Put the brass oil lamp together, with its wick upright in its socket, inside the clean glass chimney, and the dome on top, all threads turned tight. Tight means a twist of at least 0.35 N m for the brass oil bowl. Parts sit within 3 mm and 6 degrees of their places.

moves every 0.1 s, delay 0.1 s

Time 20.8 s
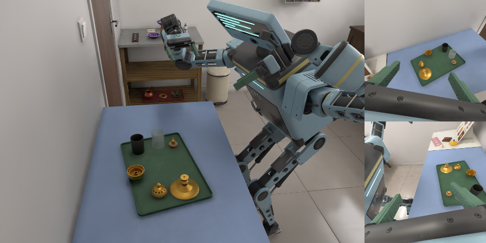C533 R504617554534552422408499460110e503649640 L541597453420560503528532590110e645599416

hold
B500501500
B501504500
B502508500
B504512500
B505516500
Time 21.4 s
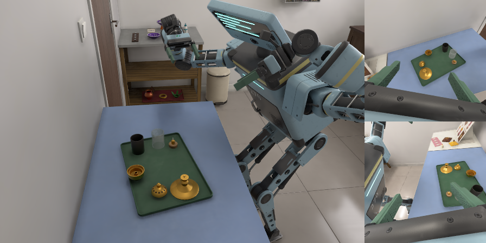C533 R505617552534552421408499460110e504649637 L542597451420560503527533590110e645599413

B505520500
B506523500
B507526500
B508528500
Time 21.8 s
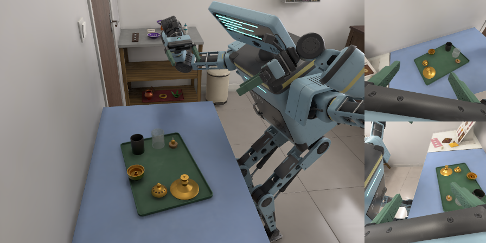C533 R505617544534552421408499460110e504649630 L542597443420560503527533590110e646599406

B509531500
B510534500
B510535500
B510537501
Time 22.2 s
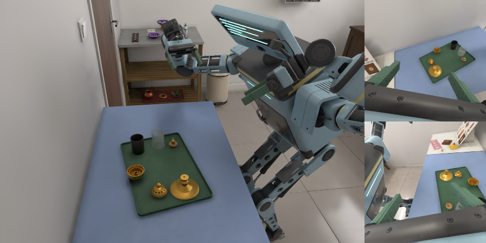C533 R506617530534552421408499460110e506649616 L543597429420560503527533590110e647599392

B510538501
B510538500
B511538500
B511538500
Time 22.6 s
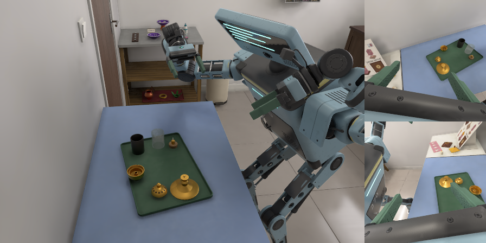C533 R508617513534552422408499460110e507649599 L545597412420560502527532591110e649599375

B510537500
B510536500
B510535500
B509533500
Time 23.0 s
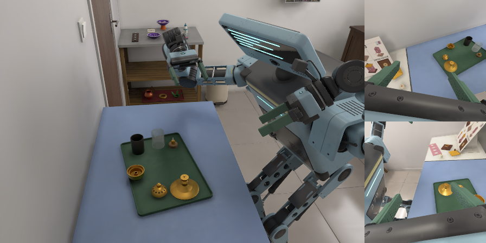C533 R510617496534552422408499460110e509649582 L547597395420560502527532591110e650599359

B508530500
B508528500
B507525500
B506522500
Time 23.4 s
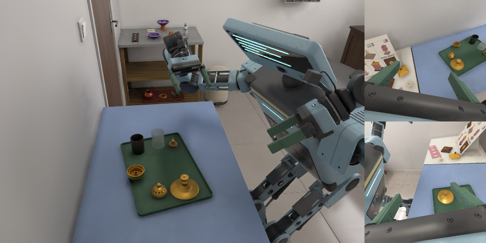C533 R511617482534552422408499460110e510649568 L548597381420560503527532591110e651599345

B505519500
B504515500
B503511500
B502507500
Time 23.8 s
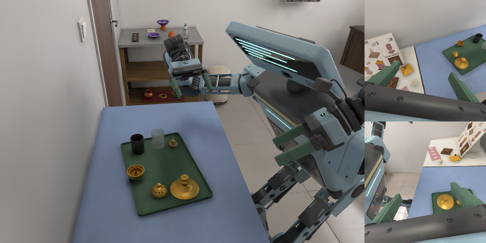C533 R512617473534552422408499460110e511649559 L549597372420560503527532591110e652599336

hold
hold
hold
R498501496502502499476 L498506501503501502460
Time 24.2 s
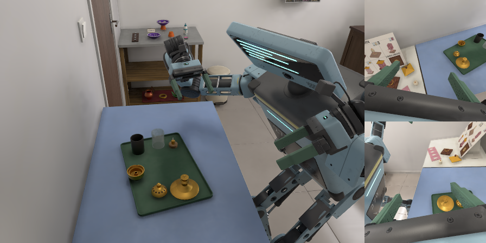C533 R512617471534552422408499460110e511649557 L549597370420560503527532591110e653599334

R496502489504504497500 L496514501508503504460
R492504479508508494500 L493526502514506507460
R487507472511512491500 L490536504518509510461
R483510468514514489500 L488543507521511512500
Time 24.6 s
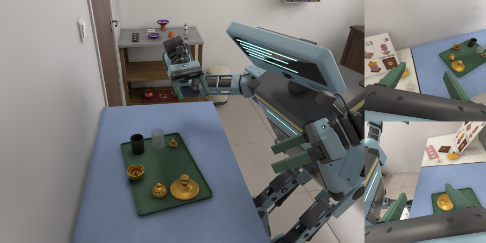C533 R510618467531556423406506466086e509647555 L547603371417555513530524592078e653609331

R480513466517516488500 L486547511521512513500
R478516467518517489500 L485547514519512512500
R479518472517515490500 L485543515515512511500
R484514482512511492500 L489531512510509508500
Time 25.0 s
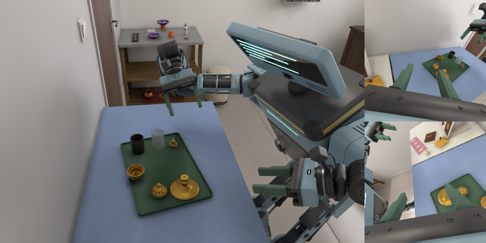C533 R500624452525570433405530496086e504638540 L541625377415529544546500589054e656638329

R490509491507506496500 L493517506505505505500
R493507495505504498500 L496510506502503503500
R494506495504504498500 L496510506502503502500
R494506495504504498500 L496511506502503502500
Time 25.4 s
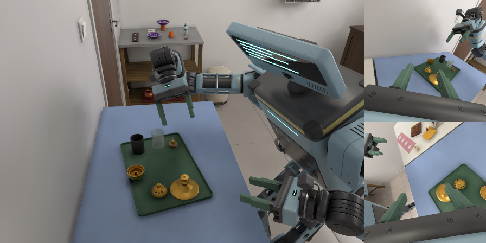C533 R496628448524575438407536508086e503636536 L538633380417519552552497585054e656639329

R494506495505503498500 L496510505502503502500
R494506495505503498500 L497510506503504502500e495487498
R494506495504504498500 L496510505503503502500
R493507496504504498500 L496511504502502502500
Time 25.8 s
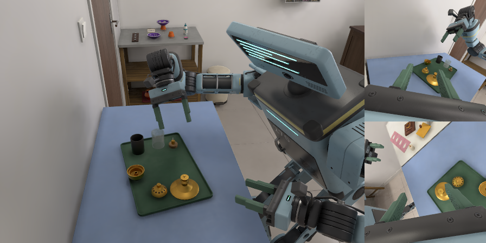C533 R493631445523579443409539516086e503634532 L536638382419514557557495582054e654633328

R493507497504503499500 L496509504501502502500
R493507497505503499500 L495509504500502502500
R493507498505503499500 L495509505500503502500
R493507498504503498500 L496508505501503502500
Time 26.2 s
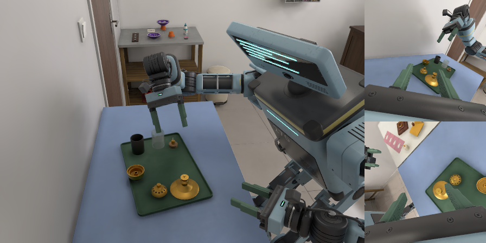C533 R490634444522581446411539523086e503633530 L535642384420511559559495580054e651627327

R494508498504502498500 L496508506501502502500
R494508498504502499500 L496508506501502501500
R494507498504503499500 L496509505501503501500
R493507498504503499500 L496509505501503502500
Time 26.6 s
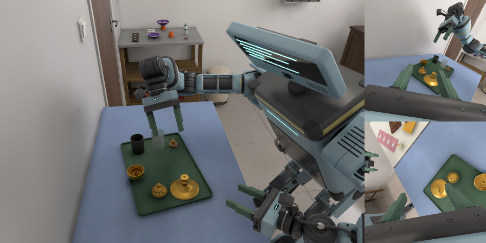C533 R487637443523584451413540528086e503633528 L533645386422509563562495578054e647626326

R491510498506503499500 L495511507501503502500
R484518499510505499500 L490520515501505502500e472497496
R477527500513508499500 L485529521500508503500
R472534503515508500500 L481535527499510503500
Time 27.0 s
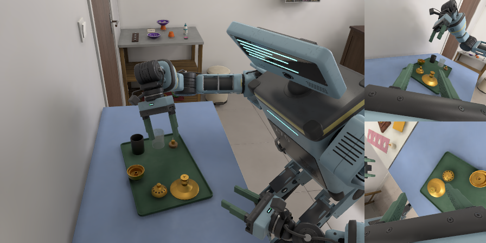C533 R482644443521589460416538540086e503631522 L529653392427505568568496573054e634625325

R470537507516508501500 L479537531497511502500
R470537511515507503500 L478537535495511500500
R471537515514506505500 L478536536493511498500
R472537517513504507500 L479535537492511496500
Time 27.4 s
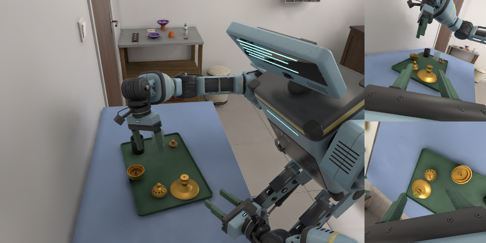C533 R470658445517596477421527554086e503631516 L521667404438507578578500562054e615628326

R471537519512504508500 L478534538491510495500
R474533518510503508500 L479531537491509494500
R478528517508502507500 L481527534490508493500
R484521513505501506500 L486520526492506494500
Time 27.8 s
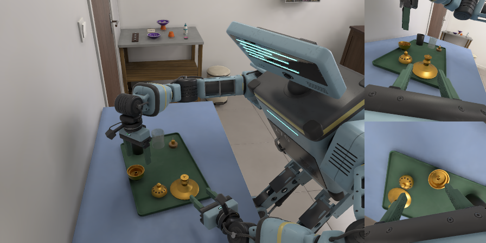C533 R459673453506600494422509562086e504633514 L512681420452520585587501549054e591628335

R490513509503501504500 L491513517494504496500
R496506504 L496507507497502498500e489500508
R499502501501500501500 L498501502e497502502
L500500500e501503499
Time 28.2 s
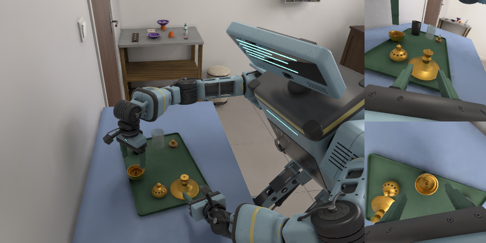C533 R454680458501600500423501564086e503635515 L508688429459531586590500543054e579625342

Le500501500
hold
hold
R500504501 L498500506
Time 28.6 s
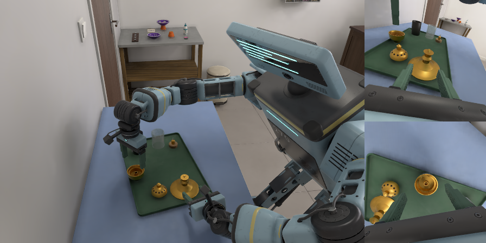C533 R454680458500600500423500563086e503635515 L508688429459531586590500543054e580626342

R501509502 L496501512
R501514503 L494503517e493514505
R500516503 L492504519e497525502
R500517502 L492505520500500500500e497533503
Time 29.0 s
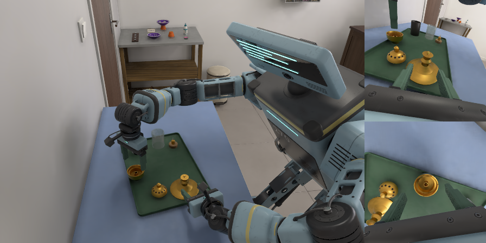C533 R454684459500600500423500563086e503638516 L506688435460531586590500543054e577632344

R501516501 L494505518e501536502
R501513501 L494504513e503533502
R500512500 L495503506e503521501
R500512499 Le501509501
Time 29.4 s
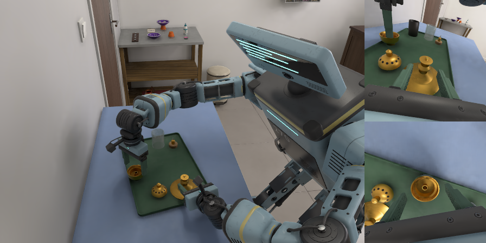C533 R454691459500600500423500563086e504641517 L503690441459531586590500543054e578644345

R500508499
R500503500
hold
hold
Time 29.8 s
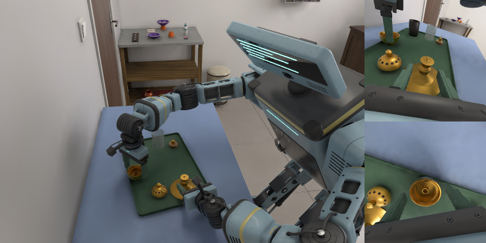C533 R454694459500600500423500563086e504642517 L503690442459531586590500543054e578645345

L500500499
R501500498 L501500498 B500498500
R502500495 L502500496 B500496500
R503500493 L503500494 B500493500
R503500492 L503500491 B500491500
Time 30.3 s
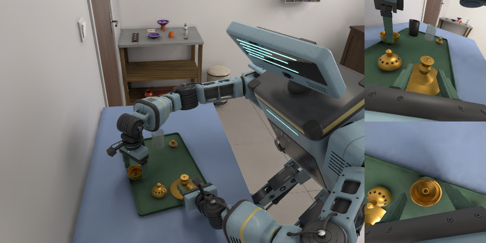C533 R454694459500600500423500563086e504642517 L503690441459531586590500543054e578645345

R504500490 L504500490 B500489500
R504500489 L505500489 B500487500
R505500487 L505501487 B500486500
R505500487 L505500487 B500485500
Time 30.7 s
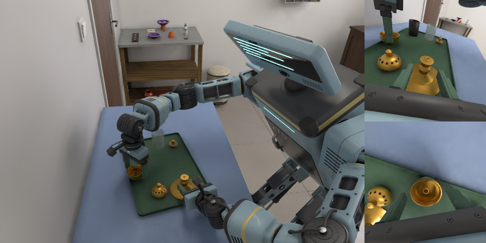C533 R454694459500600500423500563086e502642518 L503690441459531586590500543054e580644347

R506500486 L506500486 B500485500
R506500486 L506500486 B500485500
R506500486 L505500486 B500485500
R505500487 L505500487 B500486500
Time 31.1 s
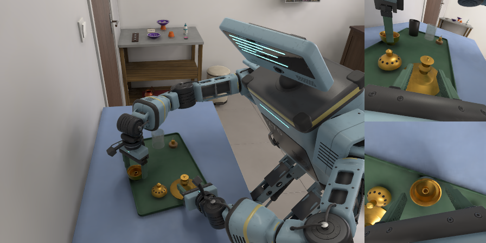C533 R454694459500600500423500563086e501642519 L503691441459531586590500543054e582644350

R504500489 L505500488 B500487500
R504500490 L505500490 B500489500
R504500491 L503500491 B500491500
R503500493 L502500493 B500493500
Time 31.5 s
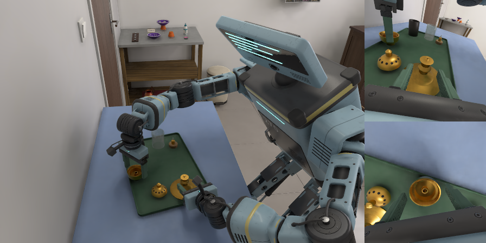C533 R454694459500600500423500563086e500641520 L503690441459531586590500543054e584643353

R502500495 L502500495 B500495500
hold
hold
hold
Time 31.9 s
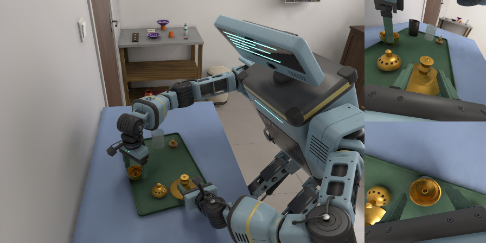C533 R454694459500600500423500563086e500641521 L503690442459531586590500543054e584643354

R500502500 L497502504
R500504500 L494503510
R500506500 L493504512
R500505500 L494504510
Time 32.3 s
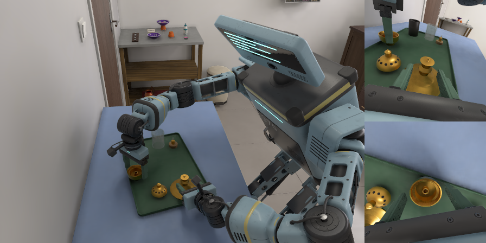C533 R454695459500600500423500563086e500642520 L502691444460531586591500543054e581644356

R500503500 L497503506
hold
L500500500
hold
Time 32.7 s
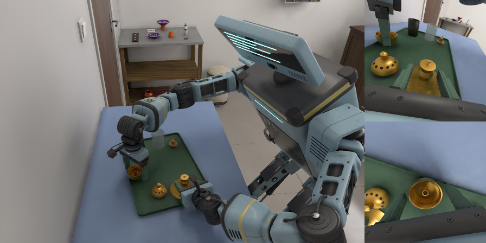C533 R454696459500600500423500563086e500642520 L500692446459531586590500543054e580645357

R500500500500500500475 L500500500500500500472
L500500500
hold
hold
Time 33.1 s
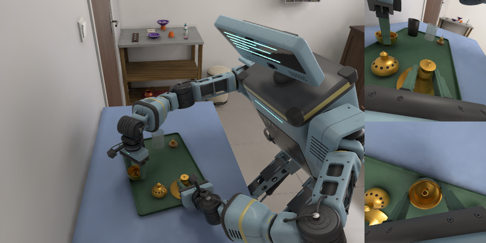C533 R454696459500600500423500563067e500642520 L500692446459531586590500543030e580645357

L500500500
R500499500
R501496500500500500490 L500500500500500500493
R503487499500497500500 L500500500500500500504
R506478497500493500500
R512477496500482500500
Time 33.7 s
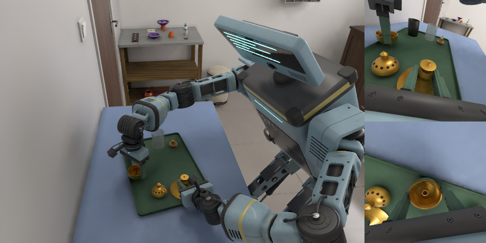C533 R455694459500600500422500562066e500641521 L500692446459531586590500543030e580645357

R517479495500471500500
R517483495500465500500
R515487495500464500500
R514489495500464500500
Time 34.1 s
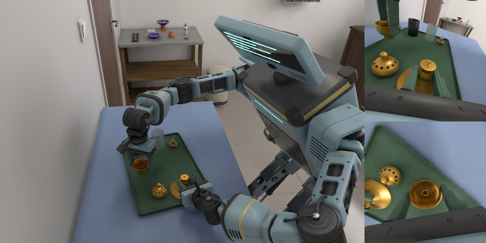C533 R461685457500600500404500528066e499638523 L500692446459531586590500543030e580645357

R514490495500464500500
R514491496500464500500
R514491496500464500500
R514491496500464500500
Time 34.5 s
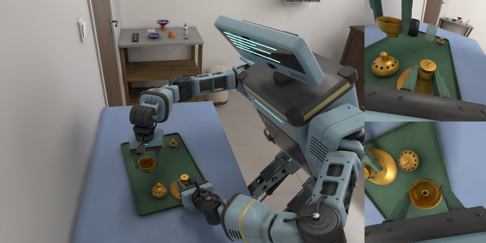C533 R467681455500600500403500474066e498636524 L500692446459531586590500543030e580645357

R514491496500463500500
R514492496500464500500
R515492495500464500500
R515492495500464500500
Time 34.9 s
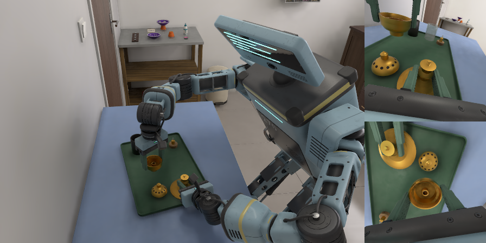C533 R473678453500600500431500427066e498634524 L500692446459531586590500543030e580645357

R514492495500464500500
R514492495500464500500
R515492495500464500500
R516493496500464500500
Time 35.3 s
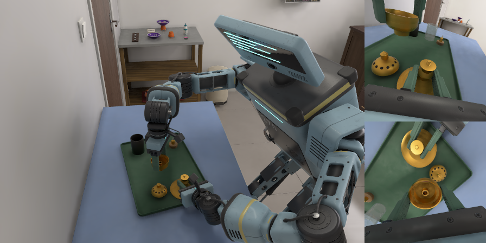C533 R480675450500600500486500401066e498632523 L500692446459531586590500543030e580645357

R515493496500463500500
R515493495500463500500
R516494495500464500500
R516494495501464500500
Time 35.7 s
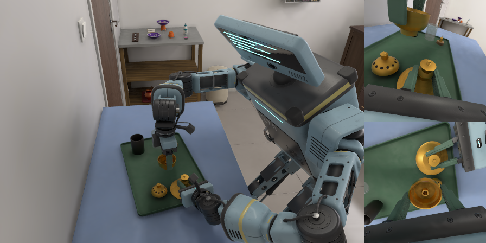C533 R486672448500600500534500406066e499631523 L500692446459531586590500543030e580645357

R515494495501464500500
R516495495500464500500
R518496495499464500500e501490497
R521498493500466500500e502488495
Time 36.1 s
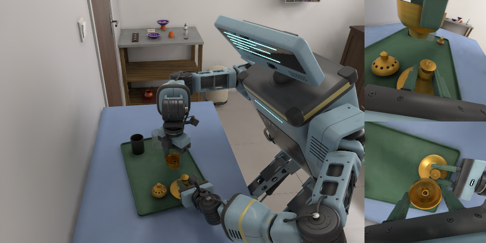C533 R493670446500600500578500437066e499630521 L500692446459531586590500543030e580645357

R522501493500471500500
R517507494500481500500
R509508497500491500500
R503506499
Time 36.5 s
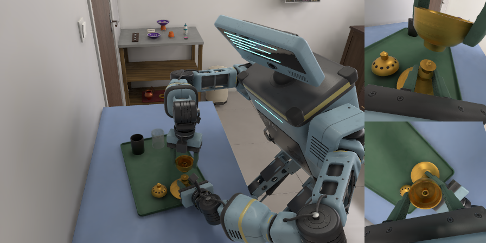C533 R502672443500600500597500476066e500628518 L500692446459531586590500543030e580645357

hold
hold
hold
R498506502
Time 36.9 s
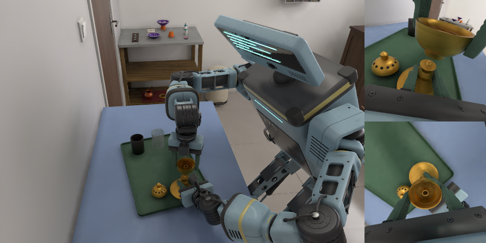C533 R502673443500600500597500477066e500629518 L500692446459531586590500543030e580645357

R496513502
R496512502
R498506501
R500503500
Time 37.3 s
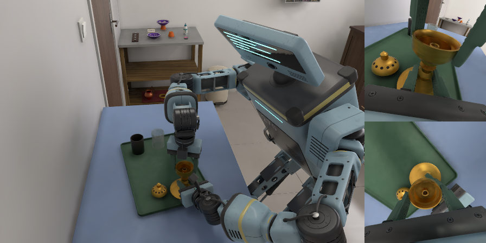C533 R501678444501600500597500477066e500631519 L500692446459531586590500543030e580645357

R501503500
R500503500
R500502500
hold
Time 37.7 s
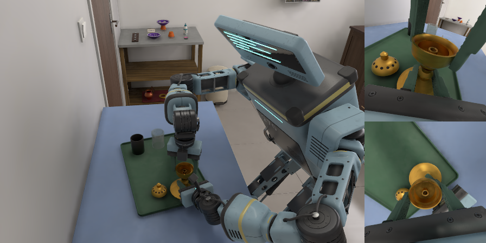C533 R501679444500600500597500477066e500632519 L500692446459531586590500543030e580645357

hold
R500500500499507500500
R500500500499516500500
R500500500500526500500
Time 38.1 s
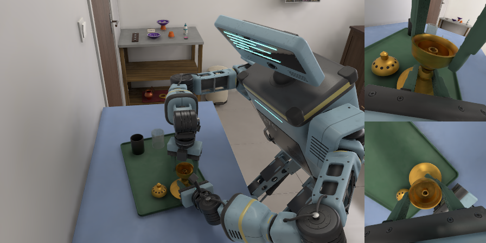C533 R501679443500600500595500470066e500632519 L500692446459531586590500543030e580645357

R500500500500536500500
R500500500499546500500
R500500500499552500500
R500500500499555500500
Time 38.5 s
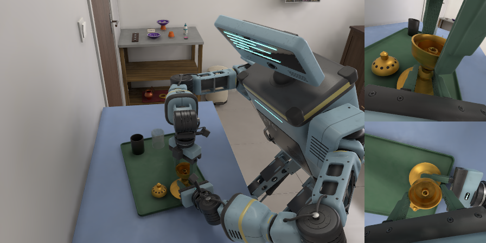C533 R501679444500600500563500422066e500632519 L500692446459531586590500543030e580645357

R500500500499556500500
R500500500499555500500
R500500500499555500500
R500500500499556500500
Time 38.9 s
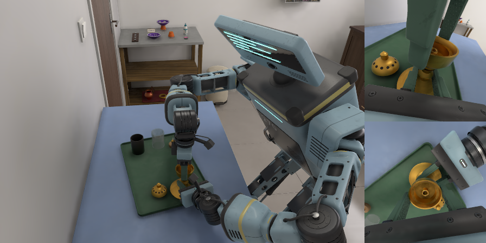C533 R501679444500600501486501401066e500633519 L500692446459531586590500543030e580645357

R500500500499556500500
R500500499499555500500
R500500499499555500500
R500500499499555500500
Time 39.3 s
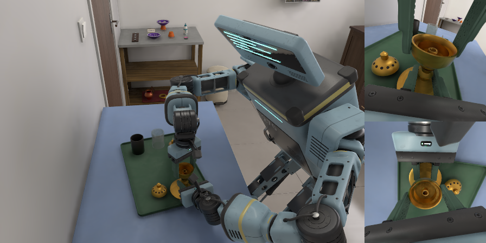C533 R501679444500600501412501453066e500634519 L500692446459531586590500543030e580645357

R500500499499556500500
R500500499499556501500
R500500499499555501500
R500500499499555501500e499498503
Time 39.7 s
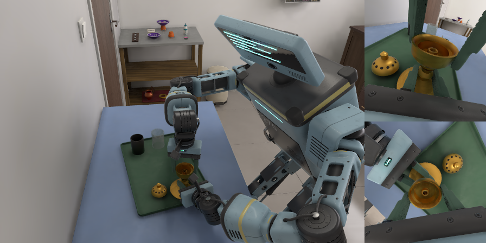C533 R501679444501600501403501524066e500635519 L500692446459531586590500543030e580645357

R500500499499555501500
R499500499499555501500
R499500499500556500500
R499500500500556500500
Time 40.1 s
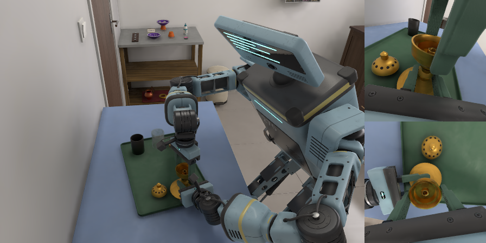C533 R501679444501600500452500588066e500635519 L500692446459531586590500543030e580645357

R499500500500555500500
R499500500500555500500
R499500500500556500500
R499500500500555500500
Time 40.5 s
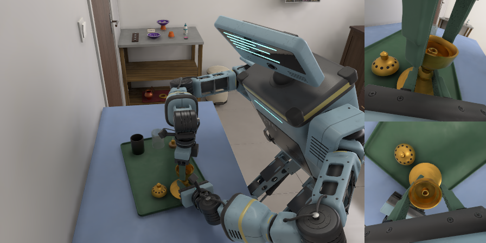C533 R501680444500600500532500595066e500636519 L500692446460531586590500543030e580645357

R499499500500554500500
R499499500500546500500
R499499500500536500500
R500499500500520500500
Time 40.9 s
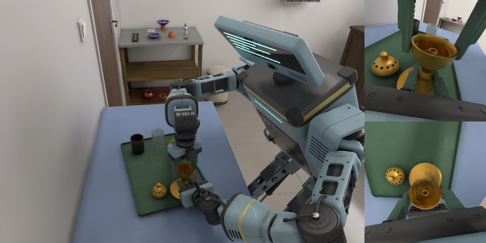C533 R501680443500600500587500549066e500637518 L500692446460531586590500543030e580645357

R500499500500507500500
hold
hold
R500500500499493500511
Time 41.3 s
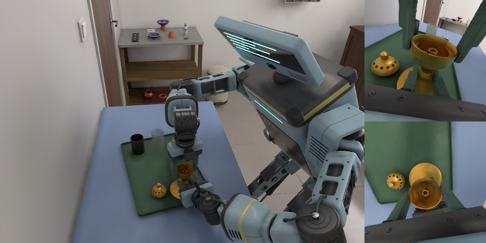C533 R501680443500600500592500538066e500638518 L500692446460531586590500543030e580645357

R500500500499484500500
R500500500500474501500
R500501501500466501500
R500501500500457500500
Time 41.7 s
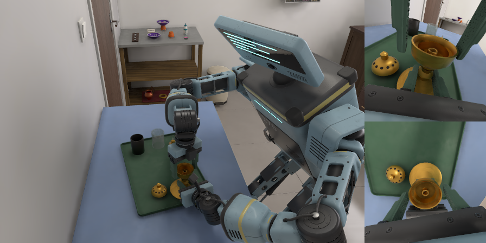C533 R501680443500600500573501568077e500637519 L500692446459531586590500543030e580645357

R499500500500450500500
R500500500500447501500
R500500500500447501500
R500500500501447501500
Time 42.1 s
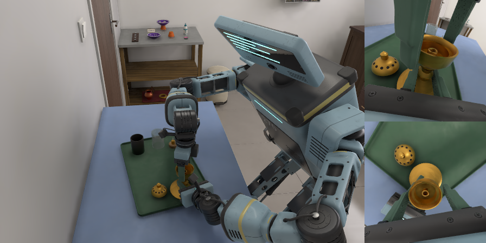C533 R501680444500600499514501599077e500636519 L500692446459531586590500543030e580645357

R500500500501447500500
R500500500500446500500
R500500500500447500500
R500500500500447501500
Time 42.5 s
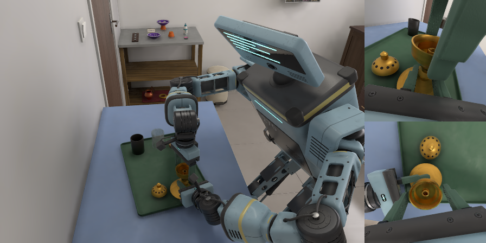C533 R501680443500600500439500579077e500635519 L500692446459531586590500543030e580645357

R500500500500446501500
R500499500500447501500
R500499500501447500500
R500500500501447500500
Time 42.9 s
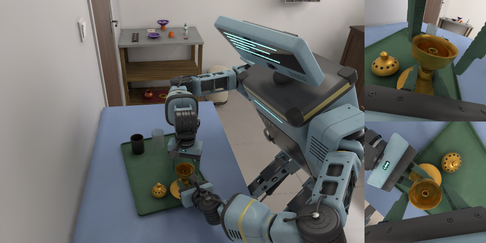C533 R501680443499600499401499512077e499634519 L500692446459531586590500543030e580645357

R500500500500446500500
R500500500500446500500
R500500500500447501500
R500500500500447501500
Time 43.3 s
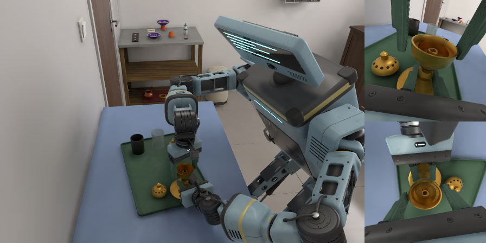C533 R501680443500600500423500437077e499634519 L500692446459531586590500543030e580645357

R500500500501447500500
R500500500501447500500
R500500500500448500500
R500500501500455500500
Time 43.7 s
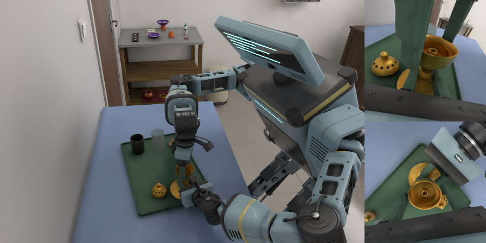C533 R501680443500600500500500400077e499633519 L500692446459531586590500543030e580645357

R500500500500466501500
R500500500500481501500
R500500500500493500500
hold
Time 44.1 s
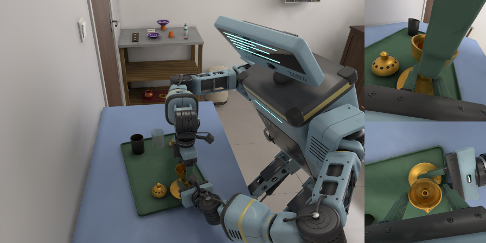C533 R501680444499600499533500405077e499633520 L500692446459531586590500543030e580645357

hold
R500501500500508500483
R500501500500516500500
R500501500500525500500
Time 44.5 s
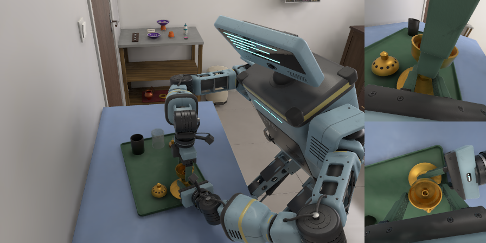C533 R501680444500600499525500403069e499633520 L500692446459531586590500543030e580645357

R500500500500535500500
R500500500500544499500
R500500500500550499492
R500500500500553500500
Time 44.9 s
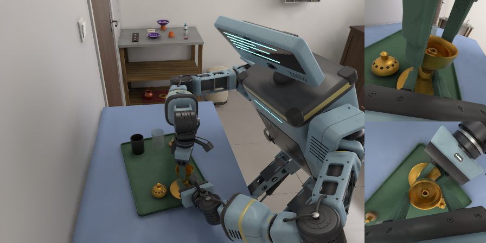C533 R501680444500600500470500405066e499634519 L500692446459531586590500543030e580645357

R500500500500553500500
R500500500499553500500
R500500499499554500500
R500500499499554500500
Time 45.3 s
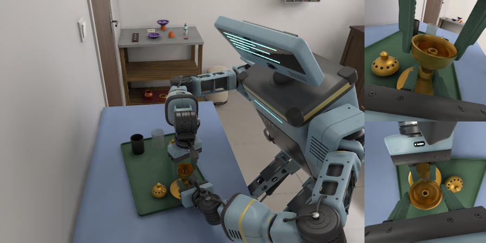C533 R501680444500600500411500455065e500634519 L500692446459531586590500543030e580645357

R500500499499553500500
R499500499499553500500
R499500499499554500500e500499501
R499500499499554500500
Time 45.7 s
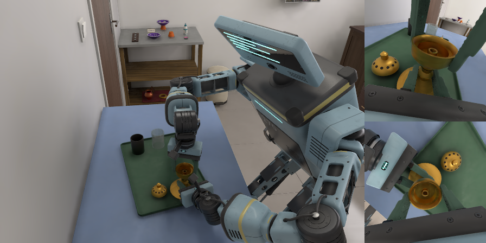C533 R501680444500600501405499532065e500635519 L500692446459531586590500543030e580645357

R499500499498554500500
R499500499498553500500
R499500499498553500500
R499499499498554499500
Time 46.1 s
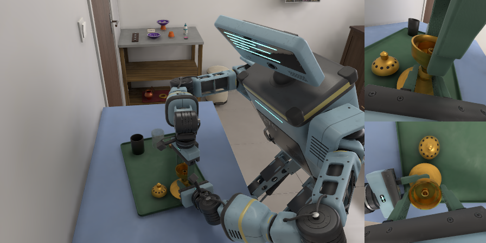C533 R501680444499600501457499590065e500635519 L500692446460531586591500543030e580645357

R499499499498554500500
R499499499498554500500
R499499500498553500500
R499499500498553500500
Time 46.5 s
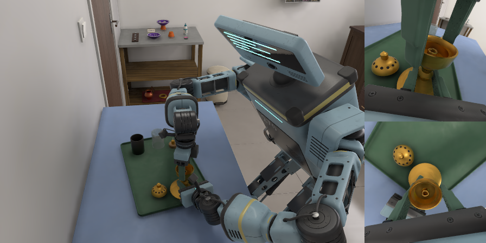C533 R501680444500600501544499590065e500637518 L500692446460531586591500542030e580644357

R499499500498552501500
R499499500499545501500
R499499500499535501500
R499499500499519501500
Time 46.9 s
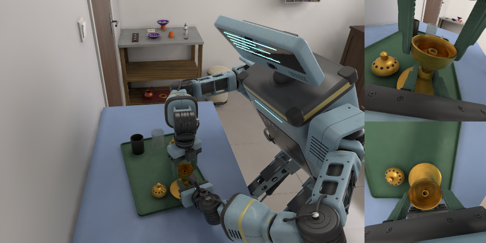C533 R501680444501600501588499548065e500638518 L500692446460531586591500542030e580644357

hold
R499499500499501502500
hold
hold
R499499500499493501512
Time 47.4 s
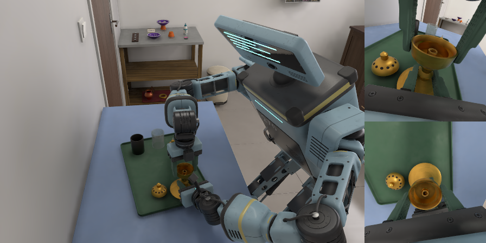C533 R501680444501600500592499538065e500639518 L500692446460531586591500542030e580645357

R499499500499485501500
R500500500500475502500
R501501500500465502500
R501500500500456501500
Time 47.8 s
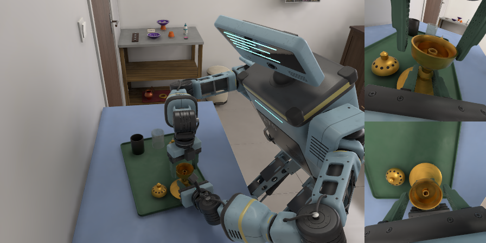C533 R501680444500600500582500557077e500638519 L500692446460531586591500542030e580645357

R500500500500450500500
R500500500501447500500
R500500500501447501500
R500500500500447501500
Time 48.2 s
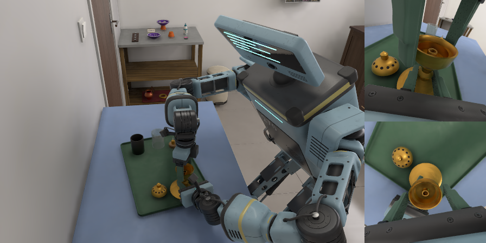C533 R501680444500600500525500597077e500637519 L500692446460531586591500542030e580645357

R500500500500447500500
R500500500500447500500
R500500500500447500500
R500500500500446501500
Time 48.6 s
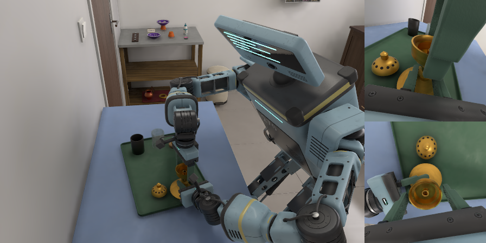C533 R501680443500600500448500585077e500636519 L500692446460531586591500542030e580645357

R500500500500447501500
R500500500501447500500
R500500500501447500500
R500500500500447501500
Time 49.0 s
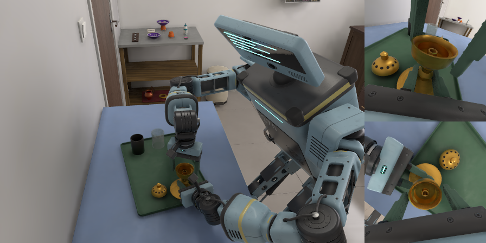C533 R501680444500600500402500522077e500635519 L500692446460531586591500542030e580645357

R500500500500447501500
R500500500500447500500
R500500500501447500500
R500500500501446500500
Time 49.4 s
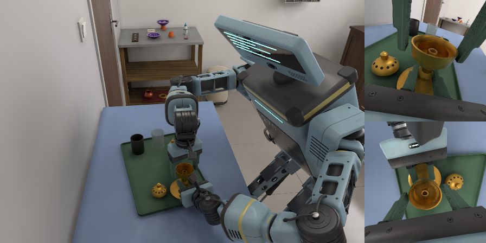C533 R501680443500600500422500437077e500634519 L500692446460531586591500542030e580645357

R500500500500447500500
R500499500500447500500
R500499501500448501500
R500500500500456501500
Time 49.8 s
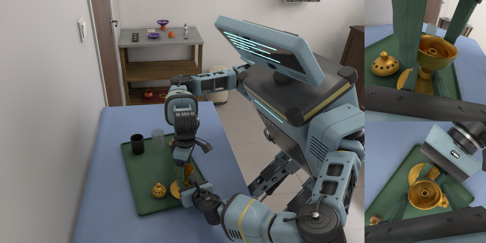C533 R501680443500600500490500400077e499633520 L500692446460531586591500542030e580645357

R500500500500466500500
R500500500501480500500
hold
hold
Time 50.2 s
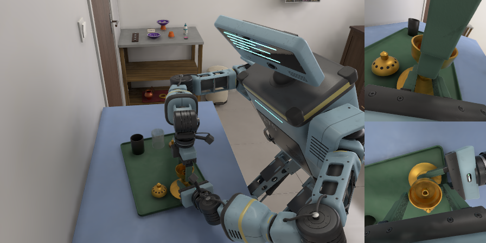C533 R501680444500600500531500405077e499633519 L500692446460531586591500542030e580645357

hold
R500501500500507500483
R500501500499516500500
R500501500499526500500
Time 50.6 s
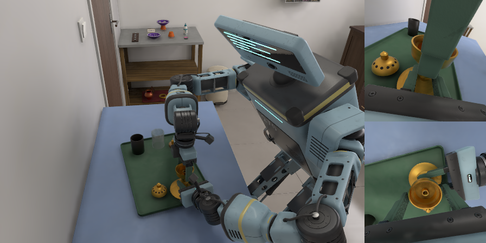C533 R501680444500600500528500404069e500633519 L500692446460531586591500542030e580645357

R500500500499535500500
R500500500499543499500
R500500500499549499500
R500500500499553500490
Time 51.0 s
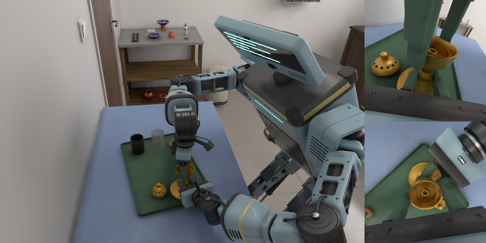C533 R501680444500600500479500402066e500633519 L500692446459531586590500543030e580645357

R500500500499554500500
R500500500499553500500
R500500499499553500500
R499500499499553500500
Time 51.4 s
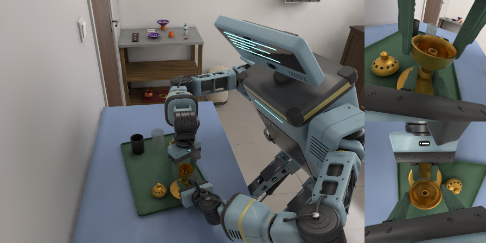C533 R501680444500600501415500447066e500634519 L500692446459531586590500543030e580645357

R499500499499553500500e500499501
R499500499499554500500
R499500499499553500500
R499500499499553501500
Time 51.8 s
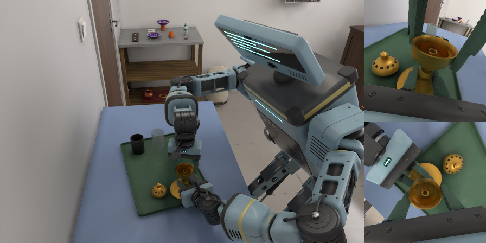C533 R501680444500600501403500524066e500635519 L500692446460531586591500543030e580644357

R499500499499554501500
R499500499499553500500
R499500500499553500500
R499500500499554500500
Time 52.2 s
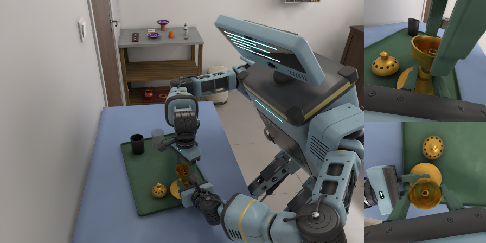C533 R501680444500600501449500586066e500636519 L500692446460531586591500543030e580644357

R499500500499554500500
R499500500499553500500
R499500500499553500500
R499500500499553501500
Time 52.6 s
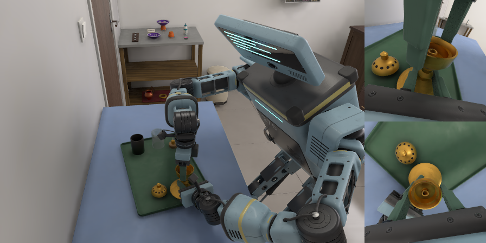C533 R501680444500600501526499597066e500637519 L500692446460531586591500543030e580644357

R499500500499552501500
R499500500499545501500
R499500500499534501500
R499500500499519501500
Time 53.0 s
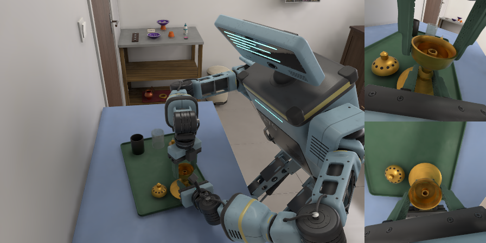C533 R501680443500600501585499553066e500639518 L500692446460531586591500542030e580644357

R499500500499507501500
hold
hold
R499500500499493501511
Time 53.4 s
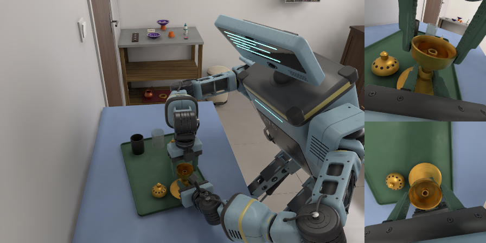C533 R501680443501600501593499538066e500639518 L500692446460531586591500542030e580644357

R499500500499484501500
R500500500499474501500
R501500500500465501500
R500499500500456501500
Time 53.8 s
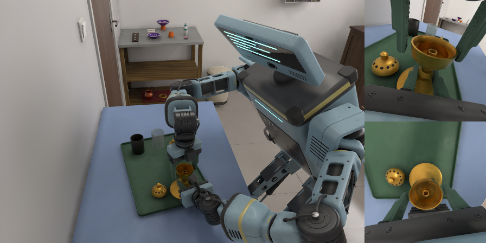C533 R501680444500600500582500557077e500639519 L500692446460531586591500542030e580644357

R500499500500450500500
R500500500500447500500
R500500500500447500500
R500500500500447501500
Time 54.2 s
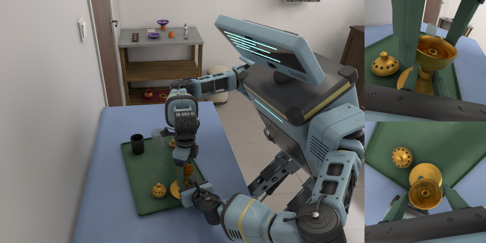C533 R501680443500600500525500597077e500637519 L500692446460531586591500542030e580644357

R500500500500447501500
R500500500501447501500
R500500500501447500500
R500500500500447500500
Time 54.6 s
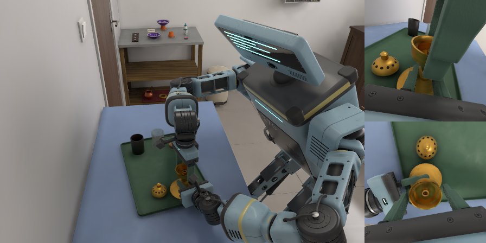C533 R501680443499600500448500585077e500636519 L500692446460531586591500542030e580644357

R500500500500447500500
R500500500500447501500
R500500500500447501500
R500500500500447500500
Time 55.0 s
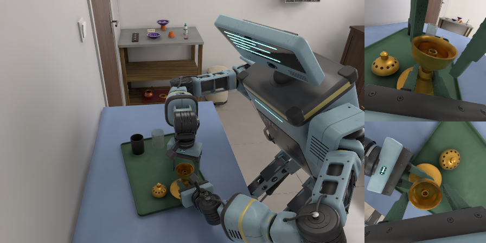C533 R501680443499600500401500513077e500635519 L500692446460531586591500542030e580644357

R500500500501447500500
R500500500501447501500
R500500500500447501500
R500500500500447500500
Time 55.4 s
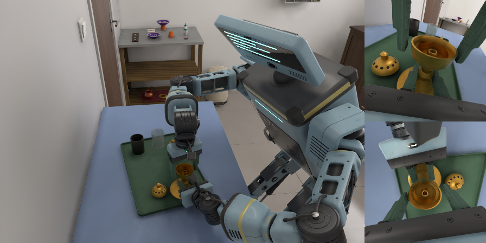C533 R501680443499600500416500446077e500634519 L500692446460531586591500542030e580644357

R500500500501447500500
R500500500501446500500
R500499500500447500500
R500499501500447500500
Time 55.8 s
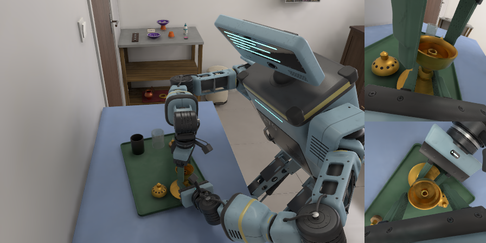C533 R501680443500600500480500402077e500633519 L500692446460531586591500542030e580644357

R500500500500447501500
R500500500500447501500
R500500500501449500500
R500500500501456500500
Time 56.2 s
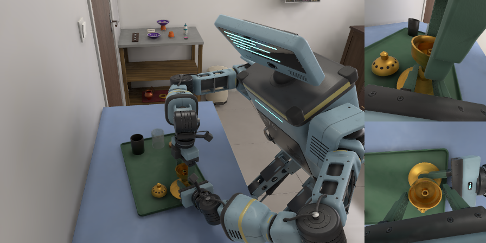C533 R501680444500600499564500423077e499633520 L500692446460531586591500542030e580644357

R500500500500466500500
R500500500500481500500
hold
hold
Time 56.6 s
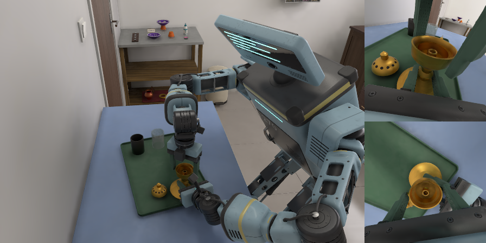C533 R501680444500600500589500455077e499632520 L500692446460531586591500542030e580644357

hold
R501501500500507500483
R501501500500515500500
R500501500500525500500
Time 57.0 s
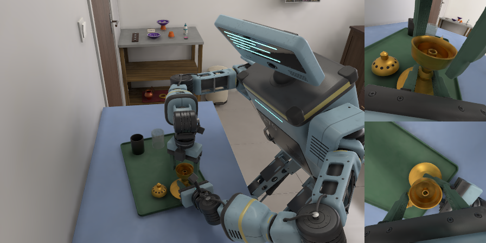C533 R501680443500600500588500452072e500632519 L500692446460531586591500542030e580644357

R500500500500535500500
R500500500499544500500
R500500500499550500500
R500500500499552499490
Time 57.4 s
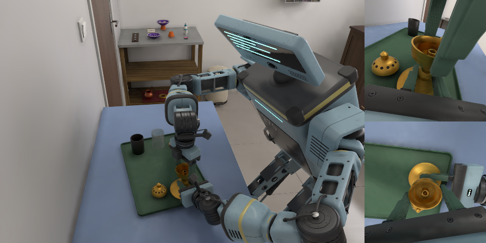C533 R501680444500600500554500416066e500633519 L500692446460531586591500542030e580644357

R500500500499553499500
R500500499499553499500
R500500499499553499500
R500500499498554500500
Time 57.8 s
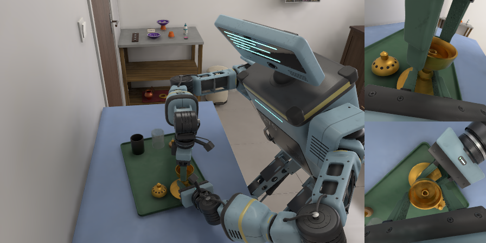C533 R501680444499600501479501402066e500634519 L500692446460531586591500542030e580644357

R500500499498553500500
R500500499498553500500e499499502
R500500499498553500500
R500500499498553500500
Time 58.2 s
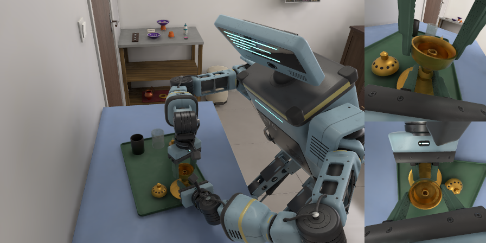C533 R501680444500600501415501447066e500634519 L500692446460531586591500543030e580644357

R500500499499553501500
R500500499499553501500
R500500499499554501500
R500500499499553501500
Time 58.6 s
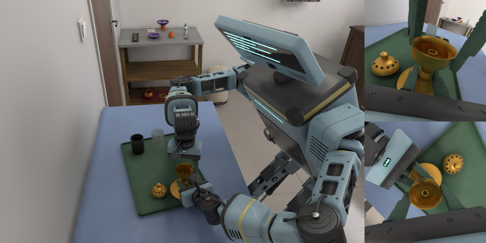C533 R501680444500600500403500524066e500635519 L500692446459531586590500543030e580645357

R500500499499553500500
R500500499499553500500
R500500499499552500500
R500500499499547500500
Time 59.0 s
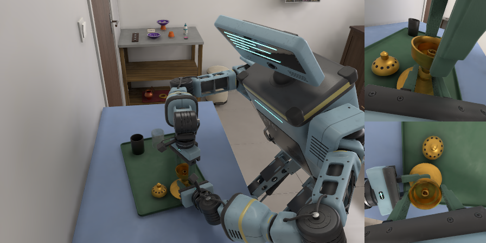C533 R501680444500600500449500586066e500636519 L500692446459531586590500543030e580645357

R500500499499541500500
R500500499499536500500
R500500500499532500500
R499500500499529500500
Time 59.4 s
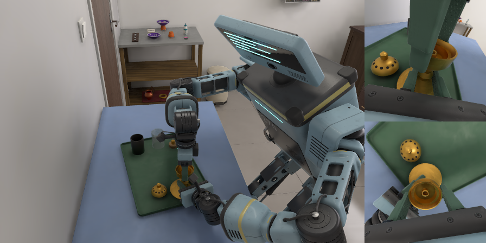C533 R501680443500600500512500599066e500637519 L501692446461531587591500541031e580644357

R499499500499525500500
R500499499499516500500
hold
hold
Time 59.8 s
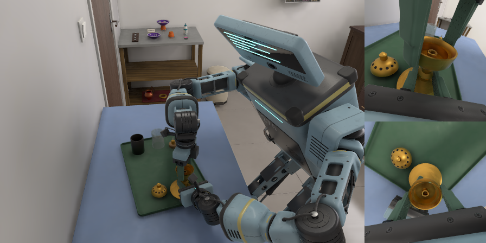C533 R501680444500600500537500593065e500637519 L500692446461531587591500541030e579644357

hold
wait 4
R499498499499503500510
hold
R500499500
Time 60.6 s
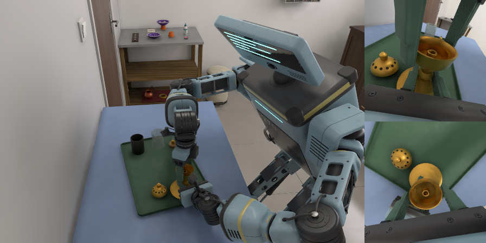C533 R501680443500600500539500592075e500637519 L500692446461531587591500541030e579644357

hold
hold
R500499500
R500492500
R500483501e499485499
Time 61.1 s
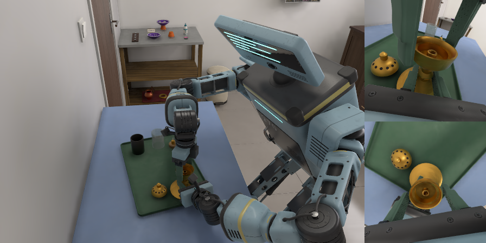C533 R501680443500600499540501592075e500637519 L500692446460531587591500542030e580644357

R496479505500499501500e497476506
R489482513500498501500e496479513
R483488524499495503500
R479495537498489507500
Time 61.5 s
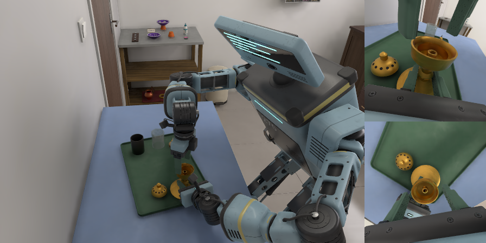C533 R499672446499600499539501592075e499630522 L500692446460531587591500542030e580644357

R480501546497485511500
R483502549497482513500
R488504550498481514500
R491506551499481515500
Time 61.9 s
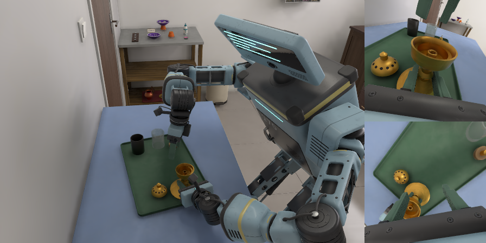C533 R491671464485599493518509598075e496630543 L500692446460531587591500542030e580644357

R495507551500481515500
R498508551501482515500
R500509551502483516500
R502511549503483516500
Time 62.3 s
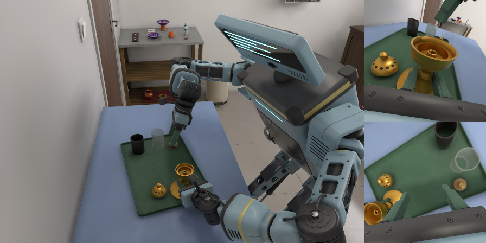C533 R489674487466593486487510599075e500632570 L500692446460531586591500542030e580644357

R504513546503485513500
R505516542503490510500
R504516531502494506500
R502514517
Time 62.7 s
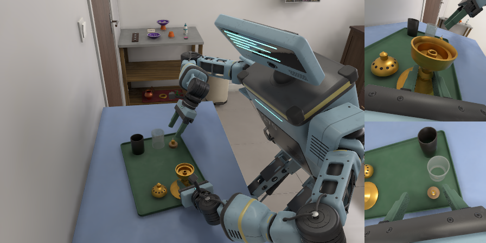C533 R491680507451585480465502594075e512635594 L500692446460531586591500542030e580644357

R500510506
hold
hold
hold
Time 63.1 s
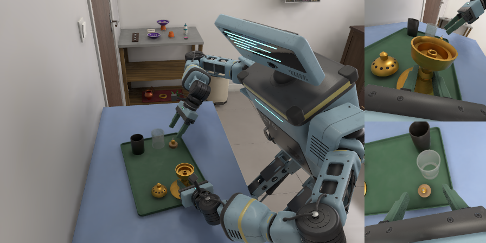C533 R492684512450584480463500593075e517637599 L500692446460531586591500542030e580644357

hold
R500505498500500501460
R499511495500500501460
R497518493500500500463
R495523494
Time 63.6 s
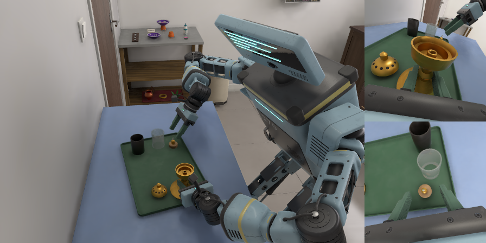C533 R491686511450584480463500593057e516638598 L500692446460531586591500542030e580644357

R495522496
R496515498
R498507499
hold
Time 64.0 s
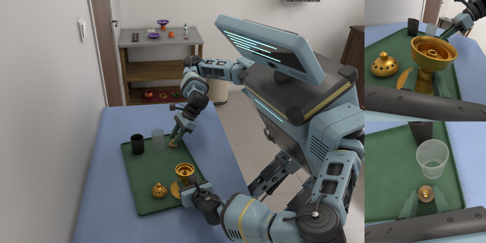C533 R489695509450584480463500593034e515642596 L500692446460531586591500542030e580644357

hold
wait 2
R500501500
hold
hold
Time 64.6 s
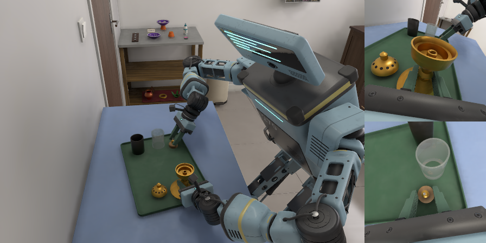C533 R489696509450584480463500593034e515642596 L500692446460531586591500542030e580644357

hold
R500500500500499500477
hold
hold
hold
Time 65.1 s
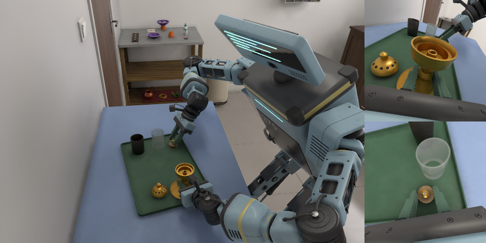C533 R489696509450584480462500593034e515642596 L500692446460531586591500542030e580644357

hold
hold
R500499500
R500498500
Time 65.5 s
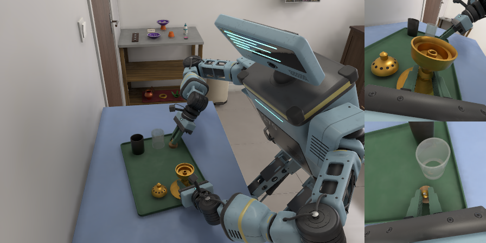C533 R489696509450584480462500593015e515642596 L500692446460531586591500542030e580644357

R500492500500500500495
R500482500e498490500
R502476494e493488494
R504473482500498500500e486489482
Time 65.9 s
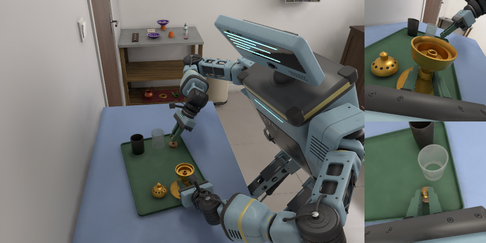C533 R489690508450584480462500593015e514640596 L500692446460531586591500542030e580644357

R506473469500495500500
R508474459500491500500
R509476453500487500500
R510478451500486500500e481489457
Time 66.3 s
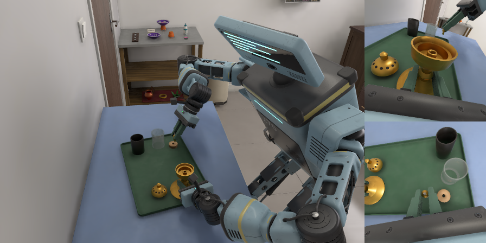C533 R492679494452584475453500588015e507636585 L500692446460531586591500542030e580645357

R510479450500486500500e483488457
R510480450500486500500e486490456
R511483450500485500500e489492457
R511484448499485500500e492491456
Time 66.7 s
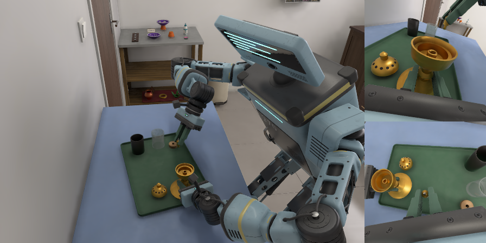C533 R496670472459584466436500577015e499632567 L500692446460531586591500542030e580644357

R511486448499487500500e494492457
R510490450499488500500e497493458
R509497457500491501500e499498462
R507505468500494501500
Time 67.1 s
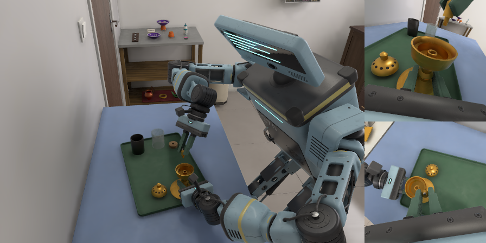C533 R500665450466584458422500563015e496628548 L500692446460531586591500542030e580644357

R504511480
R501513491
R500511498
hold
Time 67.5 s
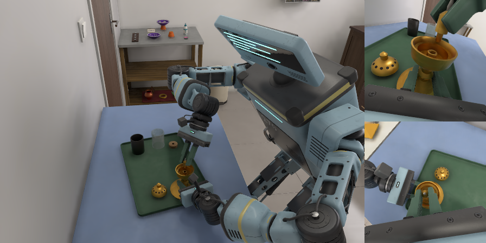C533 R501670443467584457420499560015e496631538 L500692446460531586591500542030e580644357

hold
hold
R499504501
R498508501
R499509500
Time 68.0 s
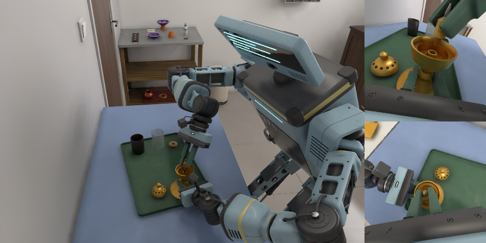C533 R501671443467584457420499560015e496632539 L500692446460531586591500542030e580644357

R499507500
R500507500
R500507500
R500508500
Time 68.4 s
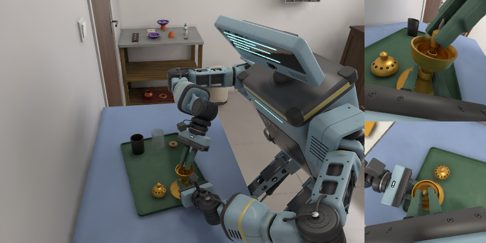C533 R501674443467584457420500560015e496634539 L500692446460531586591500542030e580644357

R500507500
hold
hold
R500502501500500499512
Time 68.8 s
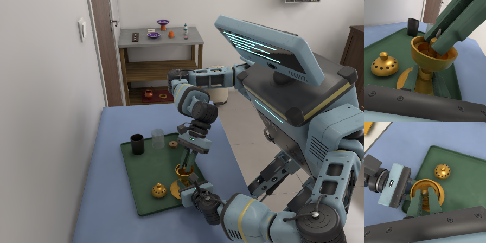C533 R501677443467584457420499560015e496635539 L500692446460531586591500542030e580644357

hold
hold
hold
hold
R500498500
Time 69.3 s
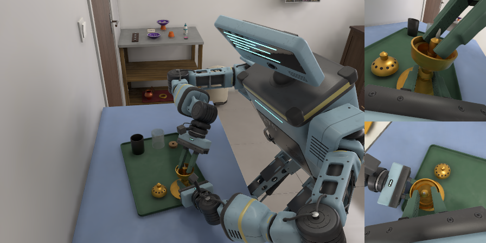C533 R501677443468584457420500560027e496636540 L500692446460531586591500542030e580644357

R500495500
R501487501
R502479505
R499477514e499485513
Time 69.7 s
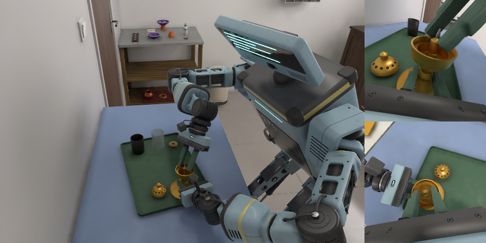C533 R501672444468584457420500560027e496633540 L500692446460531586591500542030e580644357

R495481524e500486522
R489486536500502500500
R485490546500504500500
R482494552500504500500
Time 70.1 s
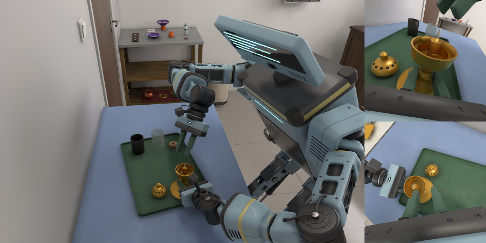C533 R498666456466584457421500562027e496629550 L500692446460531586591500542030e580644357

R482497553500504500500e512498555
R482498552500505500500
R482499552500505500500
R481502553500505500500
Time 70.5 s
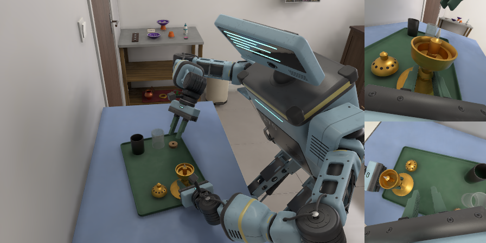C533 R491664479464584459426500567027e501629573 L500692446460531586591500542030e580644357

R481502552500505500500
R480505552500505500500
R480507551500505500500
R481511546
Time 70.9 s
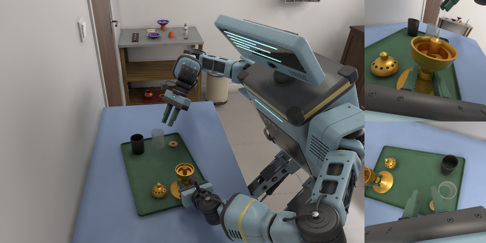C533 R483666502461583462431500572027e513631595 L500692446460531586591500542030e580644357

R483513538500502500500
R488514524
R492513511501501500500
R496508503
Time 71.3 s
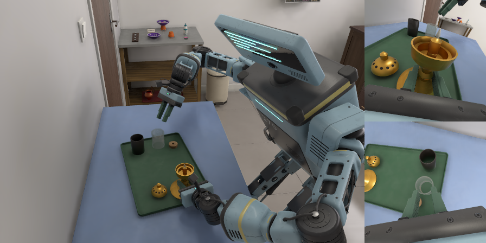C533 R477671516460584463433501574027e525633608 L500692446460531586591500542030e580644357

hold
hold
hold
R500504497500500500540
R499508495500500500540
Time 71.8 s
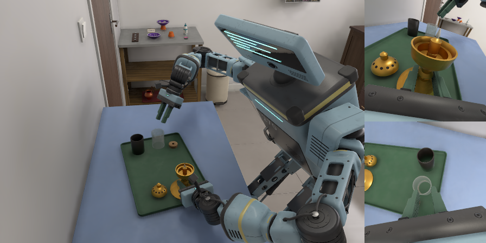C533 R476673516459584463433500574028e525634607 L500692446460531586591500542030e580644357

R498511494500500500540e495501496
R498511493500500500528e495501496
R498512493e495503496
R497515492e494505494
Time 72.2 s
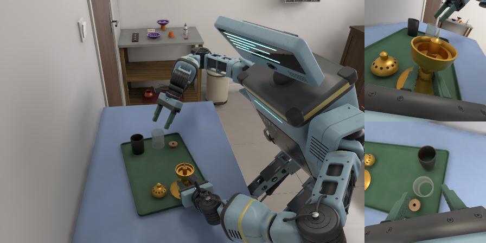C533 R476677513460584463433500574078e522634605 L500692446460531586591500542030e580644357

R495520492500501500500e493507493
R494525492e493507493
R494528492
R493528493
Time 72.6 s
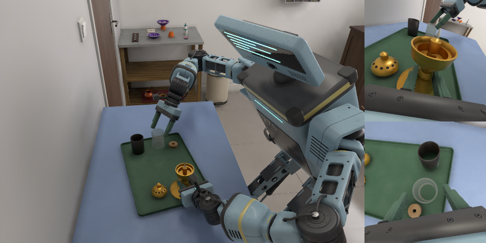C533 R474685510459584464433500575078e520637603 L500692446460531586591500542030e580644357

R495522495
R496515497
R498507498
hold
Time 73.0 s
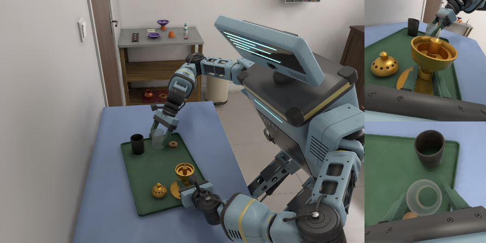C533 R472695508460584464433500575078e518640600 L500692446460531586591500542030e580644357

hold
R500500500499500500474
hold
hold
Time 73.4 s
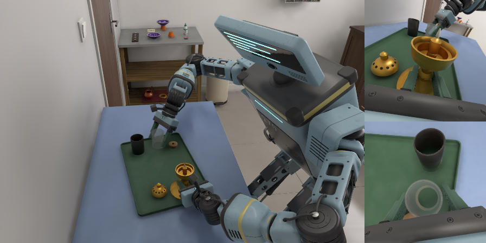C533 R471695508459584463433501575068e518641600 L500692446460531586591500542030e580644357

hold
hold
R500498500
R500495500500500500494
R501487497
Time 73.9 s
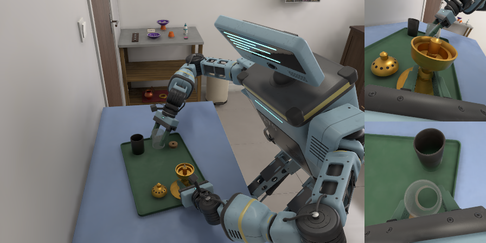C533 R471695508460584463434501575056e518641600 L500692446460531586591500542030e580644357

R504480492
R510474481501499500500
R514471469501498500500
R517471461500496500500e478492471
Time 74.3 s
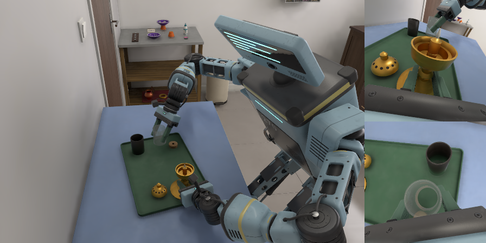C533 R474686502460584463433500574056e516639598 L500692446460531586591500542030e580644357

R518473459500496500500e478491469
R520475457500496500500e478491464
R520476456500495500500e479490460
R520477456500495500500e481490458
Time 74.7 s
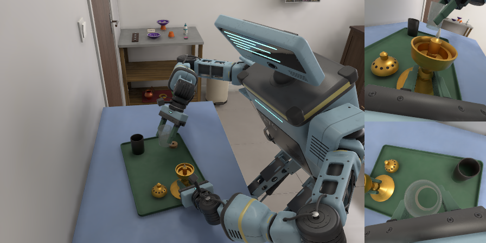C533 R482674484462584461428500570056e506636584 L500692446460531586591500542030e580644357

R520477457500496500500e484488456
R520478456499496500500e487488455
R521480454499495500500e489489454
R521483455500495500500e492490453
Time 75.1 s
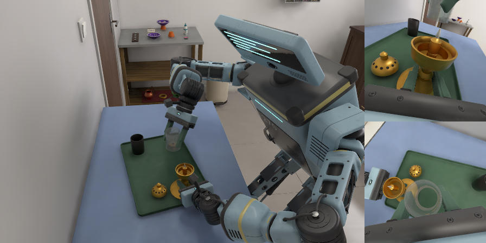C533 R491664462465584457423501564056e497629560 L500692446460531586591500542030e580644357

R521484455500496500500e496488451
R519489459500497500500
R515498466
R510509479499499500500
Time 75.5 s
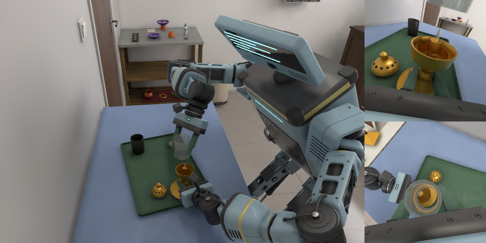C533 R498659446467584457420500561056e496626544 L500692446460531586591500542030e580644357

R505516490
R501518497
R500514499
R500508500
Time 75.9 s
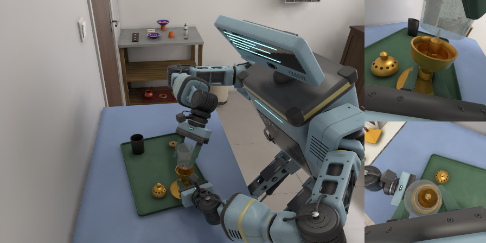C533 R500666441467583456420501560055e496629538 L500692446460531586591500542030e580644357

hold
hold
hold
R499504499
R498508498
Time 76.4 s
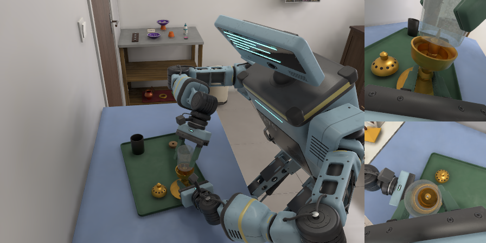C533 R500667441467583456420501560055e496630538 L500692446460531586591500542030e580644357

R499508498
R500506499
R500506500
R500506500
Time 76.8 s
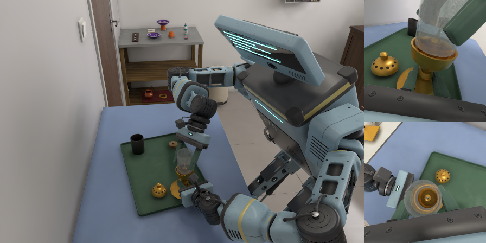C533 R500670441467583456420501560055e496632538 L500692446460531586591500542030e580644357

R500506500
R500505500
hold
hold
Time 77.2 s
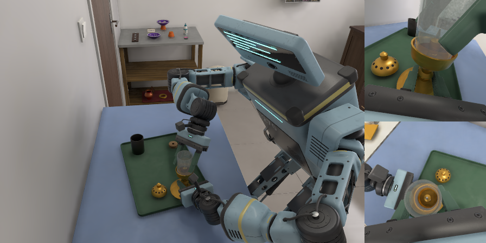C533 R500673441467583456420501560056e496634538 L500692446460531586591500542030e580644357

R500501500501500500517
hold
hold
hold
hold
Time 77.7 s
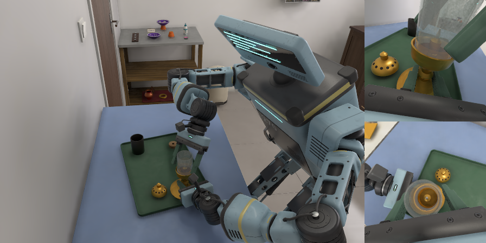C533 R500673441467584456420500560073e496634538 L500692446460531586591500542030e580644357

R500498501
R502493504
R506484508
R508477511e499485508
R509473513e500480508
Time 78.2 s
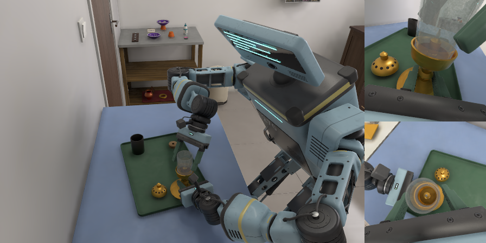C533 R501669443467584456420500560073e496632539 L500692446460531586591500542030e580644357

R503470512500499500500
R493467510500496500500
R480467507500491500500
R468468505499485500500
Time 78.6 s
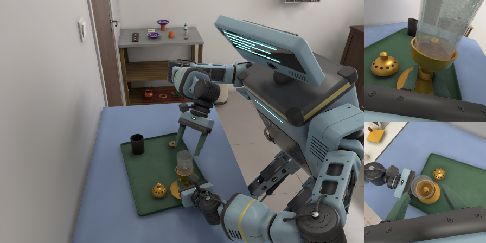C533 R502657448468584455419500558073e496624544 L500692446460531586591500542030e580644357

R461477502499482500500
R460490499499482500500
R465509495499482501500
R471526492499481501500
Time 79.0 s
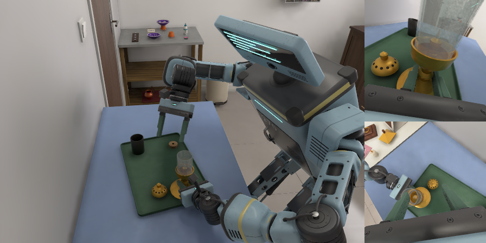C533 R486647449480583448407501537073e496624550 L500692446460531586591500542030e580644357

R480540490500480501500
R489548490500479501500
R496549490499481501500
R499546491499486501500
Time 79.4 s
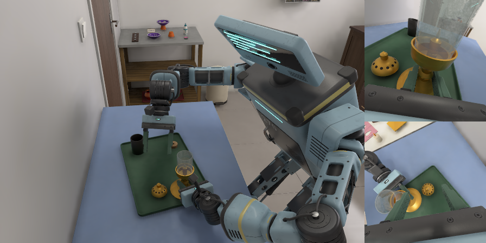C533 R477665445498583444400501504073e496638547 L500692446460531586591500542030e580644357

R501538493499491501500
R502525496500495501500
R501513498
R500505499500500500500
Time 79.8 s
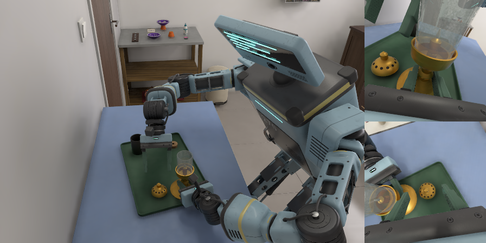C533 R477679442504582443400500492073e497645545 L500692446460531586591500542030e580644357

hold
hold
hold
R501504497500500500461e500498499
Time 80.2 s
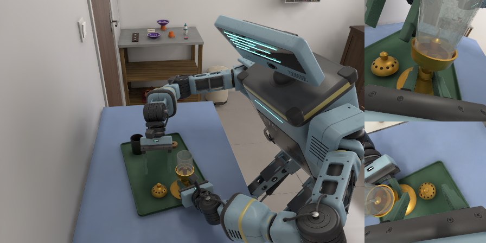C533 R477680442504582443400500492073e497645545 L500692446460531586591500542030e580644357

R502511495
R502519492
R501525491
R501522492
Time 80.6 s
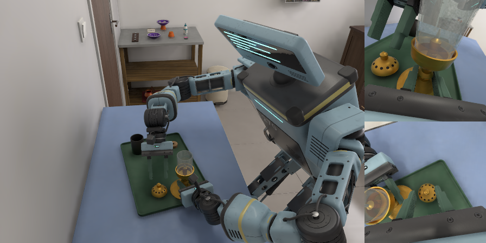C533 R478687439504582443400500492034e497648543 L500692446460531586591500542030e580644357

R501515495
R500507498
hold
hold
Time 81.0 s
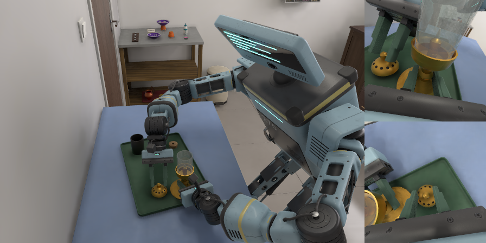C533 R478691438504582443400500492034e498650542 L500692446460531586591500542030e580644357

hold
R500500500499500499476
hold
R500500501500500500500
R500500500
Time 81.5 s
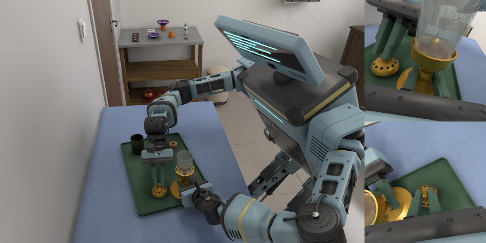C533 R478691438505582442400501492014e498650542 L500692446460531586591500542030e580644357

R500499500
R500498500500500500495
R500491499500501500500
R499479499
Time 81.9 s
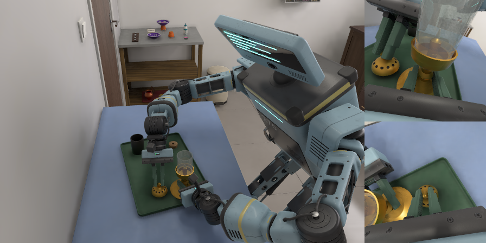C533 R478691438505582443400500492014e498650542 L500692446460531586591500542030e580644357

R499466496500504500500
R499455492500508500500
R501448488500512500500
R505446488500515500500
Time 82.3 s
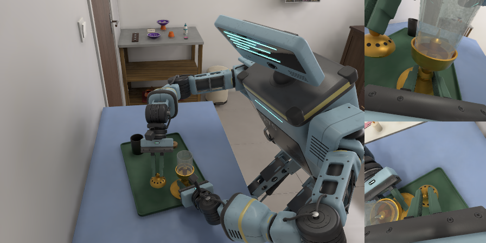C533 R478672434498582443400500504014e496640539 L500692446460531586591500542030e580644357

R512447492500516500500
R520450499500516500500
R528456507500516500500
R534464515500516499500e501471508
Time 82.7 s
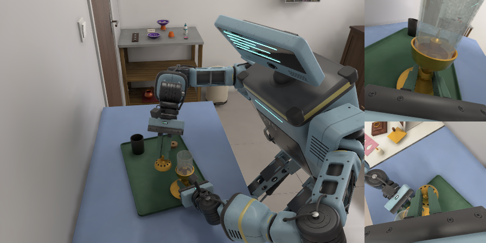C533 R484652433486582444403500525014e496630537 L500692446460531586591500542030e580644357

R535475520500514499500e501477512
R532489521500509500500e501485511
R523502516501505499500
R512509509501502499500
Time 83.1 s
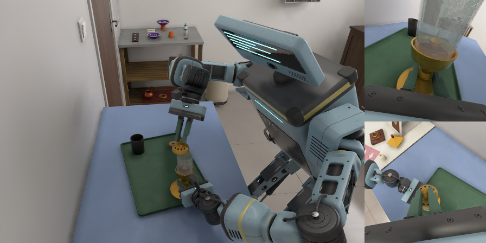C533 R498643441476582447409500541014e497620541 L500692446460531586591500542030e580644357

R505509503
R501505500
hold
R500500500
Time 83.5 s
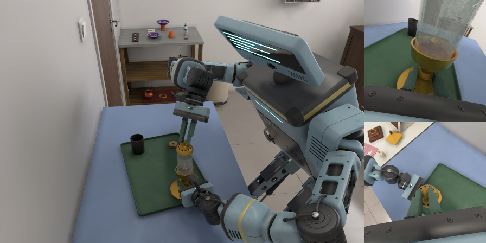C533 R500646442476582448409500542014e496621542 L500692446460531586591500542030e580644357

hold
R500502500
R500506499
R500508499
R500507499
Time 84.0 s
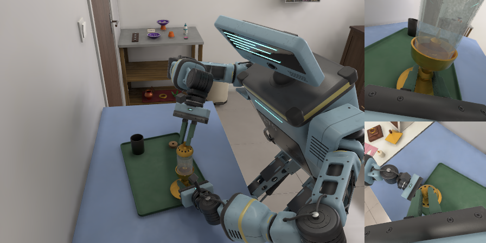C533 R501648442476582448409500542014e496622542 L500692446460531586591500542030e580644357

R500506500
R500506500
R500506500
R500505500
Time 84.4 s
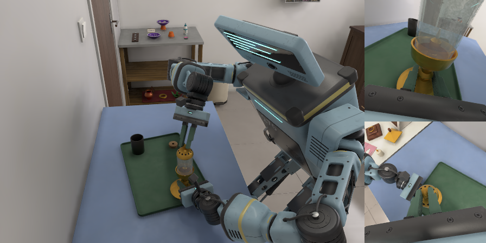C533 R501651442476582448409500542014e496623542 L500692446460531586591500542030e580644357

R500504500
hold
hold
R500502500500500500514 L500500500500500500524
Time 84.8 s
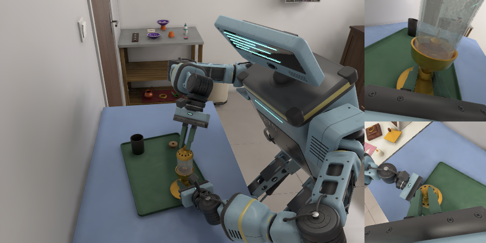C533 R501651442476582448409500542014e496624543 L500692446460531586591500542030e580644357

hold
hold
hold
R500499500 L500499499
R500498501 L501499498
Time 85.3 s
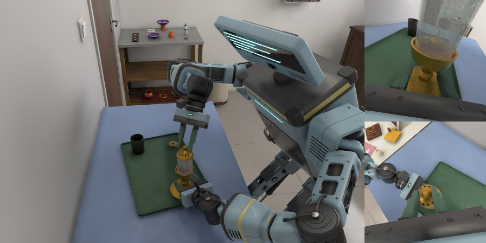C533 R501652442476582448409500542028e496624543 L500692446460531586591500542054e580644357

R501492503 L503498493
R503483506 L507495485e509489493
R505471510 L512490477e515481489
R506460512 L515485471e520477487
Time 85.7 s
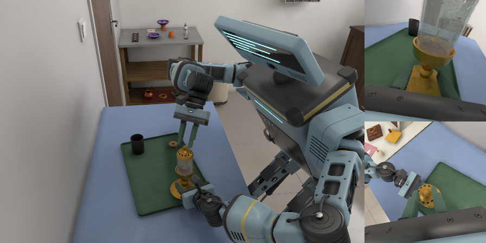C533 R501647444476582448409500542028e496620544 L502691441460531586590500543054e584640354

R506456512 L515480471e523477487
R505457511 L513475474500500500500
R504466510 L510476480
R503477507 L506483488
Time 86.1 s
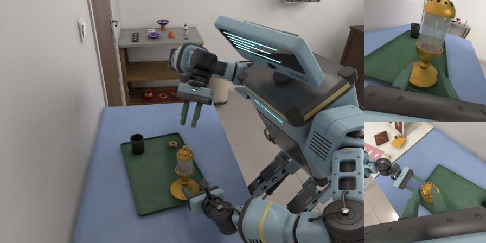C533 R504628449476582447409500542028e498611546 L508681429459531586590500543054e593631349

R501488503 L503491494
L501497498
R500500500
L500500500
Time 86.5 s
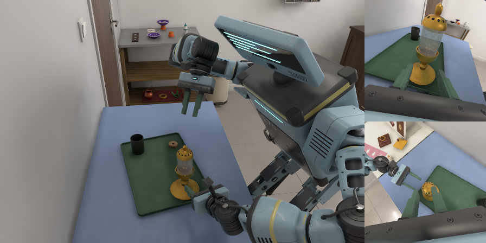C533 R504624450476582448409500542028e499609546 L509678427459531586590500543054e595629348

hold
hold
hold
hold
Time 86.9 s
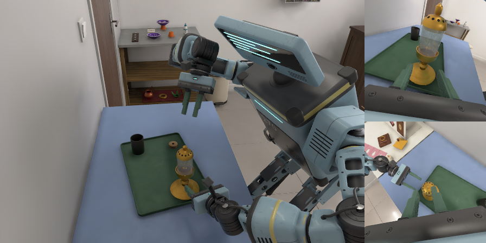C533 R504624450476582448409500542028e499609546 L510678427459531586590500543054e595629348

hold
hold
hold
hold
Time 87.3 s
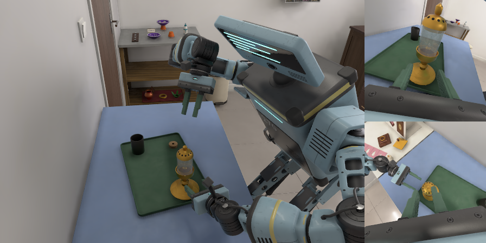C533 R504624450476582448409500542028e499609546 L509678427459531586590500543054e595629348

done
